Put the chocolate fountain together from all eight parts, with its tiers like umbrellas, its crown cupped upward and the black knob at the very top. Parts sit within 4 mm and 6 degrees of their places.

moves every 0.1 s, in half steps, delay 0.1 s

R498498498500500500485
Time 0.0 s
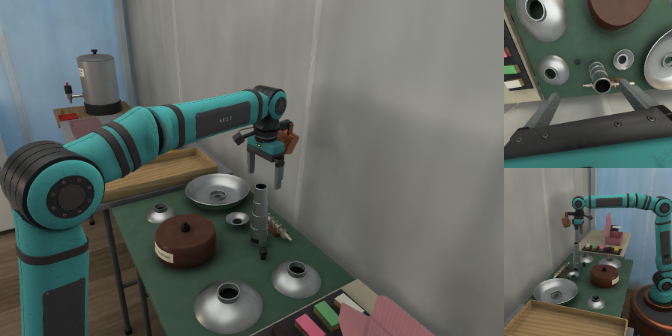C526 R512622474500600500438500578110

R490496510502496498500
R479492530504492496500
R463490559506486492500
R448494587510480490500
R436504605512474488500
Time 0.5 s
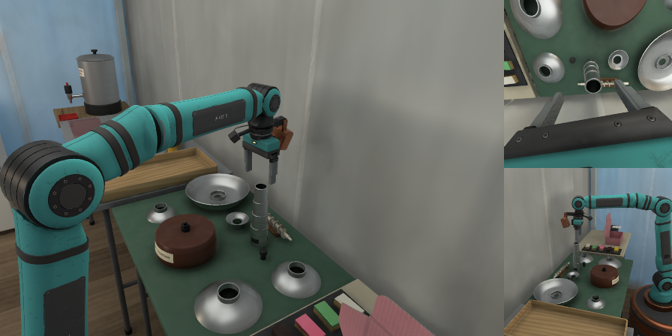C526 R509621480503600502434500575095

R430518613514472488500
R428534615514472488500
R430548613516474490500
R432560609516474490500
R434568605516474492500
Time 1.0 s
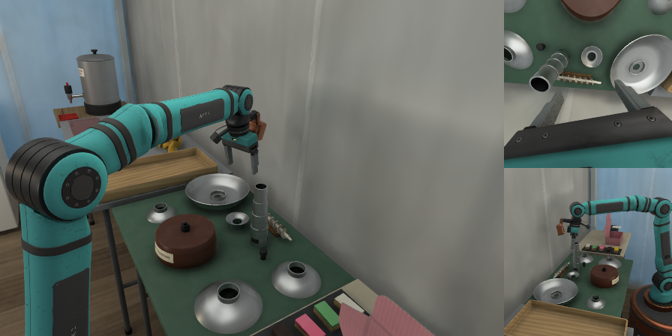C526 R494627504510599512421500561095

R436574601514474492500
R436576599514476492500
R438580599516476492500
R438580597516476494500
R440584597516476494500
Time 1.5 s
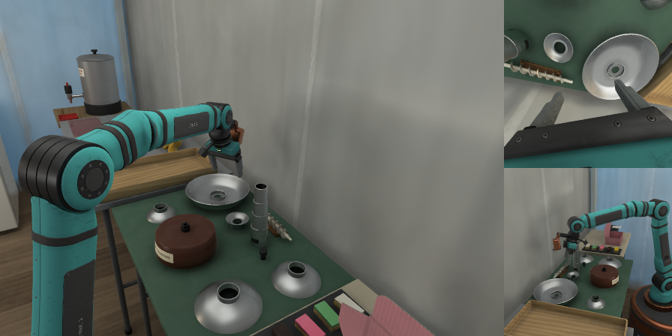C526 R481643525513596524411501545095

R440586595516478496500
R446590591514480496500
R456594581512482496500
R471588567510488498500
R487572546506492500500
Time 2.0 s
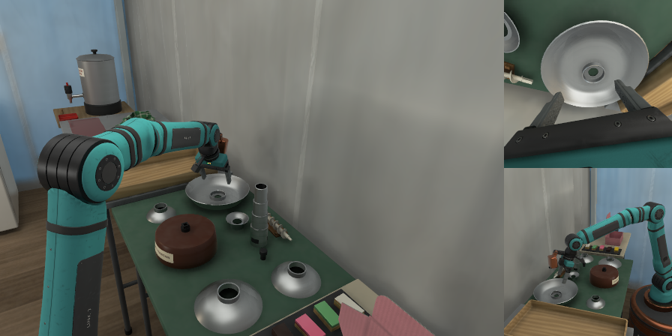C526 R470660543512593534405501533095

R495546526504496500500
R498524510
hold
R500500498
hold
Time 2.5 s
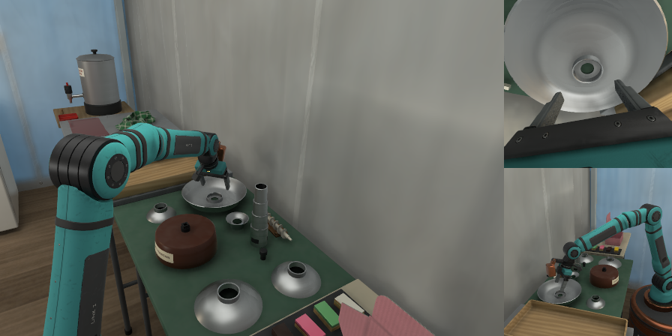C526 R469670549511592537404500529095

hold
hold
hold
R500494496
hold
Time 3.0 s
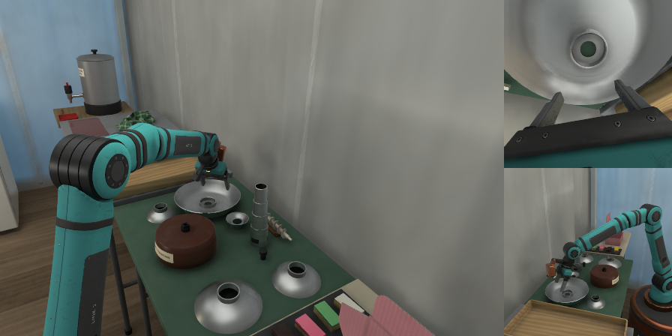C526 R469670549511592537404500529095

hold
hold
hold
R490496480
R479496464
R467496443500498500500
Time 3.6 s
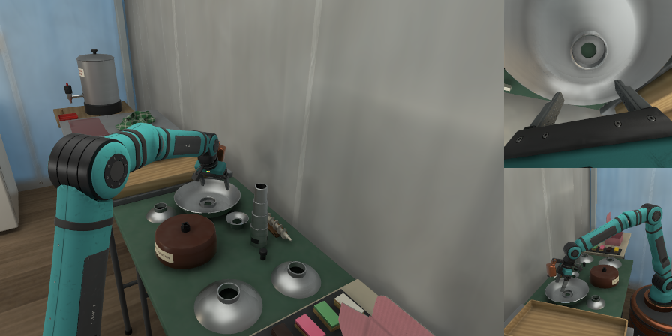C526 R468670548511592537404500529095

R461496433
R463500437498498500500
R471498451498498502500
R481498468
hold
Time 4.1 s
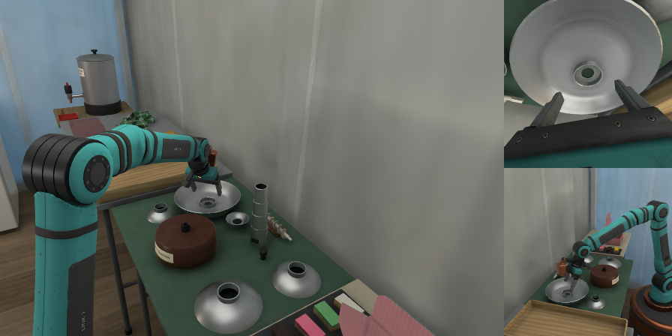C526 R461670536511593536404500528095

hold
hold
hold
R502516506
R504534512
R504552518
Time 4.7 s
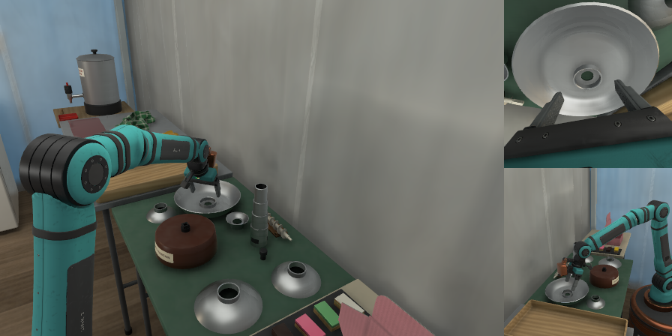C526 R461671536510593536404500528095

R504554520
R504548518
R504540516
R504526510
R502512504
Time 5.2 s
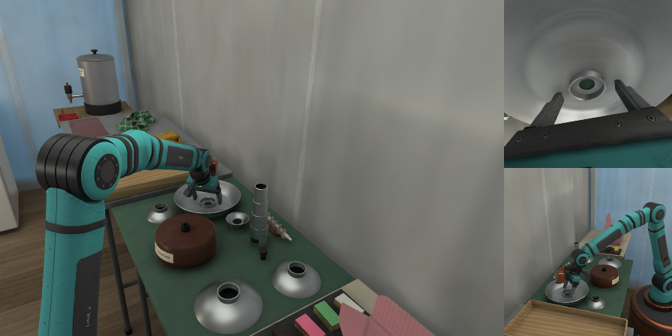C526 R462682540510593536404500528095

hold
hold
R500498498500500498460
R500498498500500498460
R498496498500498500460
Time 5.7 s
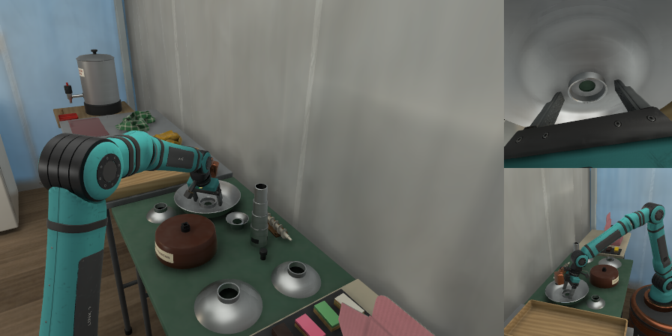C526 R462684541510593536404500528083

R500496498500498500460
R500496498500500500490
R500496498500500500490
R500496498500500500490
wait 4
R498474496
R498448492
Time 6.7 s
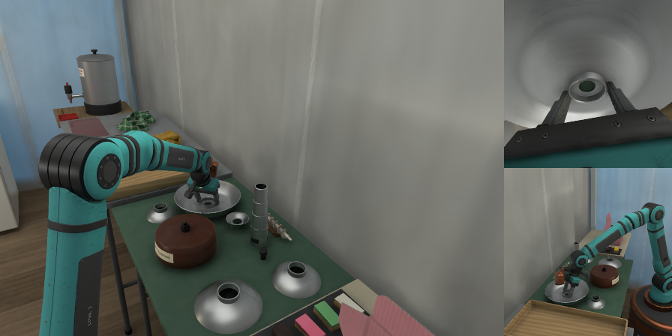C526 R462684541510593536404500527067

R496416478
R495392460502502500500
R491386438
R488390420
R486402404500504500500
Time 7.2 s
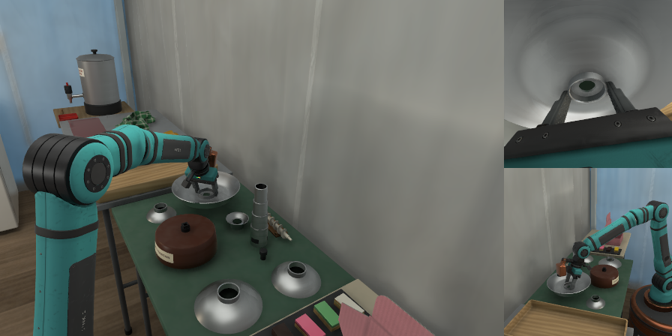C526 R461669535510593536404500528067

R486414392
R484428384500504500500
R482442376500504500500
R481456370500504500500
R481468368500504500500
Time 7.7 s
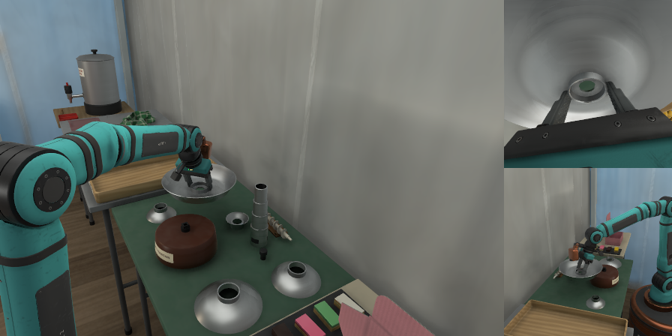C526 R458652514511593536405500530067

R481476366500504498500
R479482366500504498500
R479488366500504500500
R482496372500504500500
R486514390500504500500
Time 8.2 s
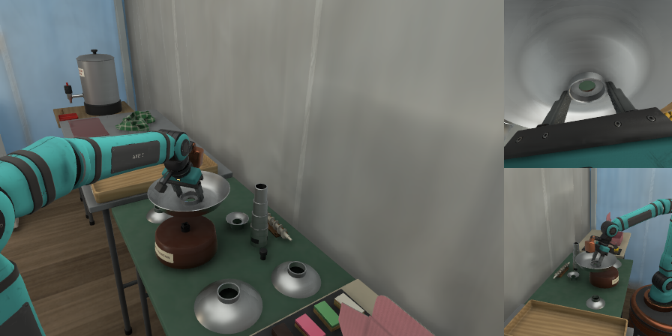C526 R454648486513592536406500533067

R488532416
R491544446498502500500
R495544470
R498530486
R498514494
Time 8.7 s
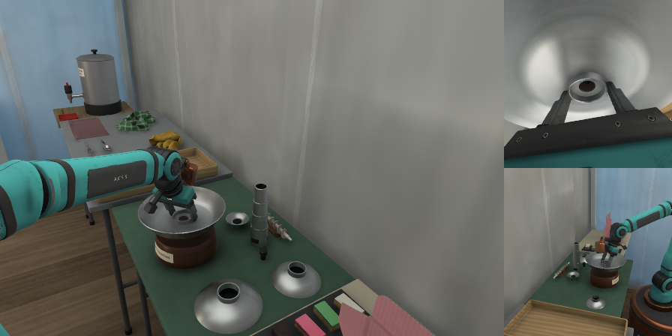C526 R452654470513593535406500535067

hold
hold
hold
R504496506
R506500512
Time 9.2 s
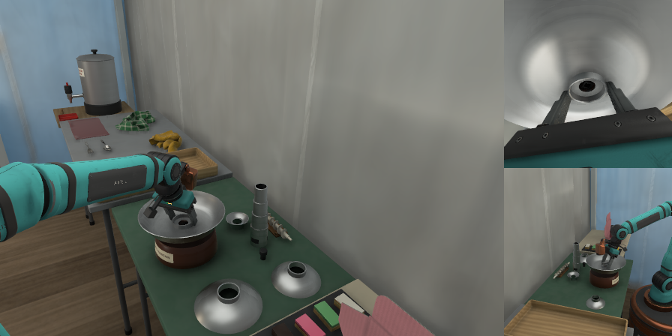C526 R452657470513593535406501535067

R506508512
R504514506
R500518500
R500520498
R498522498
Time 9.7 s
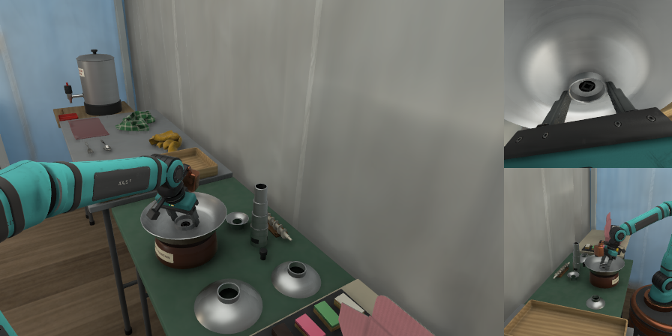C526 R453660471513593535406501535067

R500522498
hold
R500506498
hold
hold
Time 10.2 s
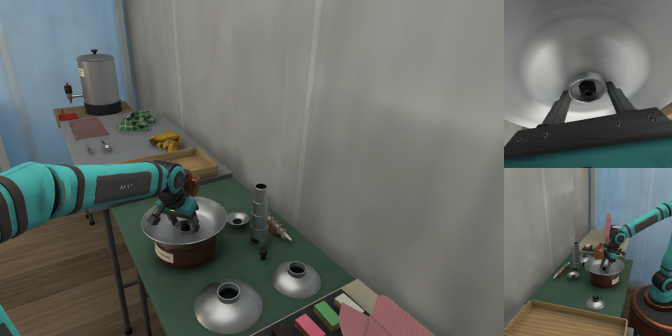C526 R453664472513593535406500535067

R498496498
hold
hold
R498498498
hold
hold
R498500498500500500519
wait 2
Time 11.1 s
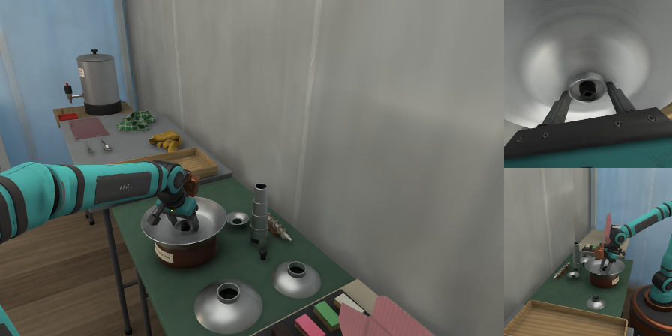C526 R453664471513593535406500535077

hold
R498486496
R496462488500502498500
R500440482498508500500
R506424482496516500500
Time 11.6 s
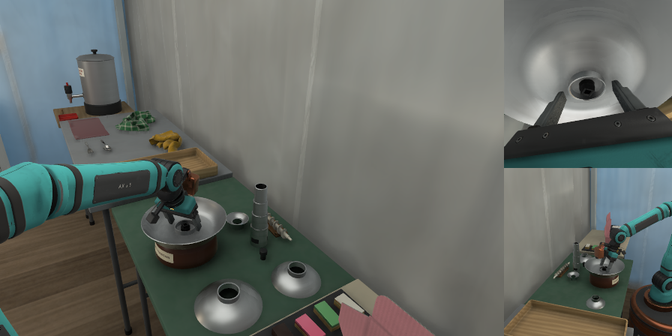C526 R452661471514593535406501535086

R520426492494526502500
R534438507492534502500
R544454519490542504500
R549466527490546506500
R551472529490548506468
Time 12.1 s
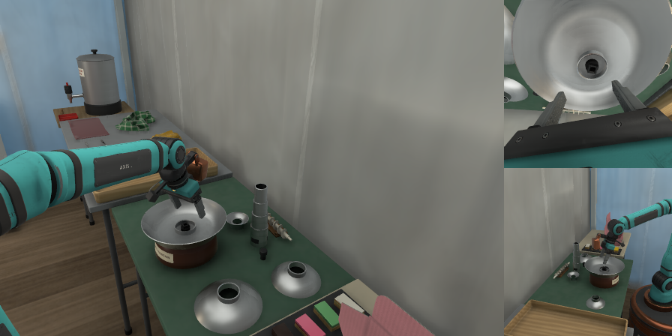C526 R457649471518594528414501552086

R551474529490548506500
R551476529490548506500
R551478529490548508500
R551478527490548508500
R551480527490548510500
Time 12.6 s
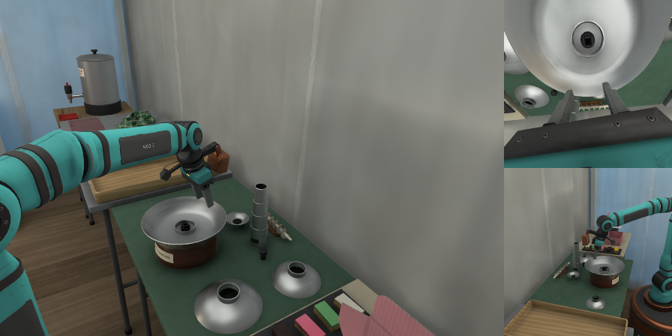C526 R468644477520597514437502578054

R549482529492546510500
R549484529494546510500
R549486529494548510500
R549488529494548510500
R547490531496548510500
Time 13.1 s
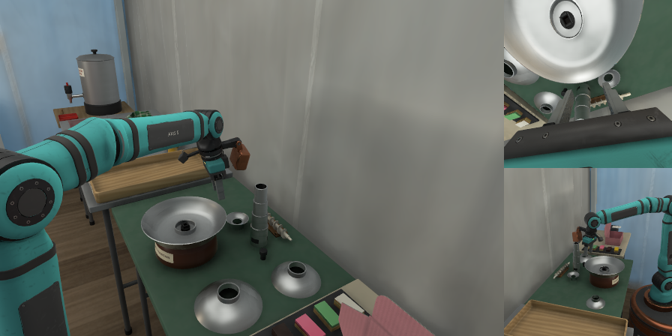C526 R479640484514599501471503596054

R549492531496548512500
R549494531498548512500
R549496531498546512500
R547498531500546512500
R547502531500546512500
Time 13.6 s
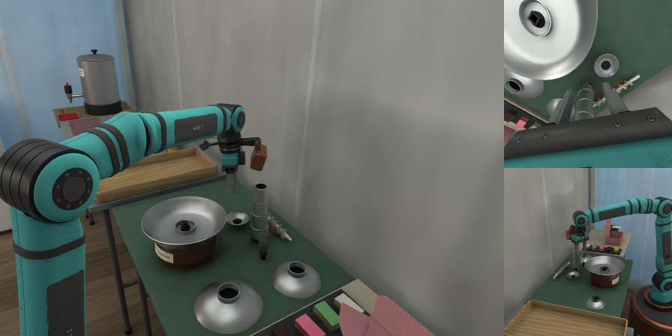C526 R488639491506600496502504600054

R547508533500548512500
R547512533502548512500
R547518535502548512500
R547522533504548512500
R549528535504548512500
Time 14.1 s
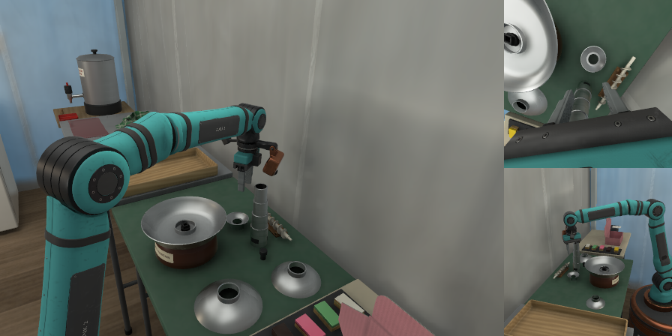C526 R498642498496600496535505593054

R549536535506546512500
R549540535506546512500
R549546535508546510500
R549554535508548510500
R549562537508548510500
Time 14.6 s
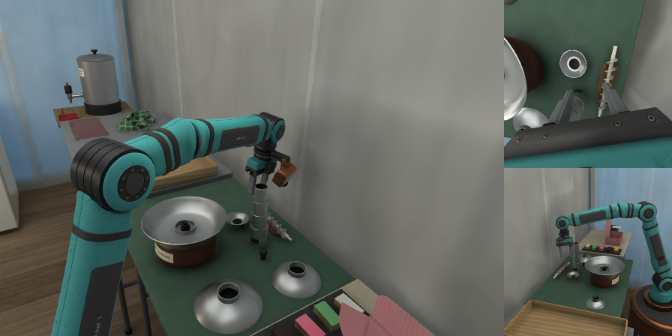C526 R508649506487599503564506576054

R549570535510546510500
R549580529510544508500
R540580515508536506500
R528572501506524502500
R516550496
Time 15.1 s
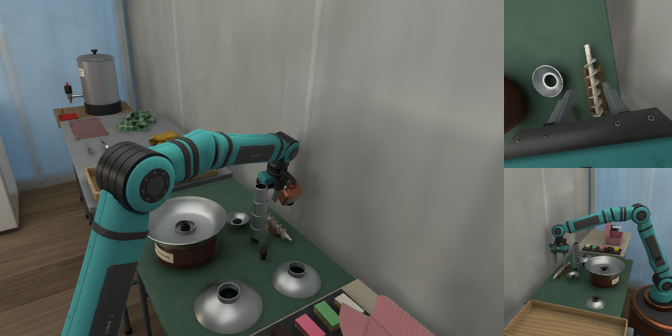C526 R519667513483597515586508550054

R508526492502504500500
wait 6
R500496498
hold
R502496498
hold
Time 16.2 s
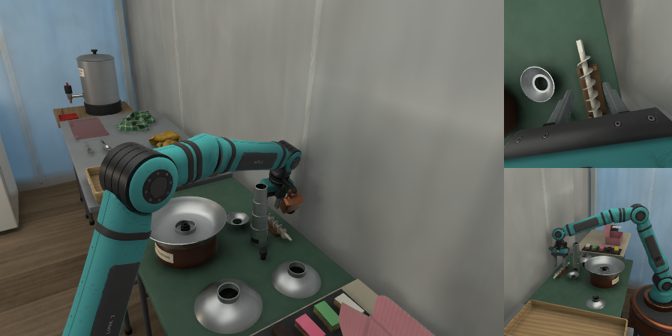C526 R521672513483597516588507548054

hold
hold
R502510492
R504526488
R506540482
R506544480
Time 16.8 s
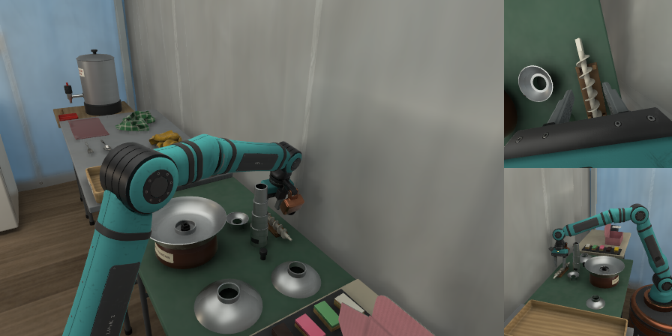C526 R521673512483597516588507548054

R504540480
R504532484
R502520488
hold
hold
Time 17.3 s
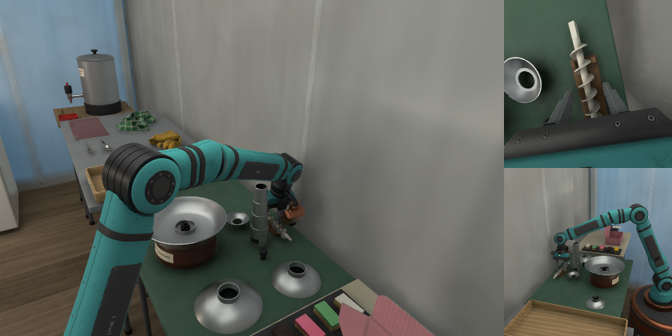C526 R522681509483597516588507548054

hold
R500498498500500500460
R500498498500500500460
R500498498500500500460
R500496498500500500471
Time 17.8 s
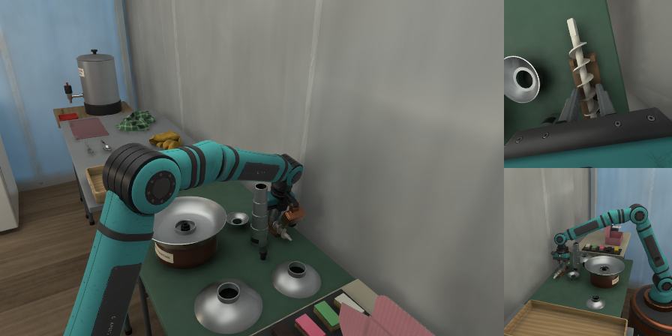C526 R522682509483597516588507548029

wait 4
R498472498500500498500
R500444498498498498500
R500408496492492494500
R502384494486484490500
R500374490478476484500
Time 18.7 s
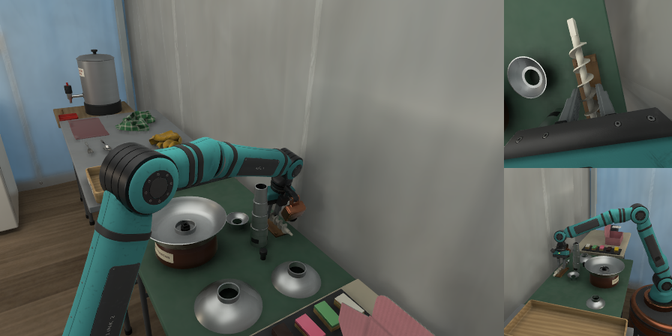C526 R522677508484597515587507548029

R496374486474470481500
R490384482472468479500
R484392478472468477500
R476402476471468475500
R469410473473468473500
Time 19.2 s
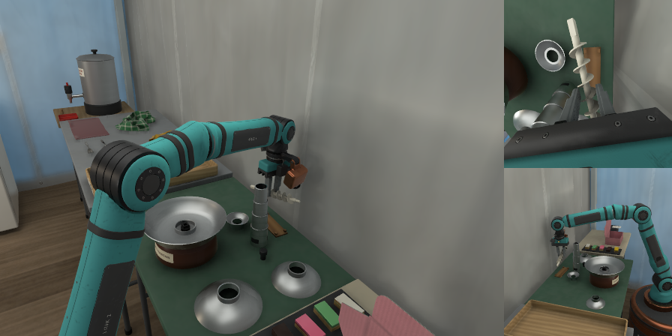C526 R521651506497600495576506564029

R459418469475466472500
R453422465477466470500
R445428461477468470500
R439436461479468468500
R433442459481468468500
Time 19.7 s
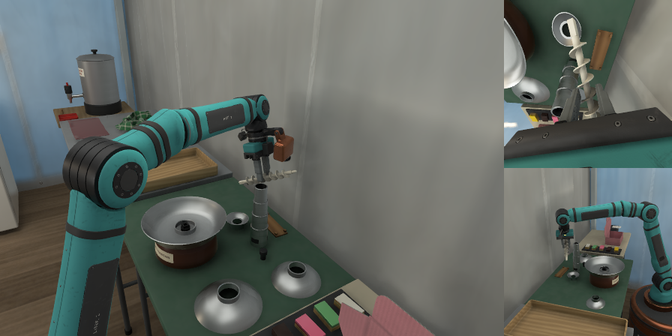C526 R513634500520596479560505580029

R429444455483466466500
R425448453485466466500
R421454454485466466500
R419458454487466466500
R417464456489468466500
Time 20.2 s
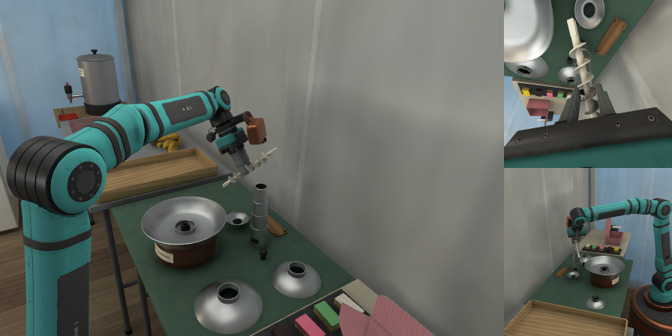C526 R498623491548584476540503592029

R419468456491468464500
R419472458493466464500
R421476460495466464500
R423482461497466464500
R425488463499466464500
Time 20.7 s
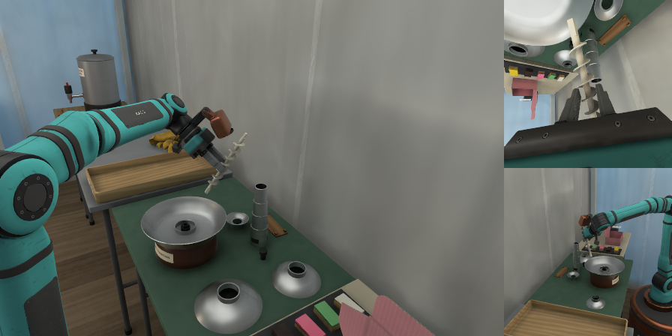C526 R481617482573567486517502599029

R427494465499466464500
R427500467501466464500
R429506469503466464500
R431514471505466464500
R435522473505466466500
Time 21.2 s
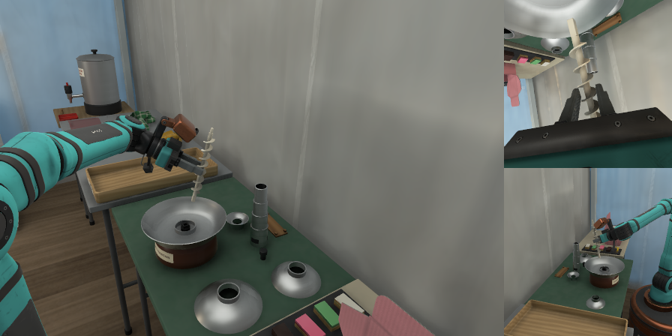C526 R466616476589545506493501600029

R444540475507470468500
R454554481507474474500
R468560487506482482500
R482556492
R492538496
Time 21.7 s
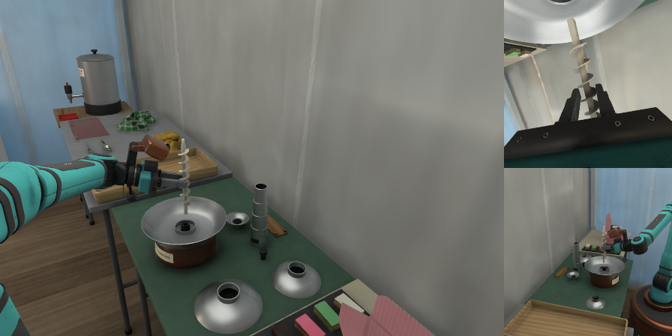C526 R455624471593524527473500596029

R496520496
hold
hold
hold
R500504498
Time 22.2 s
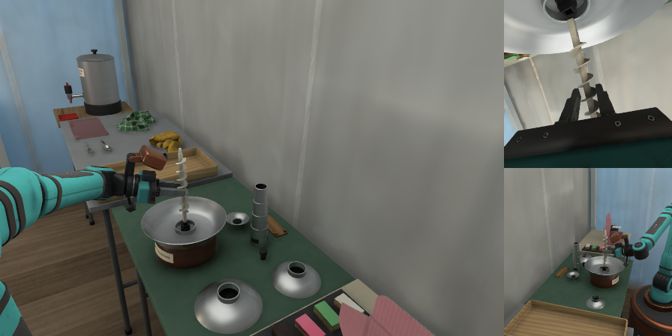C526 R454630471593522528471500596029

R502512498500498498500
R502518498
R500520498
R498520498
R498522498
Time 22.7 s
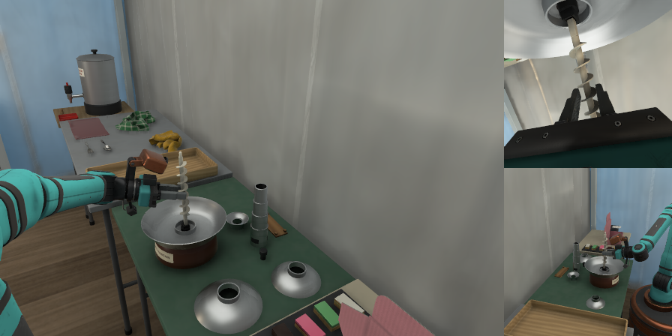C526 R454633471593522529470500595029

R500524498
R500522498
R500514498
hold
hold
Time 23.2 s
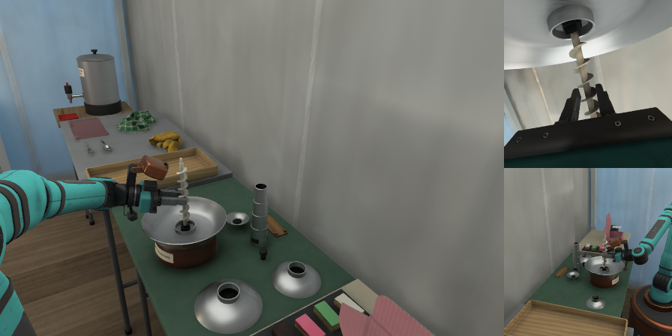C526 R454638471593522529470501595029

hold
R500498498500500500523
hold
hold
R498498496
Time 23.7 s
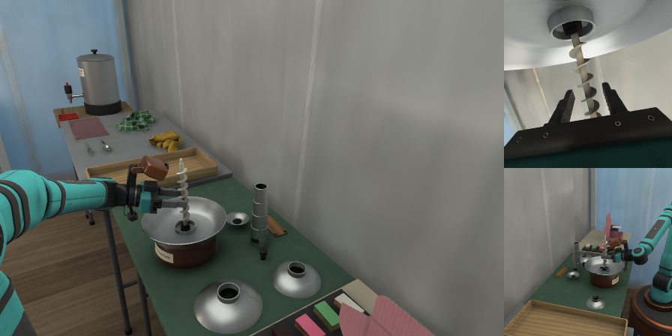C526 R454638471593522529470501595052

R494498496
R476492490
R456482485500500502500
R436462479498496506500
R430442479496492514500
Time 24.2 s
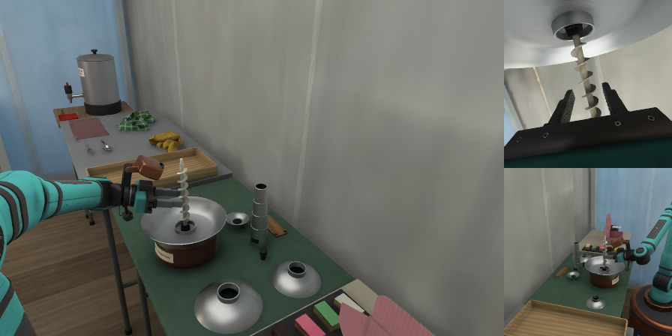C526 R449636470593522529470501595052

R446422485492486522500
R468408493489480530518
R492402498485476534500
R508402502485474536500
R520406504483474536500
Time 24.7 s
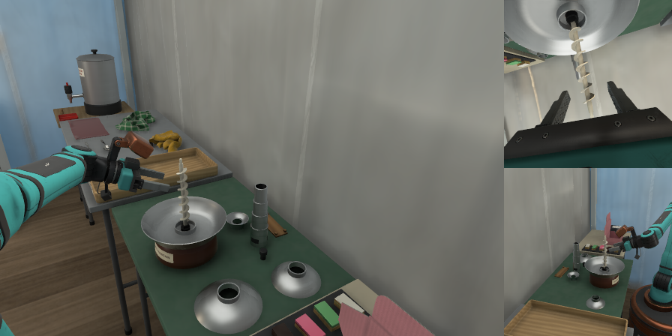C526 R441620468583541537459501591070

R532412505483474536500
R546422507481474536500
R560432509479474534500
R576444511479474534500
R590456510479474532500
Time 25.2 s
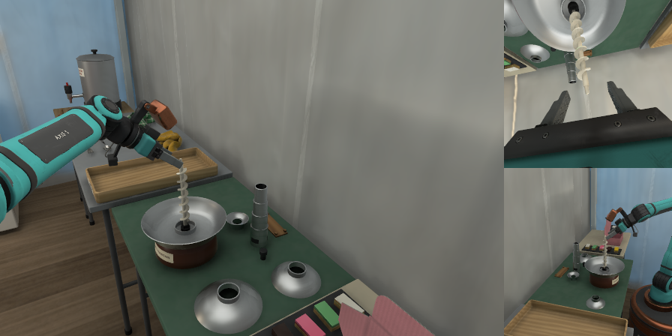C526 R451604469561567542443501582070

R604470512479476530500
R614484512479476526500
R622498514476478524500
R628508512476478522500
R628520512478480520500
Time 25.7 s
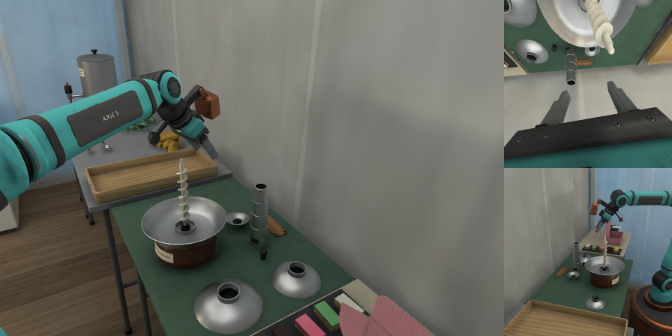C526 R473600473538584538429500571070

R626534510480482518500
R618554510484486514500
R610574510486490512500
R592590512490494508500
R576598515494496504500
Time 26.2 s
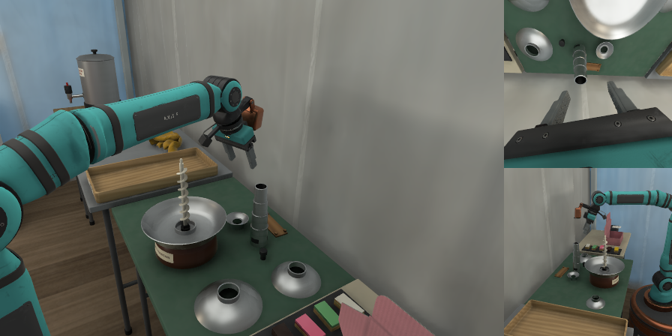C526 R499610475523593530422499562070

R552590515
R532572515
R516544510
hold
hold
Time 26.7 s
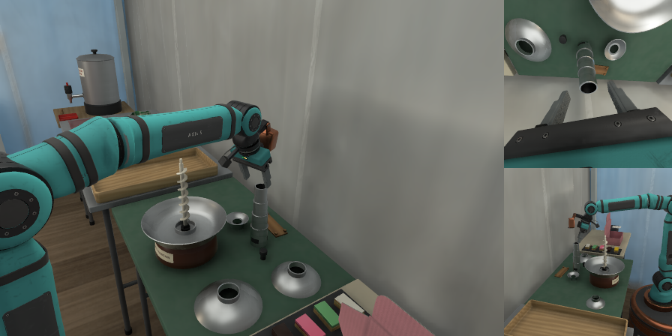C526 R508626479521594528421500561070

hold
hold
R502514502
R506530508
R510544512
R510550514
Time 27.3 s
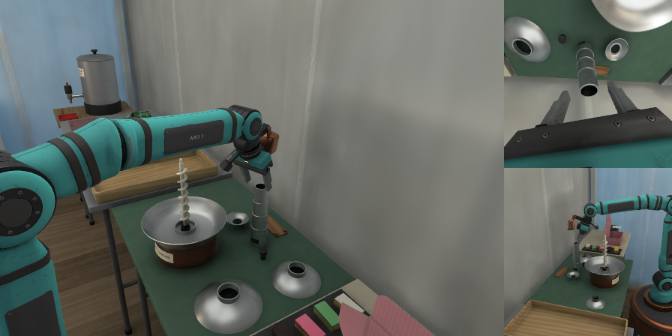C526 R509630480522593528421500561070

R510550512
R510546512500500500500
R508542512
R508534510
R504520506
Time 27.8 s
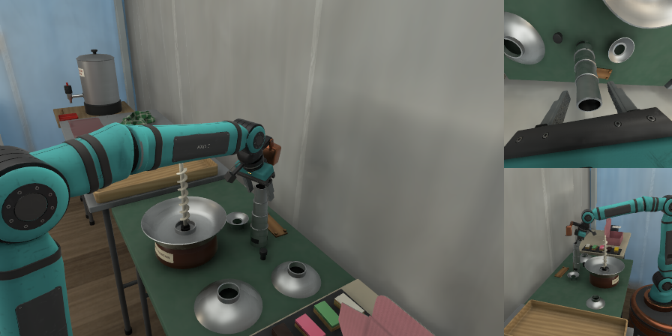C526 R511640483522594528421500561070

hold
hold
hold
R500498498500500500460
R500498498500500500460
R500498498500500500460
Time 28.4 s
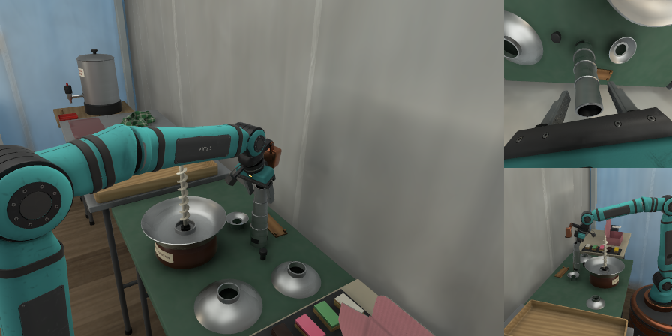C526 R512642483522594528421500561069

R498498498500500500460
R498498498500500500490
R498498498500500500490
R498486498500500500490
R498464498
R492432496
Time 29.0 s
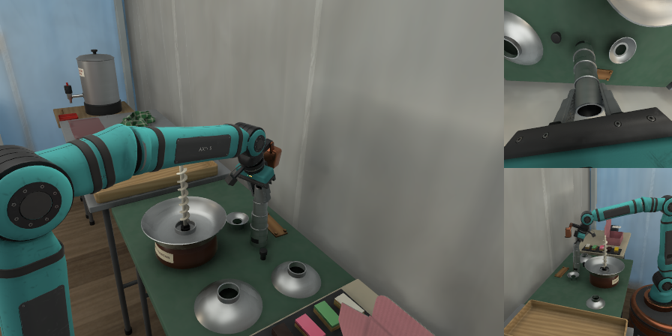C526 R512642483521594528421500561041

R482402494500498500500
R470382493500496500500
R460374491500494500500
R452372489502492500500
R448374489502492500500
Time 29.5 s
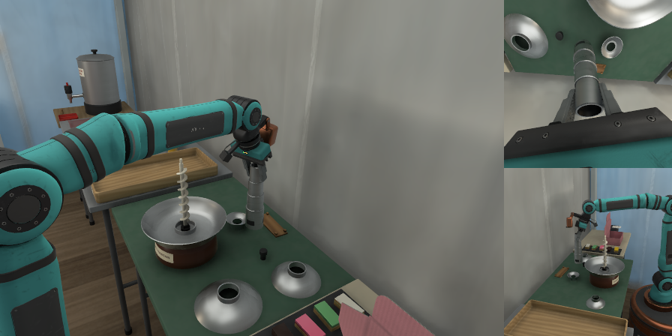C526 R507621482520594528420500560041

R444374487502492498500
R442374487500492498500
R440376487500490500500
R438378487500490500500
R438378485502490500500
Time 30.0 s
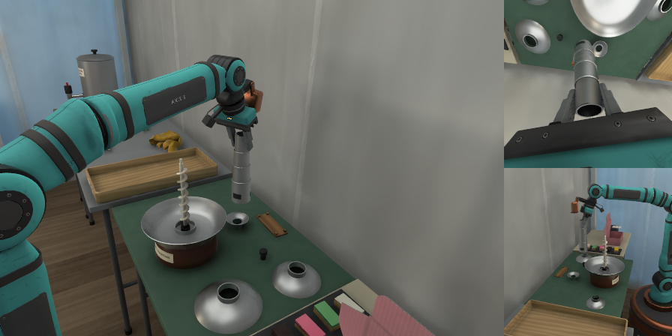C526 R495596480519594529416500554041

R434378485502490500500
R434380483502490500500
R432382485502490500500
R428384485500490500500
R424386483500490500500
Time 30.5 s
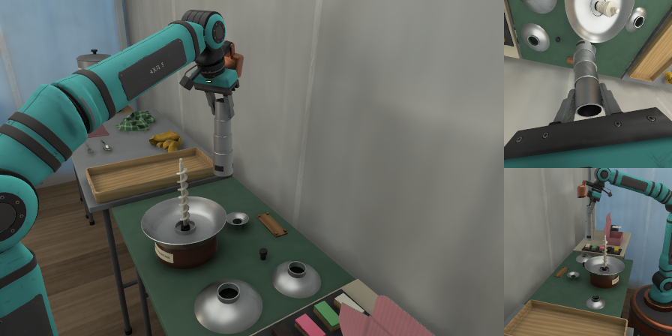C526 R481571477517594531412500548041

R416396482500488500500
R408406480502486500500
R404434480502484500500
R402472480502484500500
R416508482500488500500
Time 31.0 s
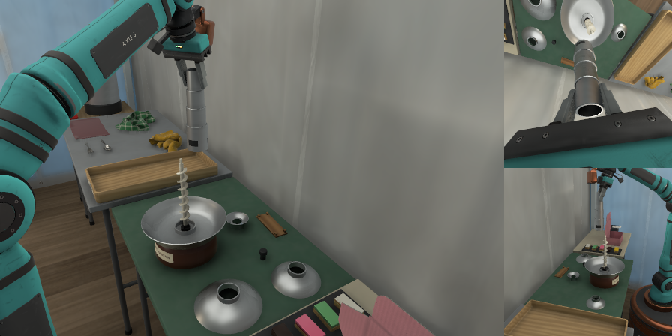C526 R463552474514594532408500540041

R440528485500492500500
R466530491
R484520494
hold
hold
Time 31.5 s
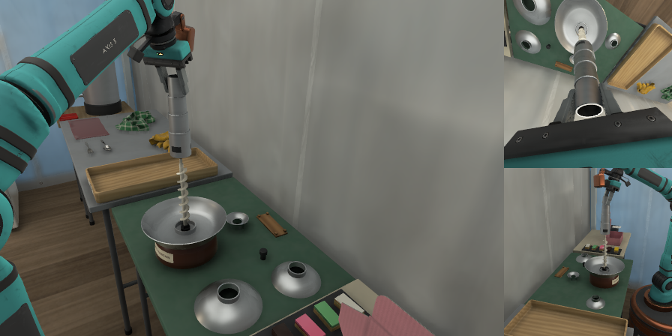C526 R453557472512594533406500535041

hold
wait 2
R500518496500498500500
R502540496
R502562496
R500572496
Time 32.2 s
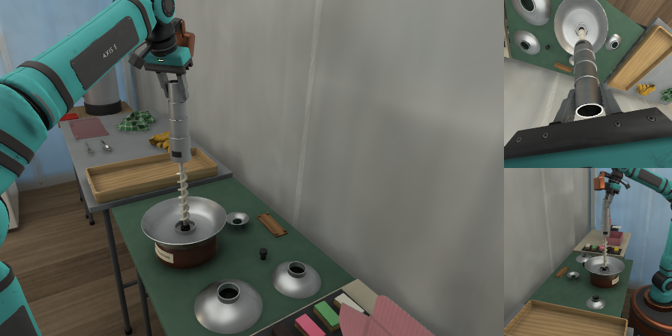C526 R453562472512594533406500535041

R498582496
R498590496
R498598496
R498602496
R498606496
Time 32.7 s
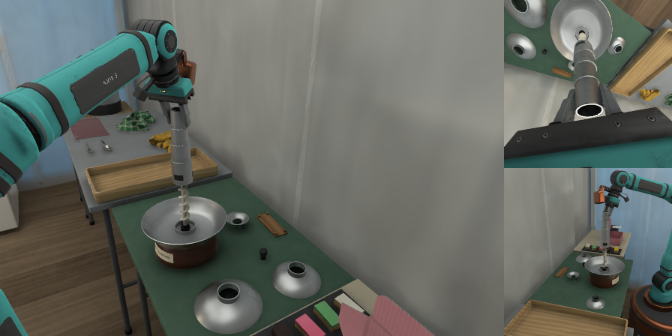C526 R453581472512594533406500534041

R498606496
R498608496
R498608496
R498602496
R498592496
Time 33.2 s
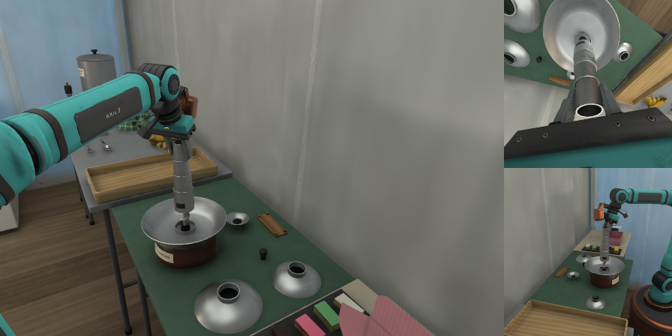C526 R453604472512594533406500534041

R498572496
R498554496
R498542496
R498536498
R500524498
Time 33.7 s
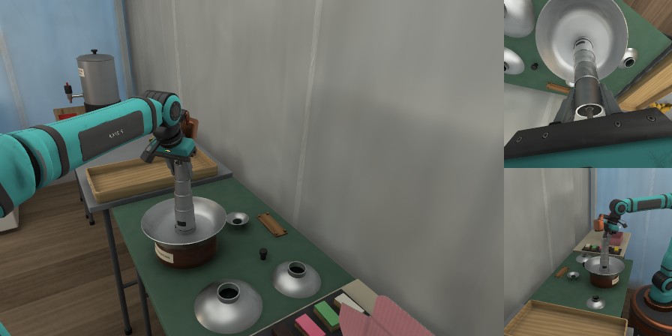C526 R453619472512594533406500534041

R500510498
hold
hold
R498500498500500500523
hold
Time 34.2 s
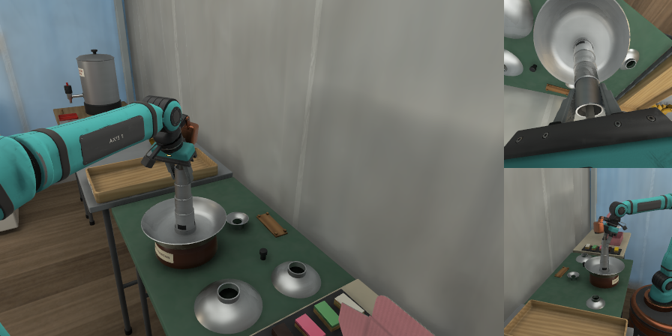C526 R453621472512594533406500534041

hold
hold
R498486494
R496464486
R489442472498496500500
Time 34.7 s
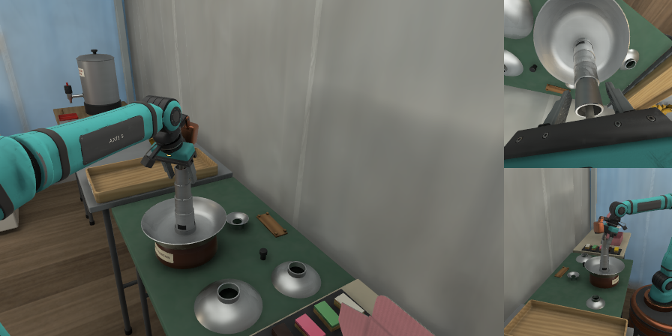C526 R453621471512594533406500534064

R483426458494492502500
R479436446490484504500
R477462438484474504500
R479490434480466504524
R481510434476462504500
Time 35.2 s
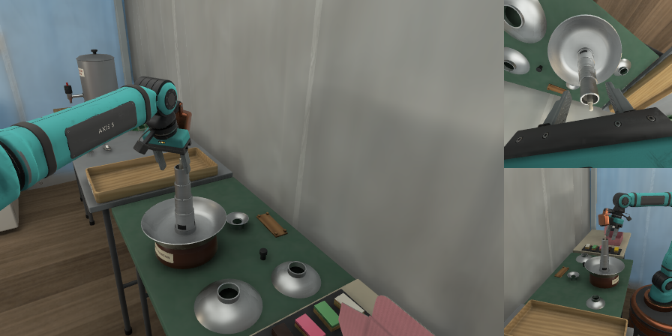C526 R449610462507596528403500524064

R485520434474460505500
R489524434474458503500
R493526436474458501500
R497528440474458501500
R503530442474458499500
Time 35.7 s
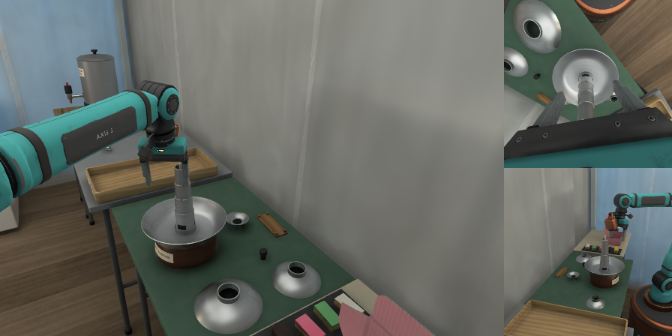C526 R447614449500599511400500495088

R507534444474458497500
R511534446474460495500
R513536448474460493500
R517536450474460491500
R521538452476458488500
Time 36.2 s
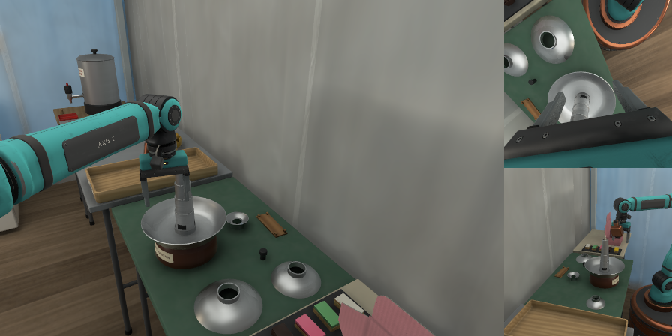C526 R449621439502600494405500468088

R525538454476458488500
R527540455478458486500
R529542457478458486500
R533542459480458484500
R537544463480458482500
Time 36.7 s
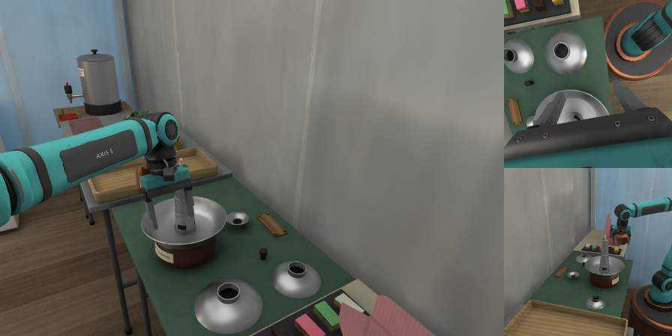C526 R454630429514597480419500441088

R539544465482458480500
R543546467484458480500
R545548469484458480500
R549552473486458478500
R554554477486460476500
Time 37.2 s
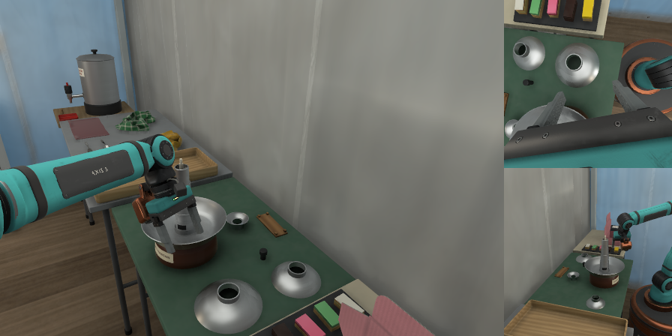C526 R464641422536590475444500417088

R558554479488458476500
R562556483490458476500
R566560485492460476500
R568570487494464478500
R560572489496470482500
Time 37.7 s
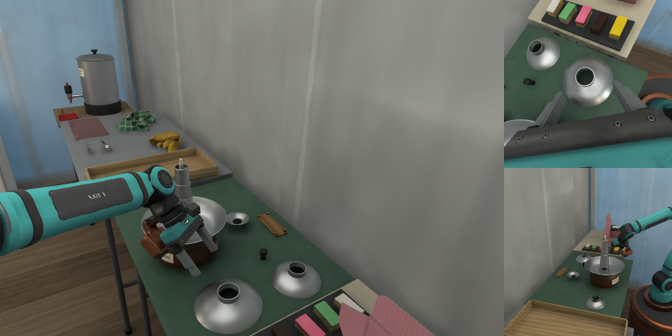C526 R477653418557580481470499405088

R546564493498480488500
R530546495
R514526498
hold
hold
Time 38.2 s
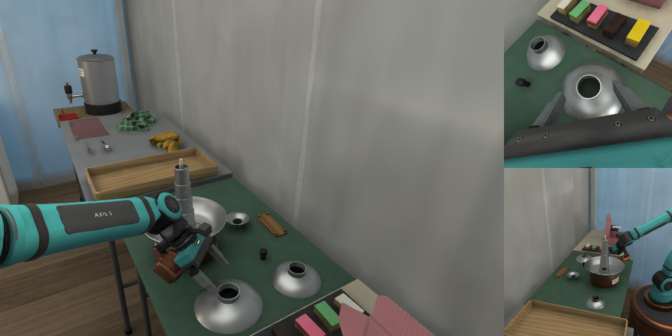C526 R485665417564576487481499402088

hold
R506512498
R512530498502500500500
R518542496
R518546496
R518544496
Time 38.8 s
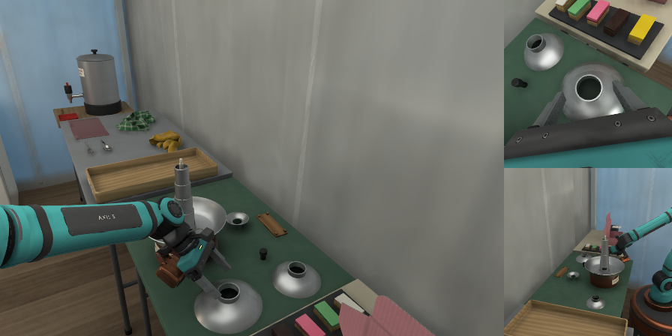C526 R487669417564576487481500402088

R514536496
R510522498
hold
R500504498
hold
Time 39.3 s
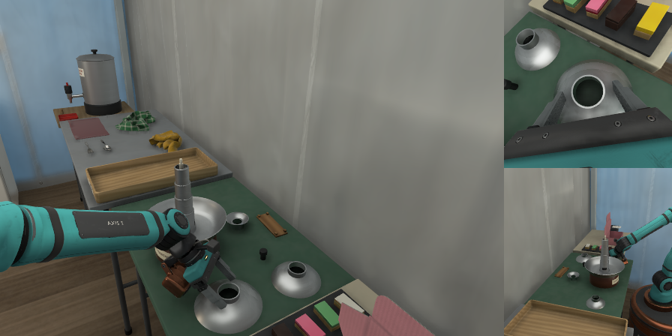C526 R490676416564576488481500402088

R498498498500500500460
R498498500500500500460
R500498500500500500460
R500498500500500500460
R500498498500500500490
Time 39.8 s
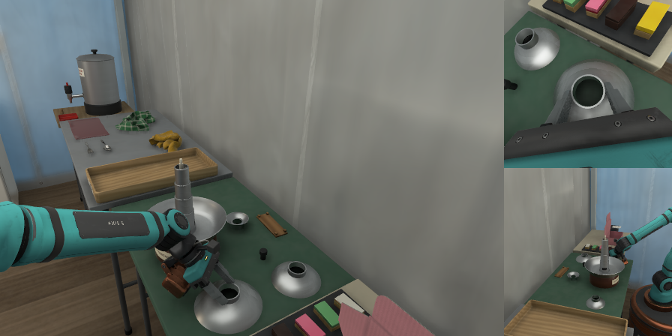C526 R490676416564576488481500402060

R498498498500500500490
R498494498500500500490
R498476500
R498450502
R494418504
R492390508
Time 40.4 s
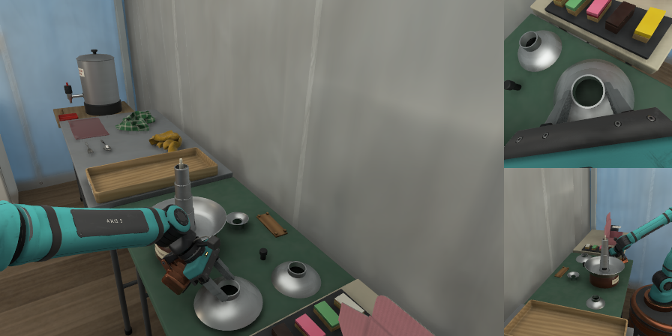C526 R490672416564576487481500402060

R488374514
R486366520
R482366522500500498500
R482366522
R480366524
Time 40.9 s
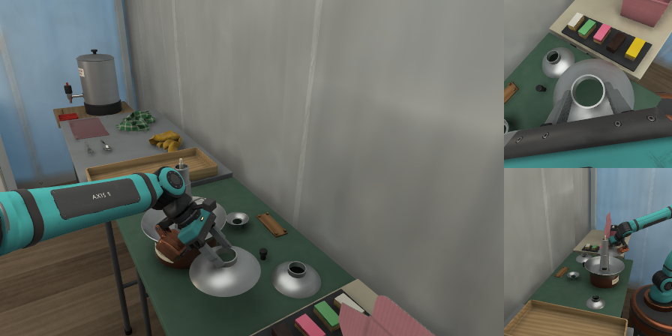C526 R487646420564576488481500402060

R481366526
R479368530
R477370532
R475370536
R471372541
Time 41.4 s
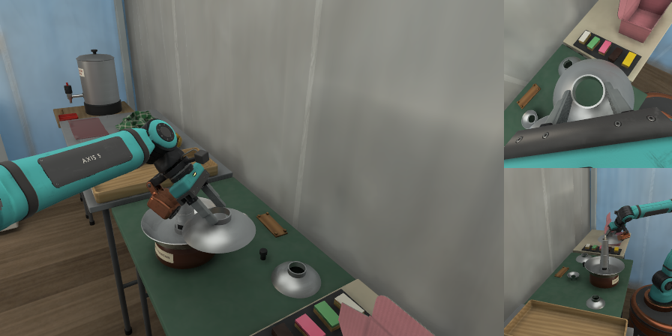C526 R483618426564576488481500402060

R467376545
R461382553
R455392565
R447406577
R438426589
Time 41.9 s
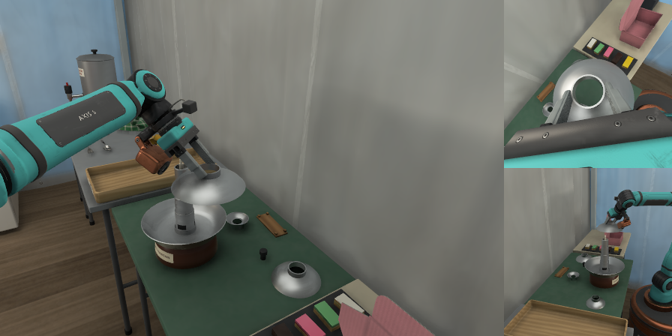C526 R475594437564576488481500402060

R432446597500498500500
R426466605
R426482607
R428504603
R434524593
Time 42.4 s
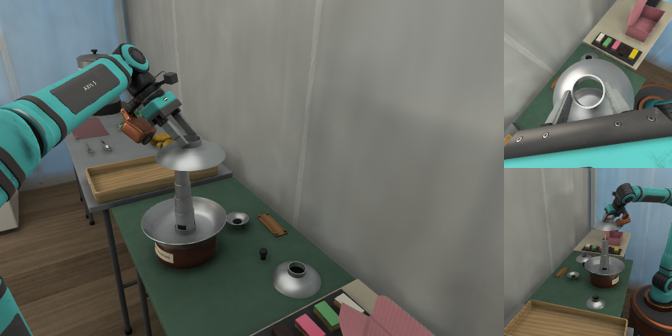C526 R461585458564576488482500402060

R451538569
R469540543
R484528518
R494514504
hold
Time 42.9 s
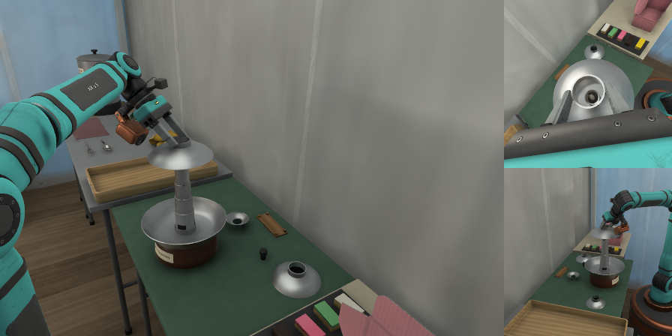C526 R453592470564576488482500402060

hold
hold
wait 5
R500520496
R500546496
R500576496
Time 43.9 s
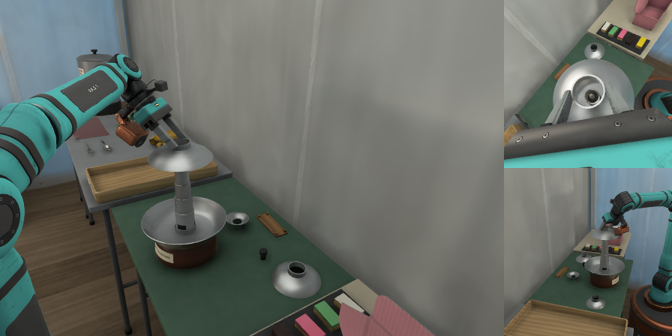C526 R453593470564576488482500402060

R498594498
R498604498
R498608498
R500608496
R500606496
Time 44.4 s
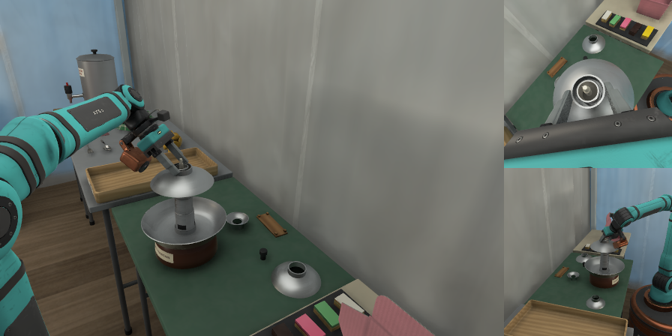C526 R453615470564576488482500402060

R500590496
R498574498
R498556498
R498548496
R498548496
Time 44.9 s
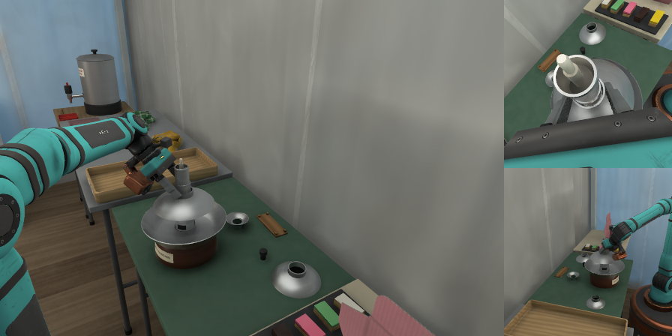C526 R453632470564576488482500402060

R500550496
R500552498
R500546498
R500530498
hold
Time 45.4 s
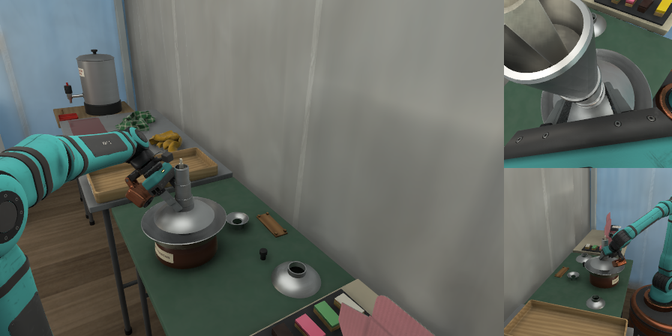C526 R453642470564576488482500402060

R498506498
hold
hold
hold
hold
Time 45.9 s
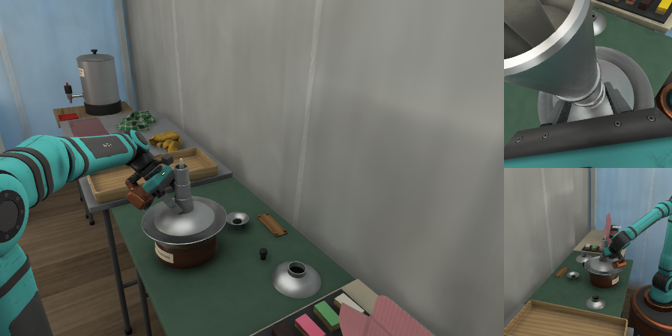C526 R453644470564576488482500402060

R500498496502500500520
hold
hold
hold
R492488500
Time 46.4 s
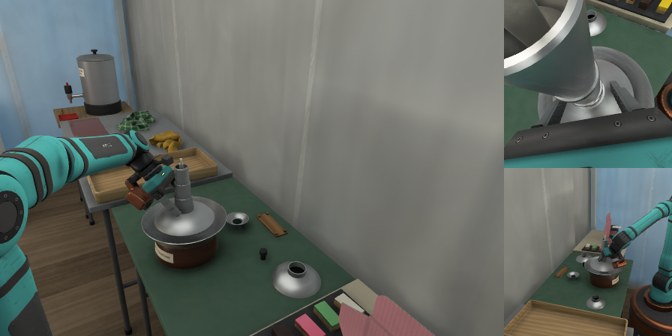C526 R453645470564576489482500402080

R478470502
R462442505
R450414507
R454390505
R468372503
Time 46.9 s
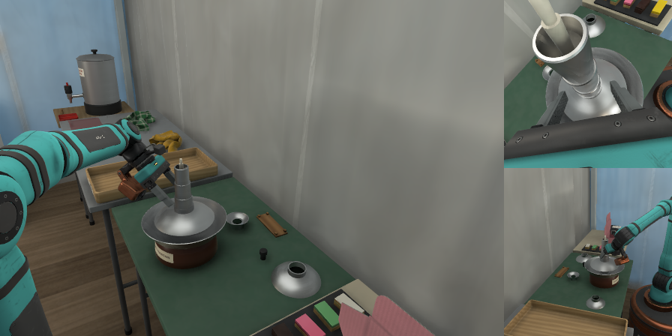C526 R447635472564576489482501402080

R492364496500502500503
R514362490
R540370483498504498500
R564378475
R585394468500504498500
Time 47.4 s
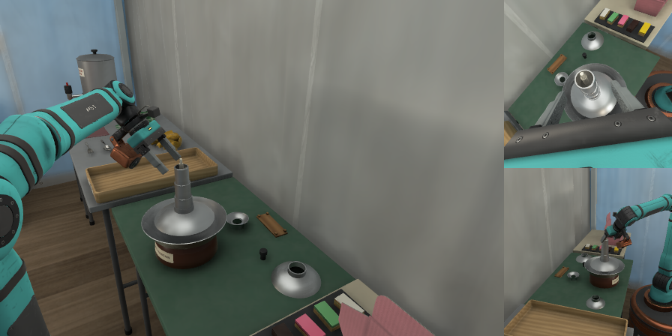C526 R447608471564576488481500402083

R601410462
R613428458500504498500
R621444456
R627460454
R631474451500502498500
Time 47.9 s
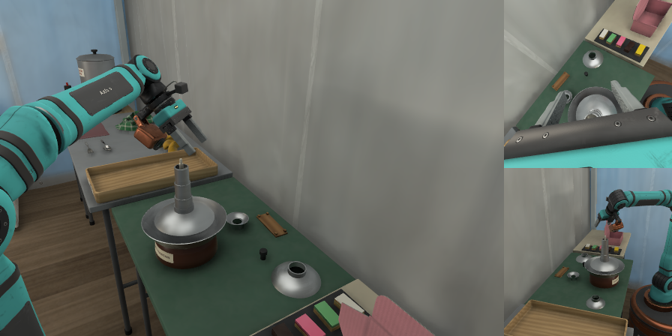C526 R469592463564576486479500402083

R633490451
R633510451500502498500
R627532454500502498500
R619554456500504498500
R607574460
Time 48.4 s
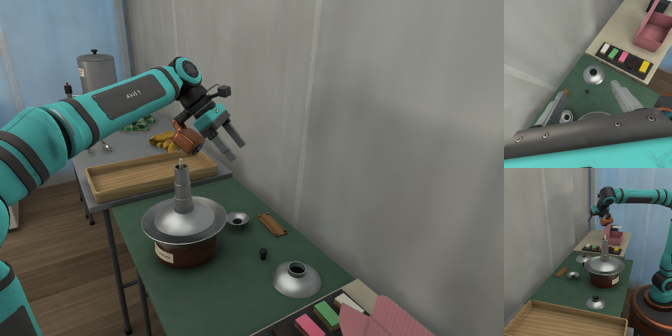C526 R494591455564576485477500403083

R597592464
R585606468
R573616473
R564624477500502500500
R554630479
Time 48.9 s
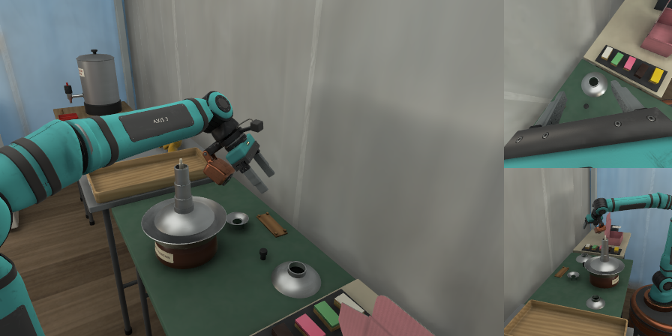C526 R516613448564575484476500403083

R548632481
R542632481
R538632483
R538634485
R536630485
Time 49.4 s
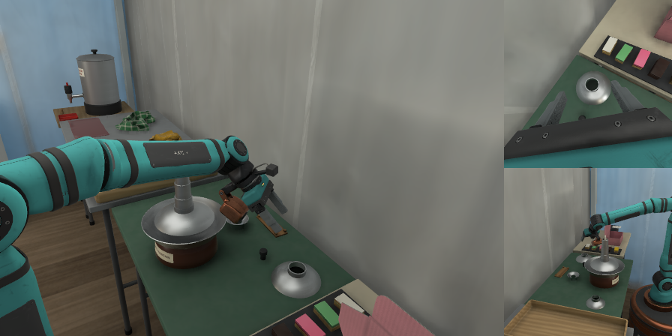C526 R526641444564575484475500403083

R536624485500502500500
R534608485
R528586489
R520556492
R510528496
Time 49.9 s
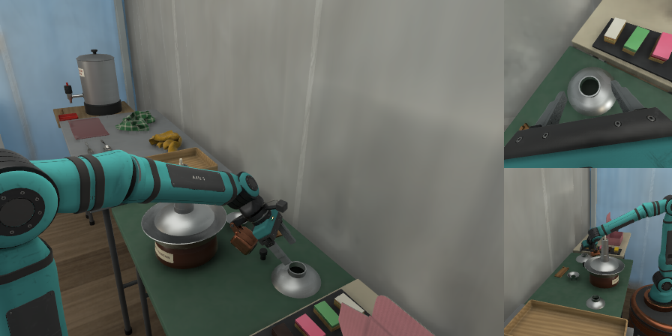C526 R533664442564575483474500403083

hold
hold
hold
R498498498
hold
hold
hold
R498498500
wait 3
R504512498
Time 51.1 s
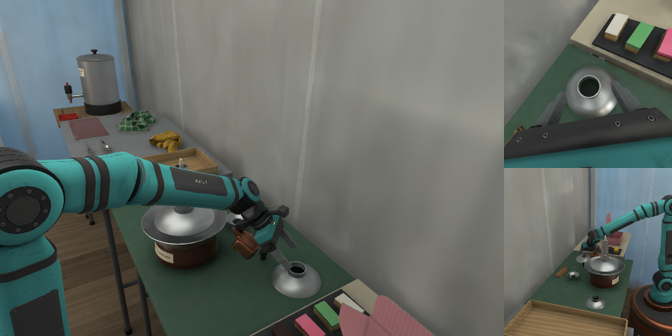C526 R534667442563575483474500403083

R512526496
R516540494
R518542492
R516538494
R514532494
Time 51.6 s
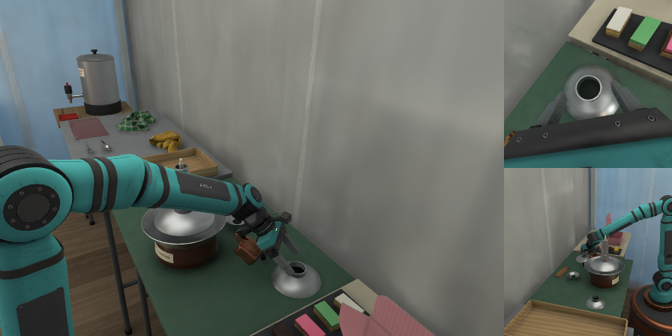C526 R536673441563575483474500403083

R510522496
hold
hold
hold
R498498498500500500460
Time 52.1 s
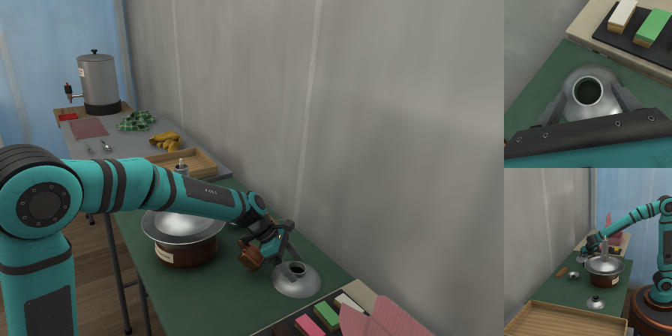C526 R538677441563575483474500403083

R498498498500500500460
R498496498500500500460
R498496500502500500460
R500496500502500500490
R500496500500500500490
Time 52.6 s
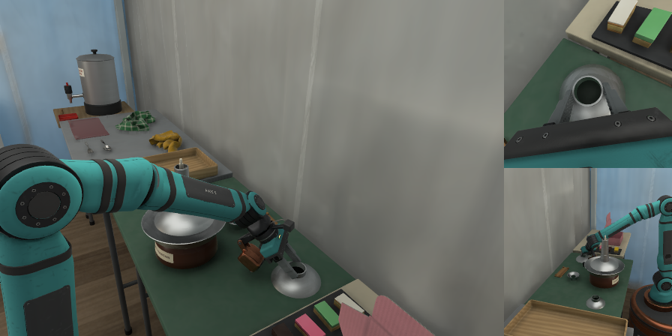C526 R538677441563576483474500403054

R498484498500500500490
R496462500
R488428502
R478398506
R464378511
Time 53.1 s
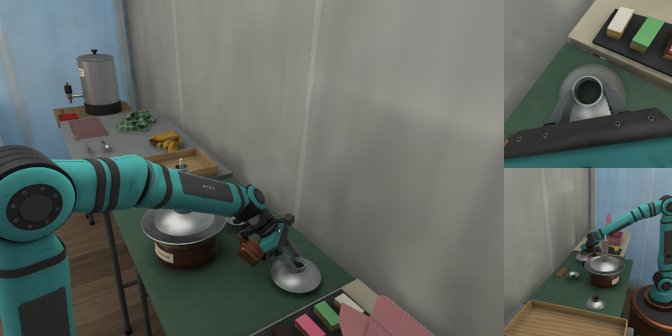C526 R537670441563576483474500403054

R452372515500498500500
R442370519
R436372521
R432376521500498498500
R428378523
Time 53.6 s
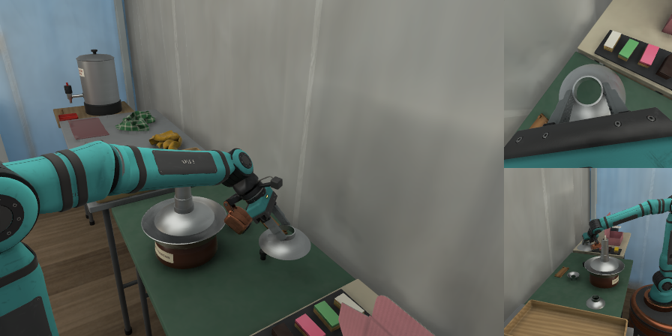C526 R527644445563576484475500403054

R424380525
R422382526500498500500
R418384526
R415388528500498500500
R409392530500498500500
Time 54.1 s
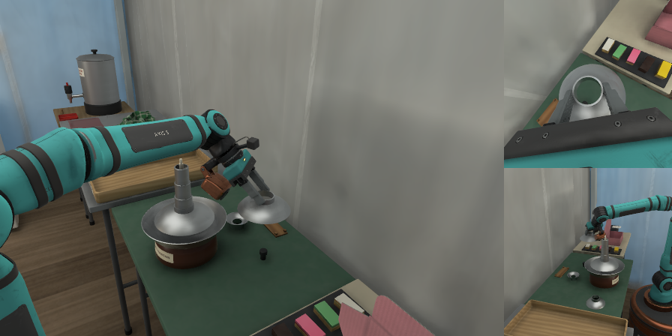C526 R511620450564575485477500403054

R407396532500496500500
R403400534
R399404534
R393412536500498500500
R387420538
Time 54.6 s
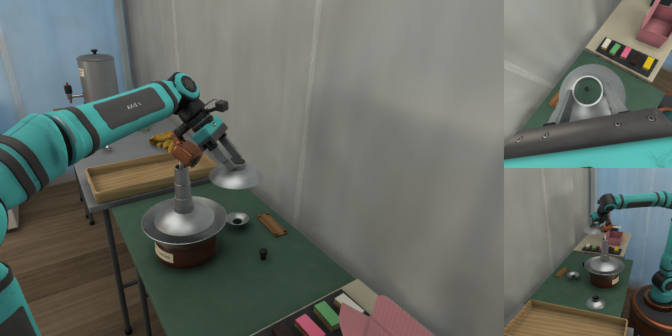C526 R490599457564576486479500402054

R383432540500496500500
R377446540
R375470542500496500500
R377496542
R395518536500498500500
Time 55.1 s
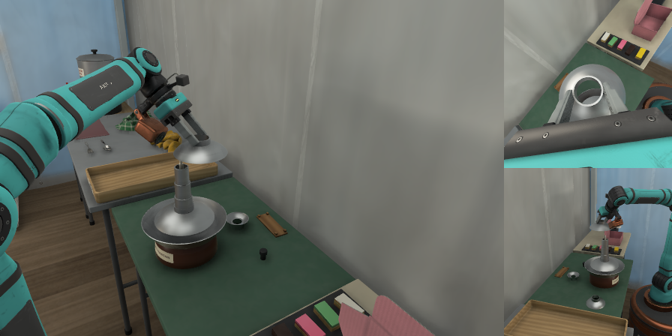C526 R465587466564576487481500402054

R424534525500498500500
R456534513
R480522504
R492510500
hold
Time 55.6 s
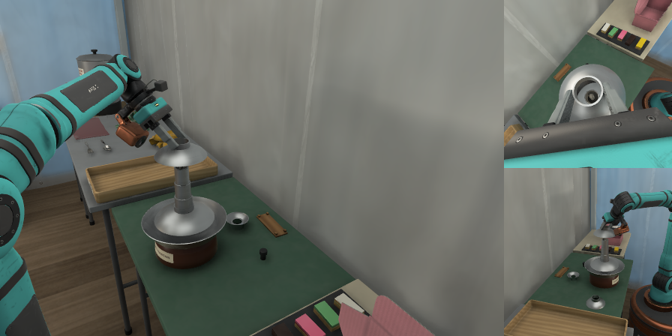C526 R453593470564575488482500402054

hold
hold
R500518498
R500540498
R500568498
R498584498
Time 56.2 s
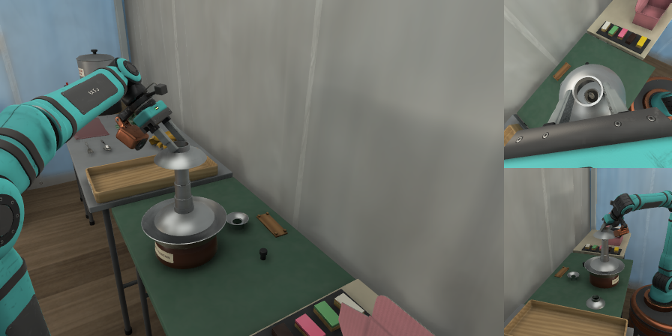C526 R453596471564576488482500402054

R498594498
R498596498
R500582496
R500566496
R500550496
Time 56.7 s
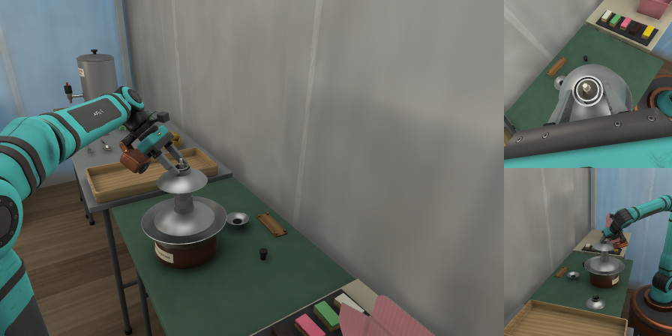C526 R453613471565575488482500402054

R498542498
R498542498
R498548498
R500548496
R500542498
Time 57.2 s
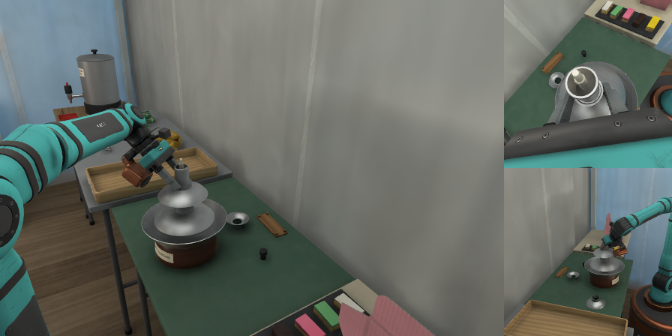C526 R453626471564575488482500402054

R500528496
hold
hold
hold
R500498498500500500521
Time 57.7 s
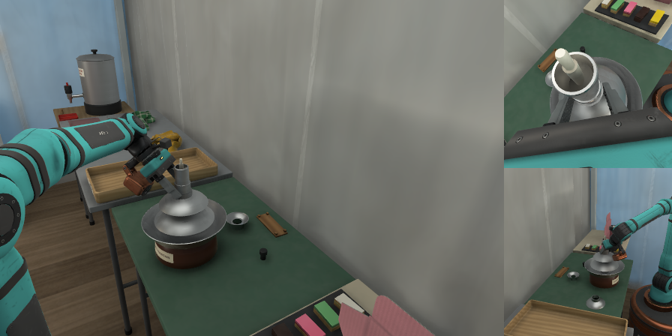C526 R453632471565575488482500402054

hold
hold
hold
R496494498
R484480500
R468464505
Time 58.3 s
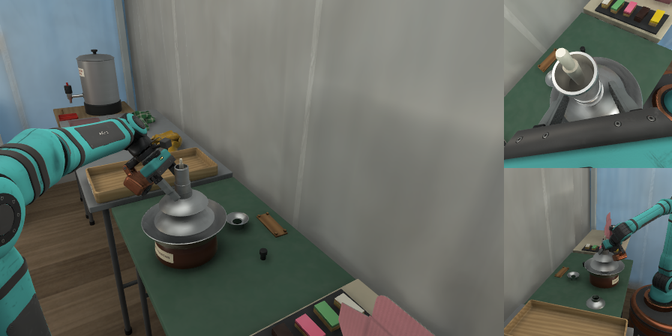C526 R453632471565575488482500402075

R452448509502504504500
R442442515502510508500
R446454521504520514500
R456476525506526518504
R469498527506532522500
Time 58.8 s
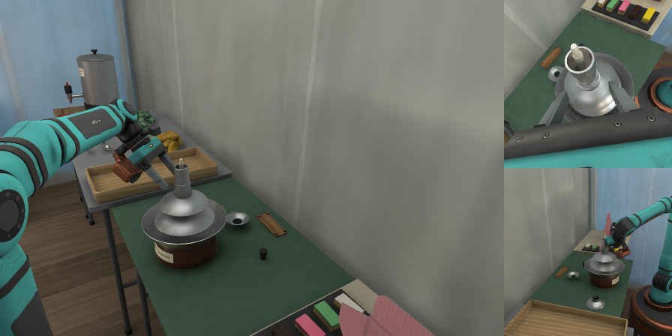C526 R443623473561578486477500403075

R473510529508536524500
R475516529511538526500
R475520531513538526500
R475522531514538524500
R477526532514538524500
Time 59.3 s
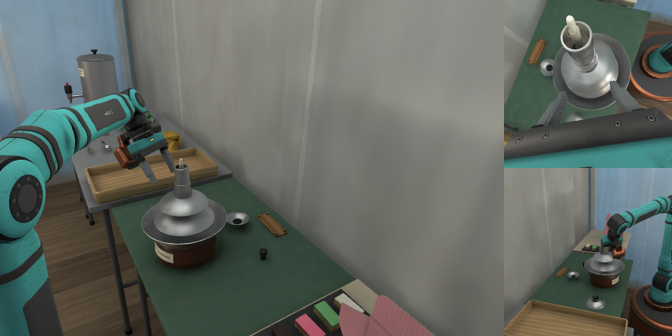C526 R437625480542588478453500411079

R477526534516538524500
R477528534518538522500
R475530535520538522500
R475532535522538520500
R477534536522538520500
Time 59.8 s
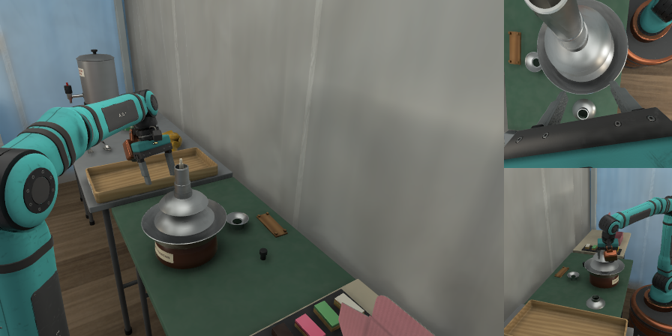C526 R432631487521596480431500428079

R477534536522538518500
R479536538524538516500
R479538538524538516500
R479538538526538513500
R479540538526538513500
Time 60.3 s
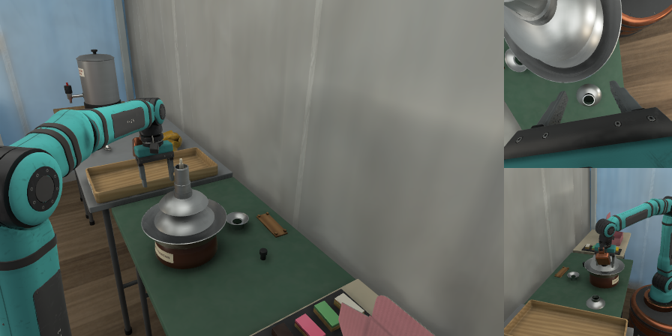C526 R427639496505600493414501450079

R479542538526538511500
R481544540528536509500
R481546540528536507500
R483546540528538505500
R483550538528538503500
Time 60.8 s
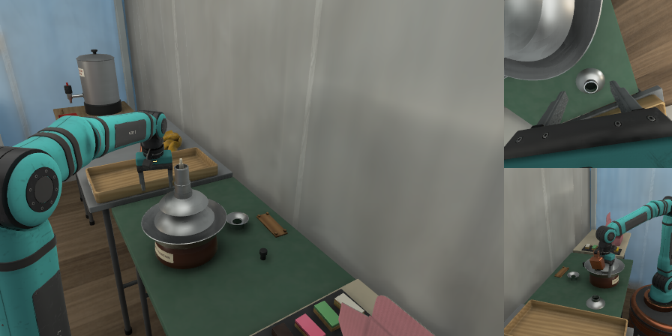C526 R423649505497599511403500475079

R485554540530538503500
R487562540528534501500
R489566540526530499500
R493564534518522500500
R495554526
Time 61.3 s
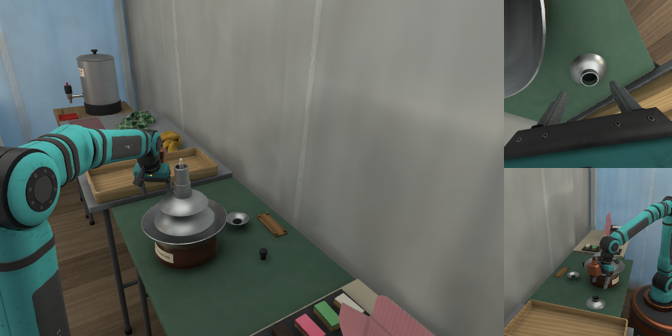C526 R420661514501595531400500502079

R498534514506506500500
hold
hold
hold
R500498498
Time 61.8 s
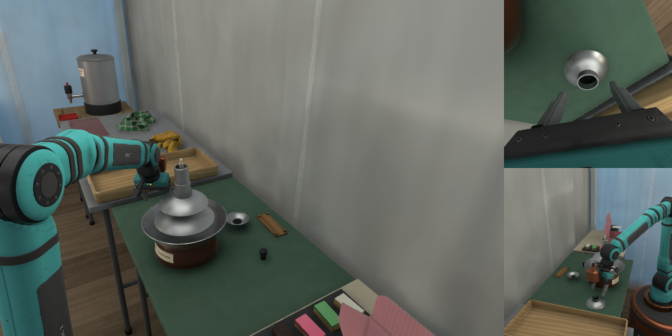C526 R420669517503594535400500508079

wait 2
R500512504
R500526508
R502540514
R502544516
R502540514
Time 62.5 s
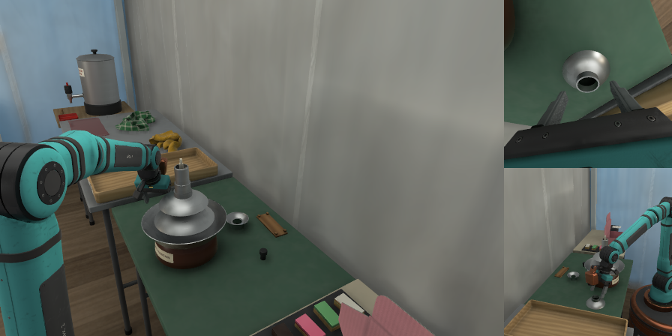C526 R420671518503594535400500507079

R500532510
R500520506
hold
hold
hold
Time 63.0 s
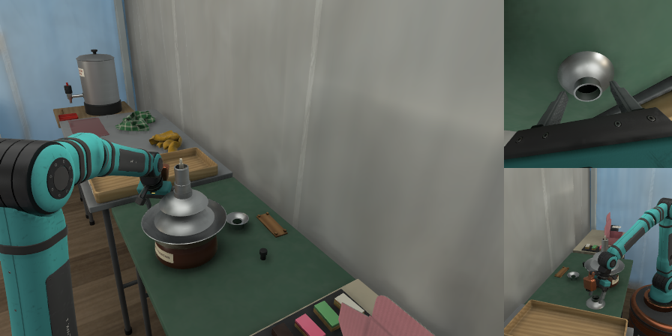C526 R420679521503594535400500507079

R500496498500500500460
R500496498500500500460
R500496498500500500460
R500496498500500500460
R500496498500500500490
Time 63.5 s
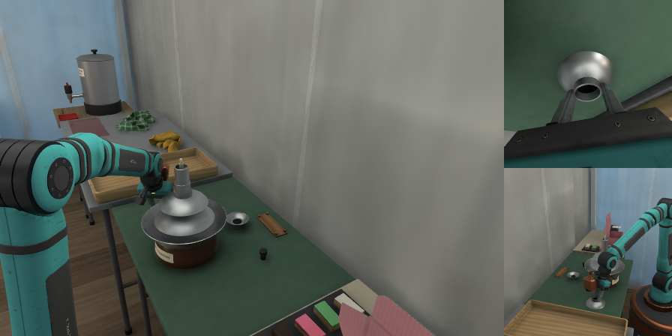C526 R420679521503594535400500507047

R500496498500500500490
R500484496500500500490
R500462496
R502432494
R506402488
R510380482500502500500
R514368476500504500500
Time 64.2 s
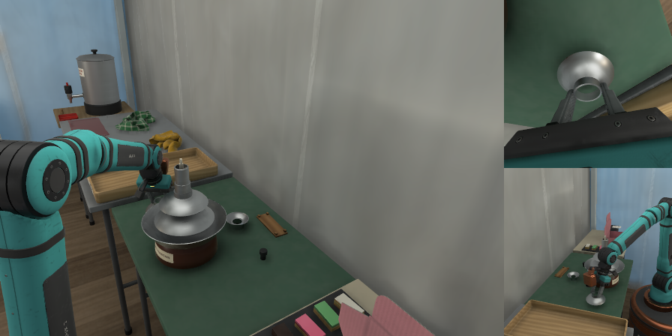C526 R420671521503594535400500507047

R515364472500506500500
R519366468
R521364466500506500500
R523366464500506500500
R525366460500506500500
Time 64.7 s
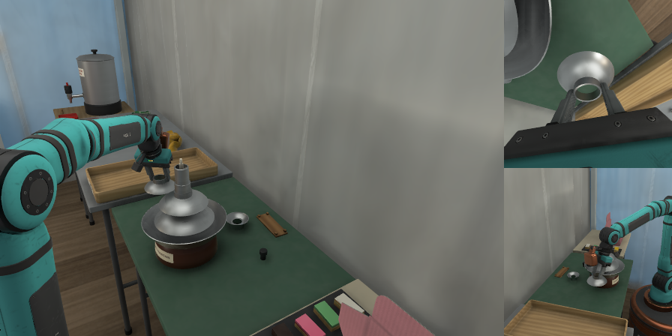C526 R424643515504594535401500511047

R527370457500506500500
R529372451500508500500
R531374447500508500500
R537378441500510500500
R541382433500510498500
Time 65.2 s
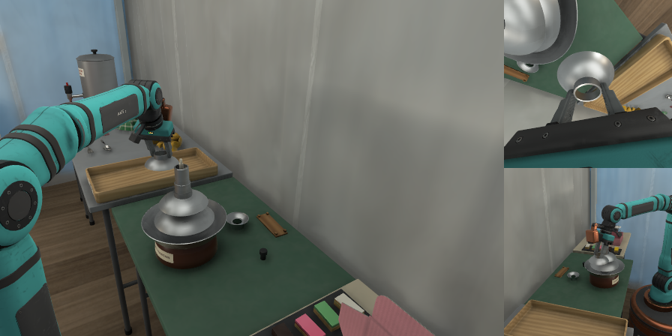C526 R430617507505594534401500516047

R547392425500512498500
R552400417500514498500
R558414409500514500500
R564428401500516500500
R564454399500516500500
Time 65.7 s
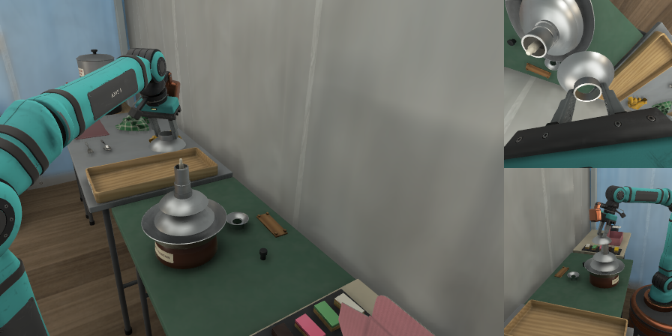C526 R440595492509594534403500524047

R562488401500516500500
R550518417500514498500
R537536441
R519534466500506498500
R508522484
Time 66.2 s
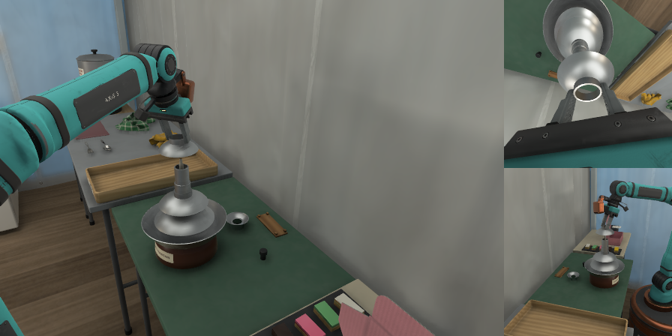C526 R452592473512594533406500534047

hold
hold
hold
hold
R498522498
R498548500498500500500
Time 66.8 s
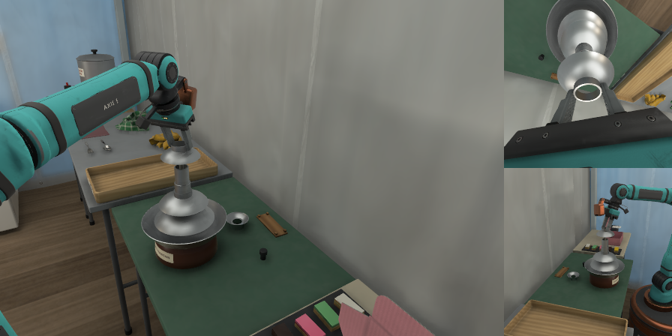C526 R453595472513594533406500535047

R498566500
R500570498
R500560498
R500552496
R498550498
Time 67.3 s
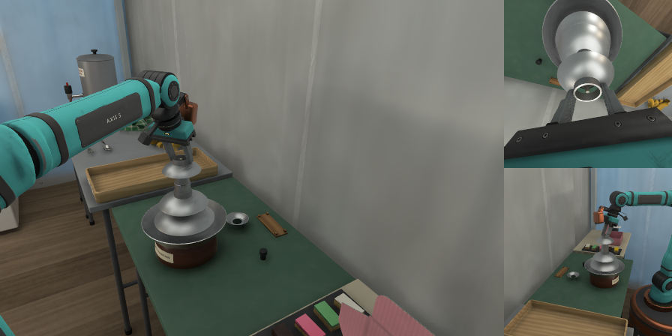C526 R453608472513594532406501535047

R498554496
R498556498
R500550498
R500534498
hold
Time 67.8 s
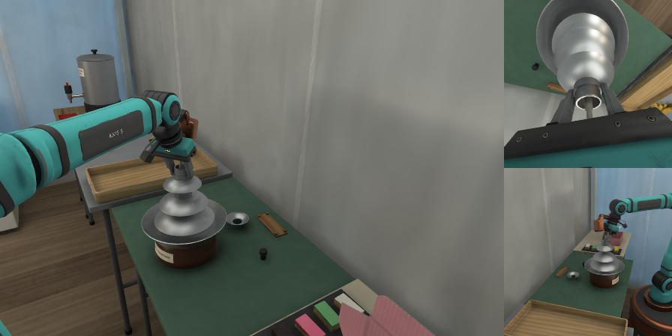C526 R453619472513594532406501535047

hold
hold
R498500498500500500521
hold
hold
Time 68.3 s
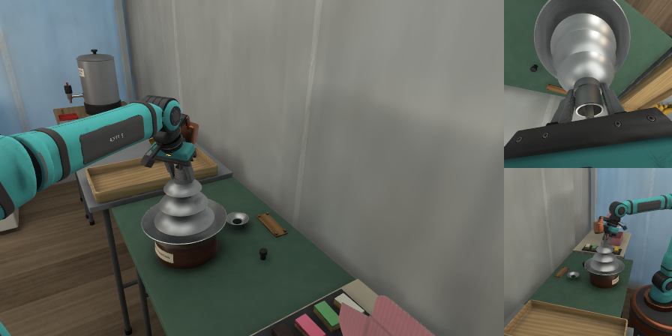C526 R453621472513594532406500535055

hold
R500494496
R498474490
R494448482500498500500
R489414474
R489392472500496500538
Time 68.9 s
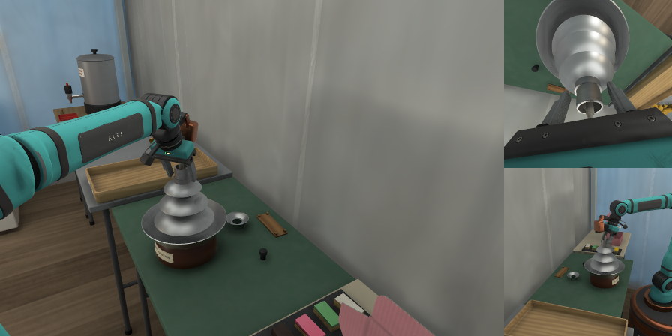C526 R453618471513594532406500535068

R498392484502490500500
R514408502502484500500
R545452527502474500500
R571494551504466500500
R591530566504462500500
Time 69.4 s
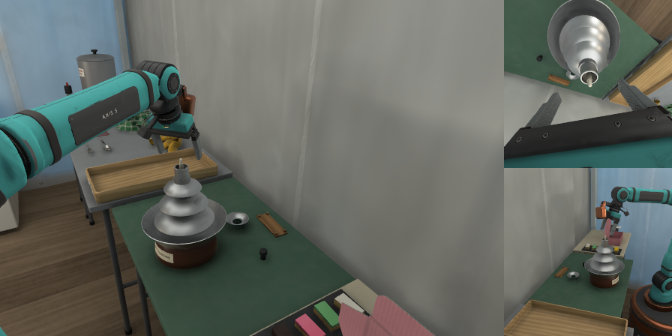C526 R453600468510594534404500529106

R599548572504460498500
R601558570504462498500
R599564568506462500500
R595572566506460500500
R591580564506458500500
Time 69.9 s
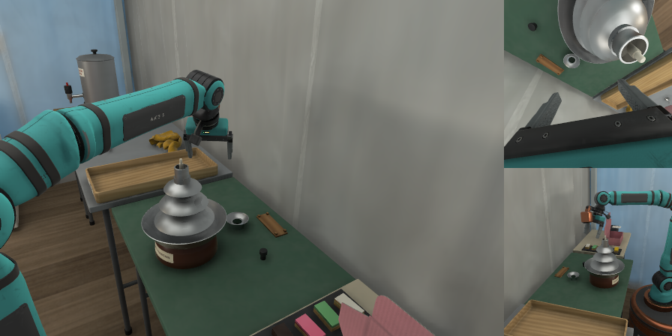C526 R474609484500593538400500499106

R583588558506456500500
R575592553506454500500
R563596543506452502500
R551600535506452502500
R539604527504452502500
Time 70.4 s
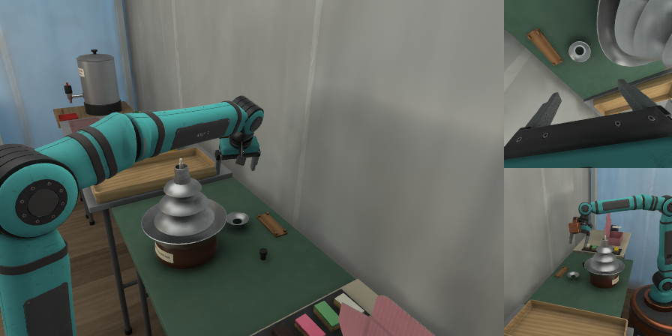C526 R491627497486591539406500467106

R526606519504452502500
R516608512504450502500
R508608506504452504500
R498610502504454504500
R490610504504460504500
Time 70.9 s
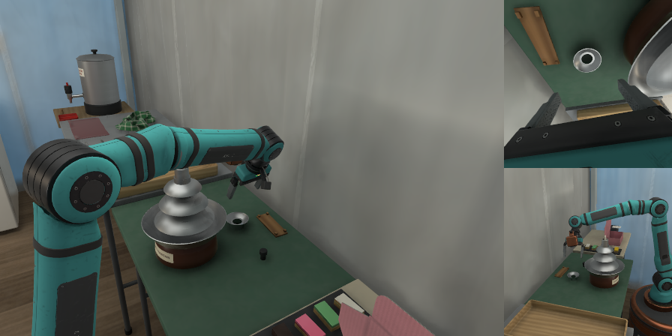C526 R497650501471589534423500436106

R486596504502472502500
R486572506502482502500
R488542504500492500500
hold
hold
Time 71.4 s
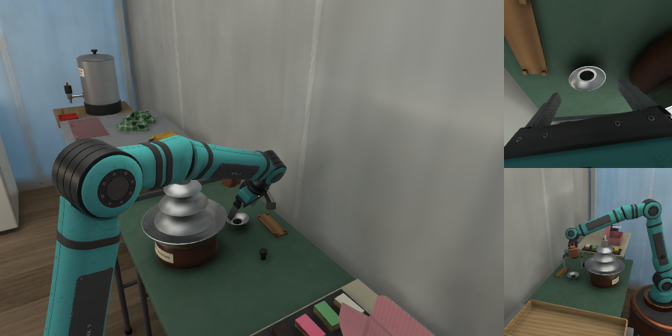C526 R495669503463588529438500422106

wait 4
R502496498
hold
hold
hold
R494512502
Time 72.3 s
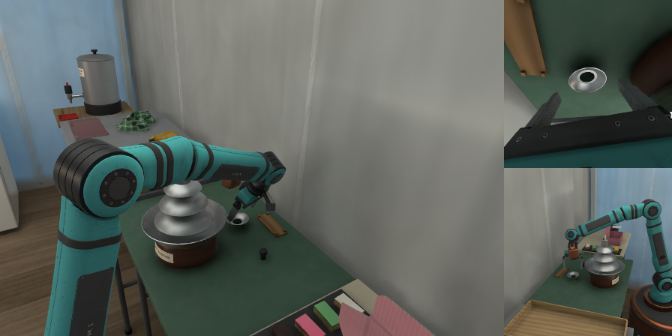C526 R495670503463588529438500422106

R488526506
R484540510
R484542510
R484540508
R486532508
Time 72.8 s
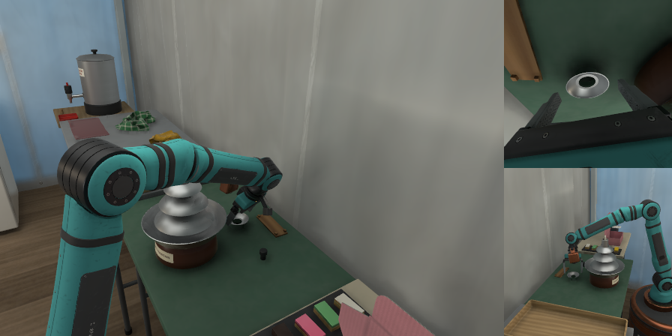C526 R493676505463589529438500422106

R490520504
hold
hold
R500498498
R500498498502500500460
R500498498502500500460
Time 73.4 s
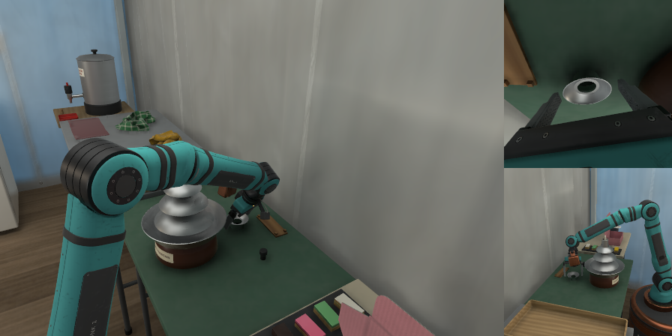C526 R491680505463588529438500422106

R500498498500500500460
R500496498500500500460
R500496500500500500490
R500496498500500500490
R500484498500500500490
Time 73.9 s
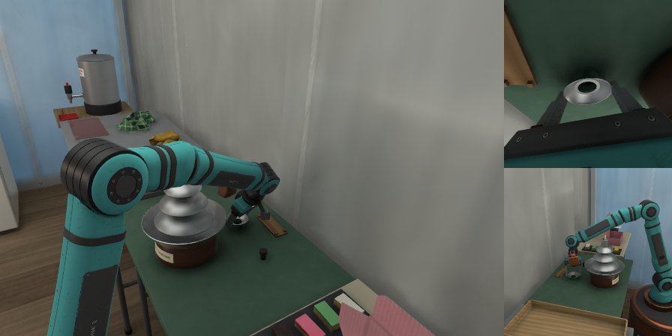C526 R491680506463588529438500422080

R500462498500502500500
R500432498500508500500
R500400500500516500500
R500380500502526500500
R500370500502536500500
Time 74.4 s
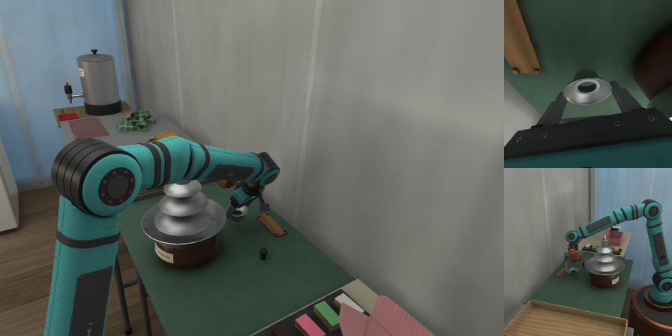C526 R491669506465588531433500425080

R498370496502542500500
R494370492500546500500
R488372486500546500500
R480370480500548500500
R471372471502546500500
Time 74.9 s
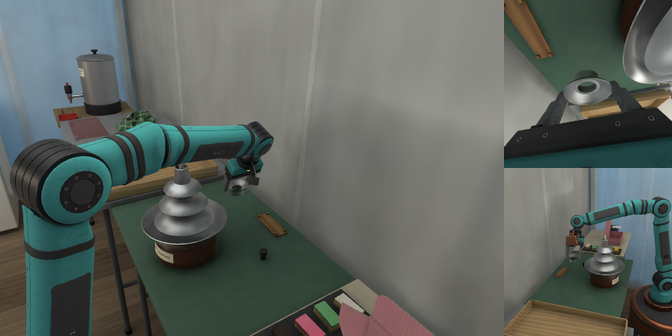C526 R490642505476588540414500449080

R463372465502546500500
R455376459502544500500
R447380453500542500500
R443386447500540500500
R437390443500538500500
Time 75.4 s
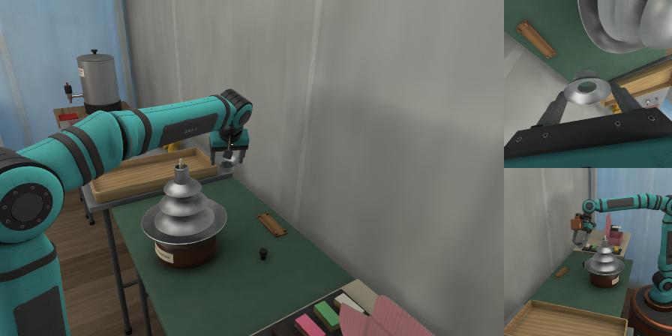C526 R482617497490588546402500480080

R433396439500536500500
R429400435500536500500
R425406431500534500500
R421416428500534500500
R421440428500530500500
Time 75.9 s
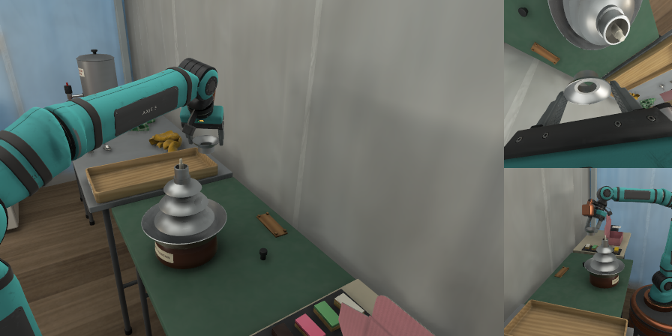C526 R467596484503588547400500506080

R423476429500524500500
R435510441500516500500
R453532457500510500500
R471534475
hold
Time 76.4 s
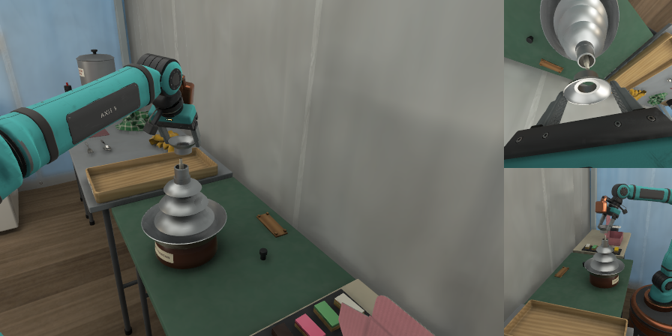C526 R454594472510588546402500521080

hold
hold
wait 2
R498520498
R496540498500502500500
R496550498
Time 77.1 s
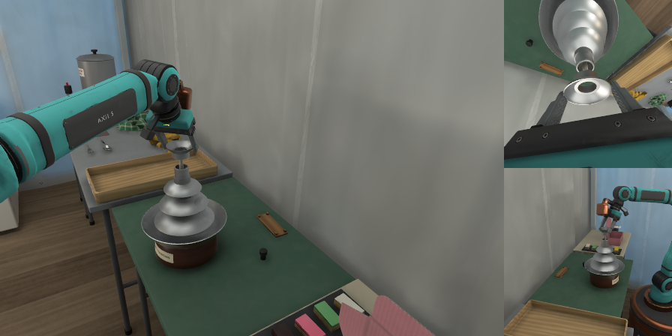C526 R453597472510588546402500521080

R498548498
R500542498
R500538498
R498524498
R498512498
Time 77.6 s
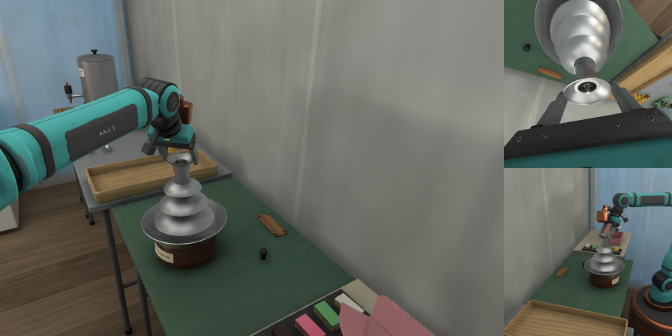C526 R453607472510588546402500522080

hold
hold
R500500498500500500520
hold
hold
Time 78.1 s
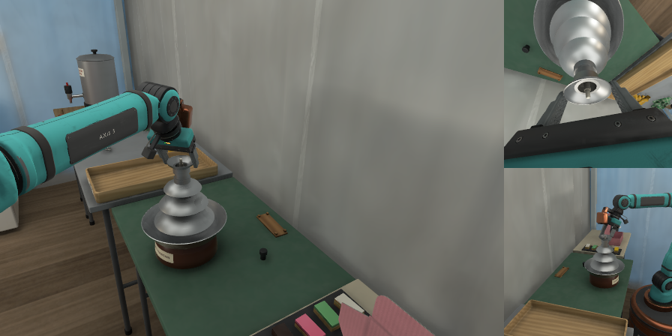C526 R453609472510588546402500522088

R498498498
R498494496
R498476486
R501454470500504500500
R515434444498512500500
R533428423494520502500
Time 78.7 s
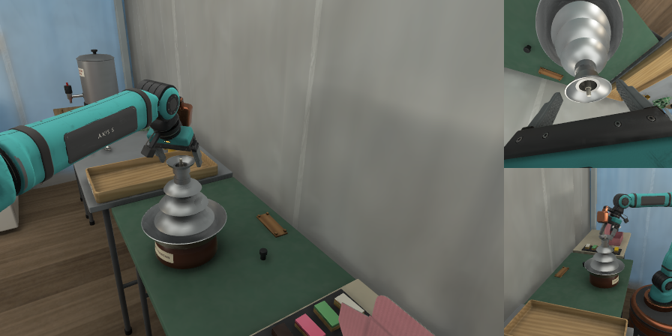C526 R453606470510588546403500522100

R560448409492530502500
R582480408490538504460
R596524420490540504460
R601562436490538504460
R597590454492534502477
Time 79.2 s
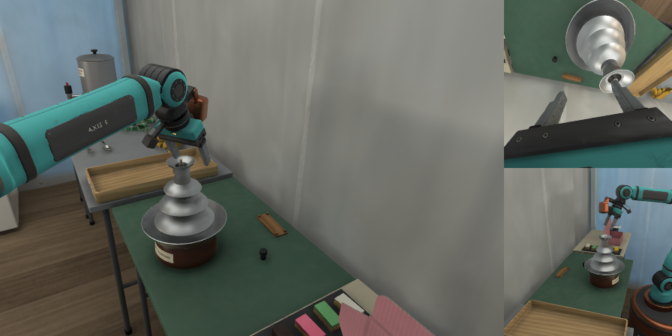C526 R465598453517591539409499542073

R591606468492528502500
R586616482494524502500
R584622492494522502500
R580624500496518500500
R578622506496516500500
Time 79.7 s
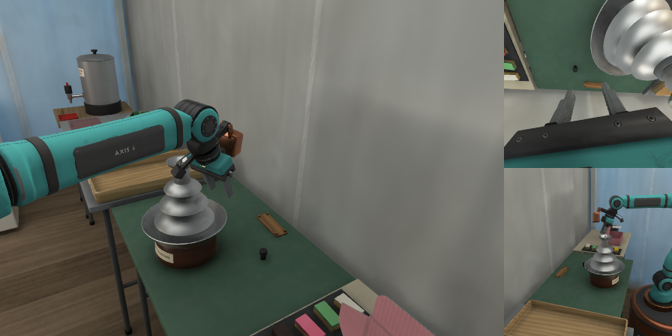C526 R483617447521593531419499558050

R574622515496514500500
R572622523496512502500
R569622533498510500500
R567620537
R561616541500504500500
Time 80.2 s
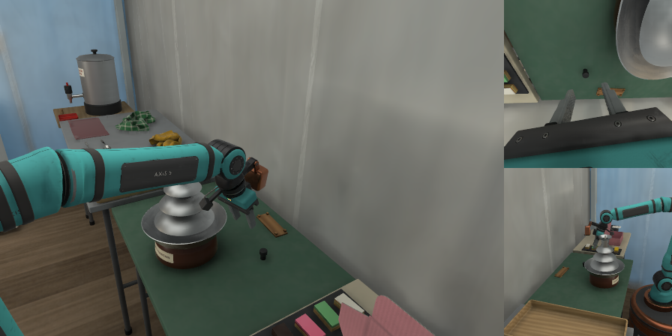C526 R501646451523594525426500567050

R553612539
R541594533500502500500
R526570523
R514540512
hold
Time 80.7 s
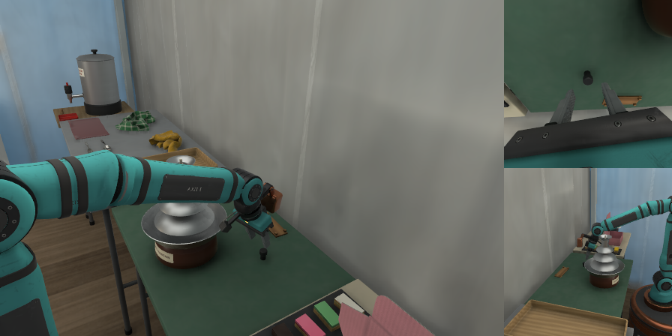C526 R511668459523594524427500569050

hold
hold
R502512502
R506528506
R510542510
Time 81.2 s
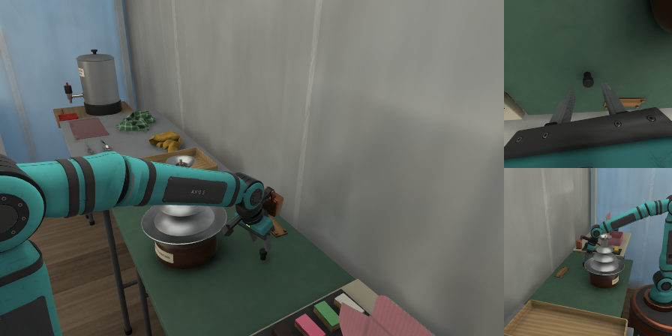C526 R512671460524594525428500569050

R510544512
R510540510
R508534508
R504522504
hold
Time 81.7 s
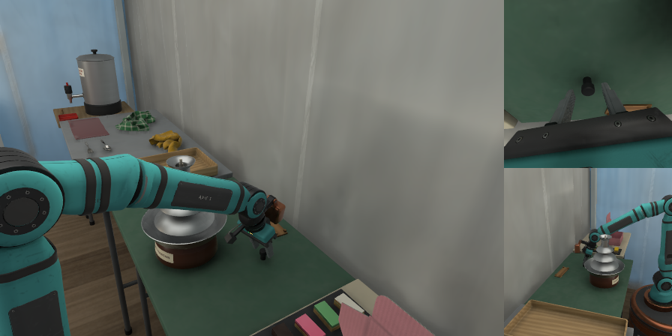C526 R515679462524594525427500569050

hold
hold
R500498500500500500460
R500498500500500500460
R500498500500500500460
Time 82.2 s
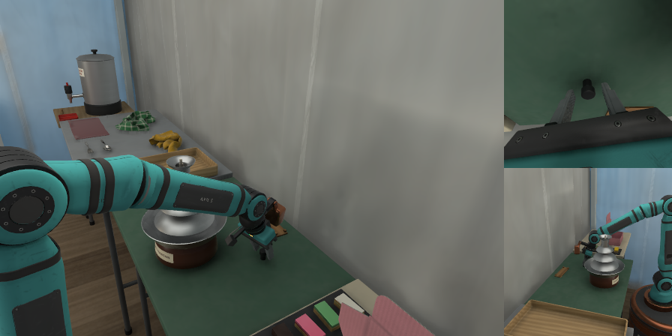C526 R515681463524594525428500569042

R500496498500500500476
hold
hold
R498486498
R496464500
R490434500502498500500
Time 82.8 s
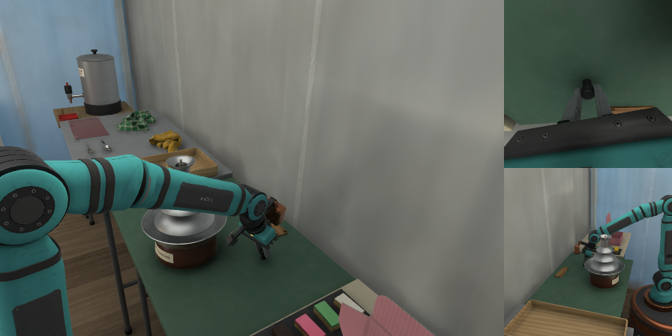C526 R515680463523594524428500569024

R482406500
R470386503500494500500
R458376505500492500500
R448374507500490500500
R442374507500490500500
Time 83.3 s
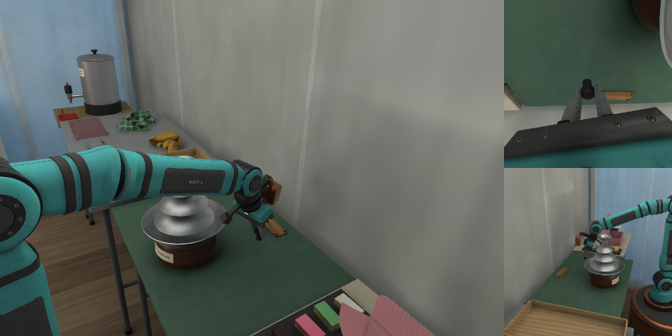C526 R510660463523594525425500566024

R440376507500490500500
R438376507500488500500
R436378507500488500500
R434378507500488500500
R432380507500488500500
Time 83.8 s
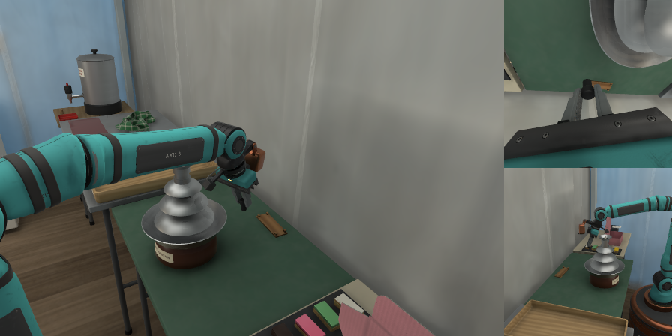C526 R497634465521594527420501560024

R430382507500488502500
R428382507500486502500
R428384509500486502500
R424384509502486500500
R420388510502486500500
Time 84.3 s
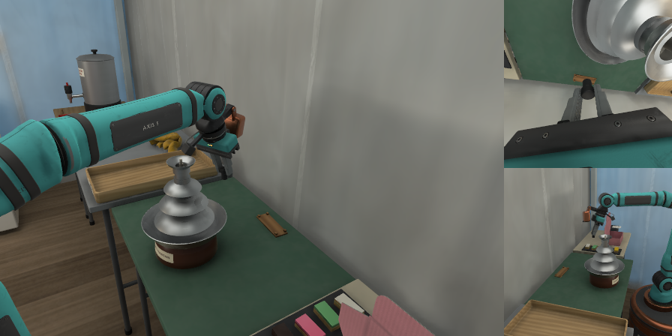C526 R483610467518594529415500552024

R412396510500484500500
R402408512500482502500
R396436512500480502500
R396474512500480502500
R410508510500484500500
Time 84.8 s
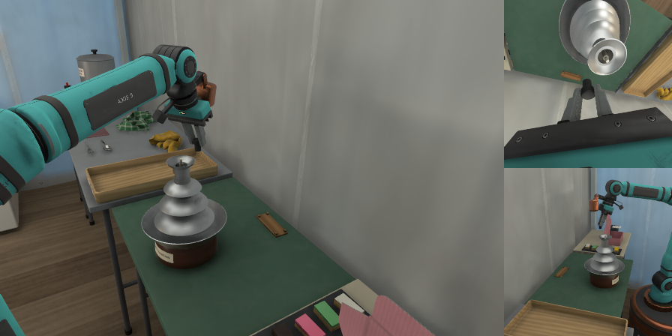C526 R463591470515594531409500541024

R436530507500488500500
R462532503
hold
R494508498
hold
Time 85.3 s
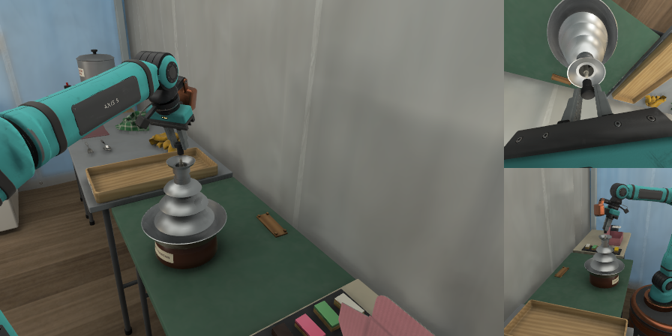C526 R453596471512594532406501535024

hold
hold
R498508496
R496516494
R496522494
R498524496
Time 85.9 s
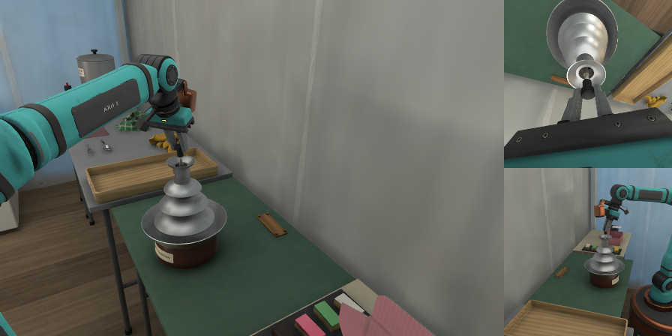C526 R453598471512594532406500535024

R498526498500498502500
R500526498
hold
R498508496500500500500
R498502498
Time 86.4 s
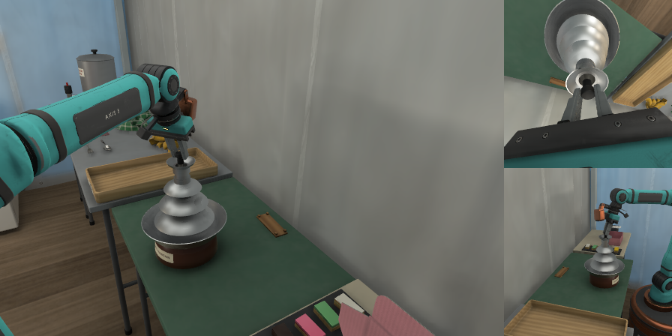C526 R453603471511594532406500534024

hold
hold
hold
R500498498500500500521
hold
hold
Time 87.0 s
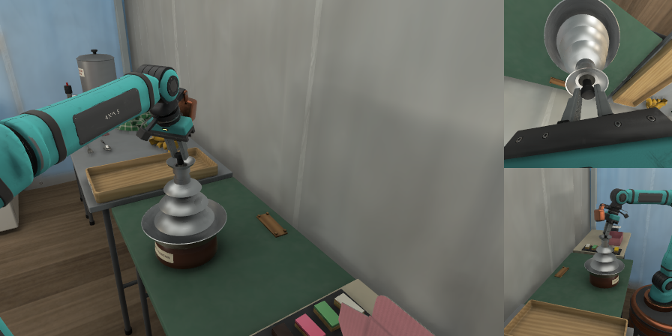C526 R452603471512594532406500535033

hold
R496488494
R494472488
R490448476
R485428462
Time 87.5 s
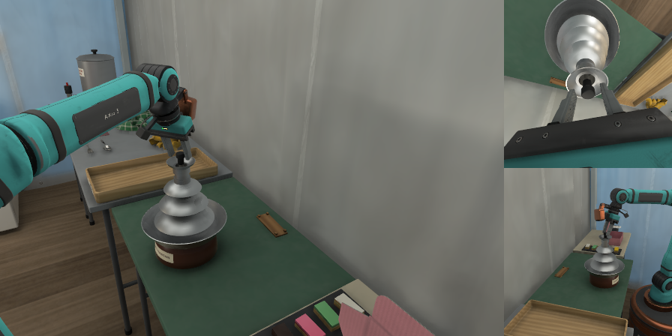C526 R452602470512594532406500535045

R481418450
R477418440
R479430442
R481446452
R487464468
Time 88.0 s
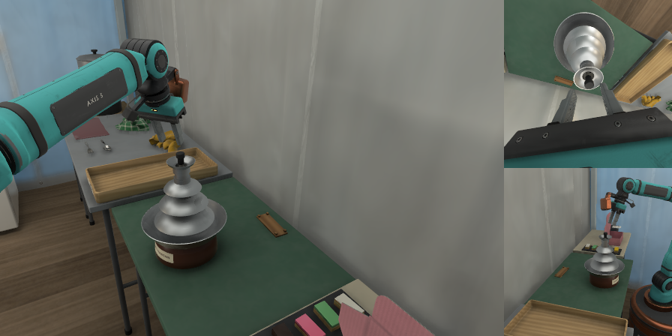C526 R449587461512594532406500535045

hold
hold
hold
R498498496
hold
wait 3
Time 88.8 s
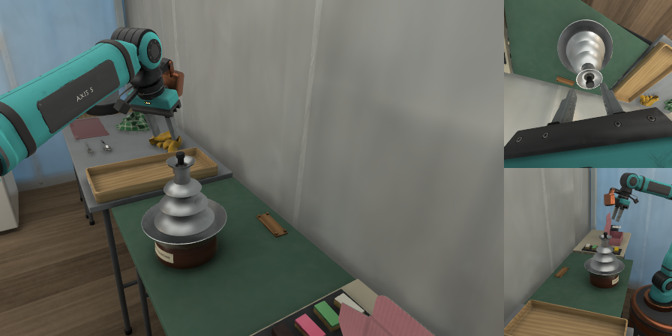C526 R447582457512594532406500535045

R498500498
hold
hold
hold
hold
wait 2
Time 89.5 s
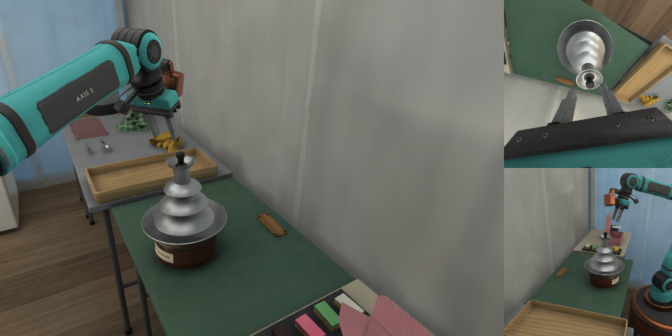C526 R447583457512594532406500535045

hold
hold
hold
hold
hold
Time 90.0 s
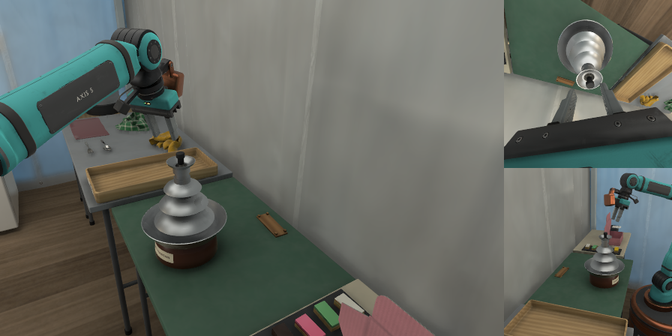C526 R447583457512594532406500535045

done
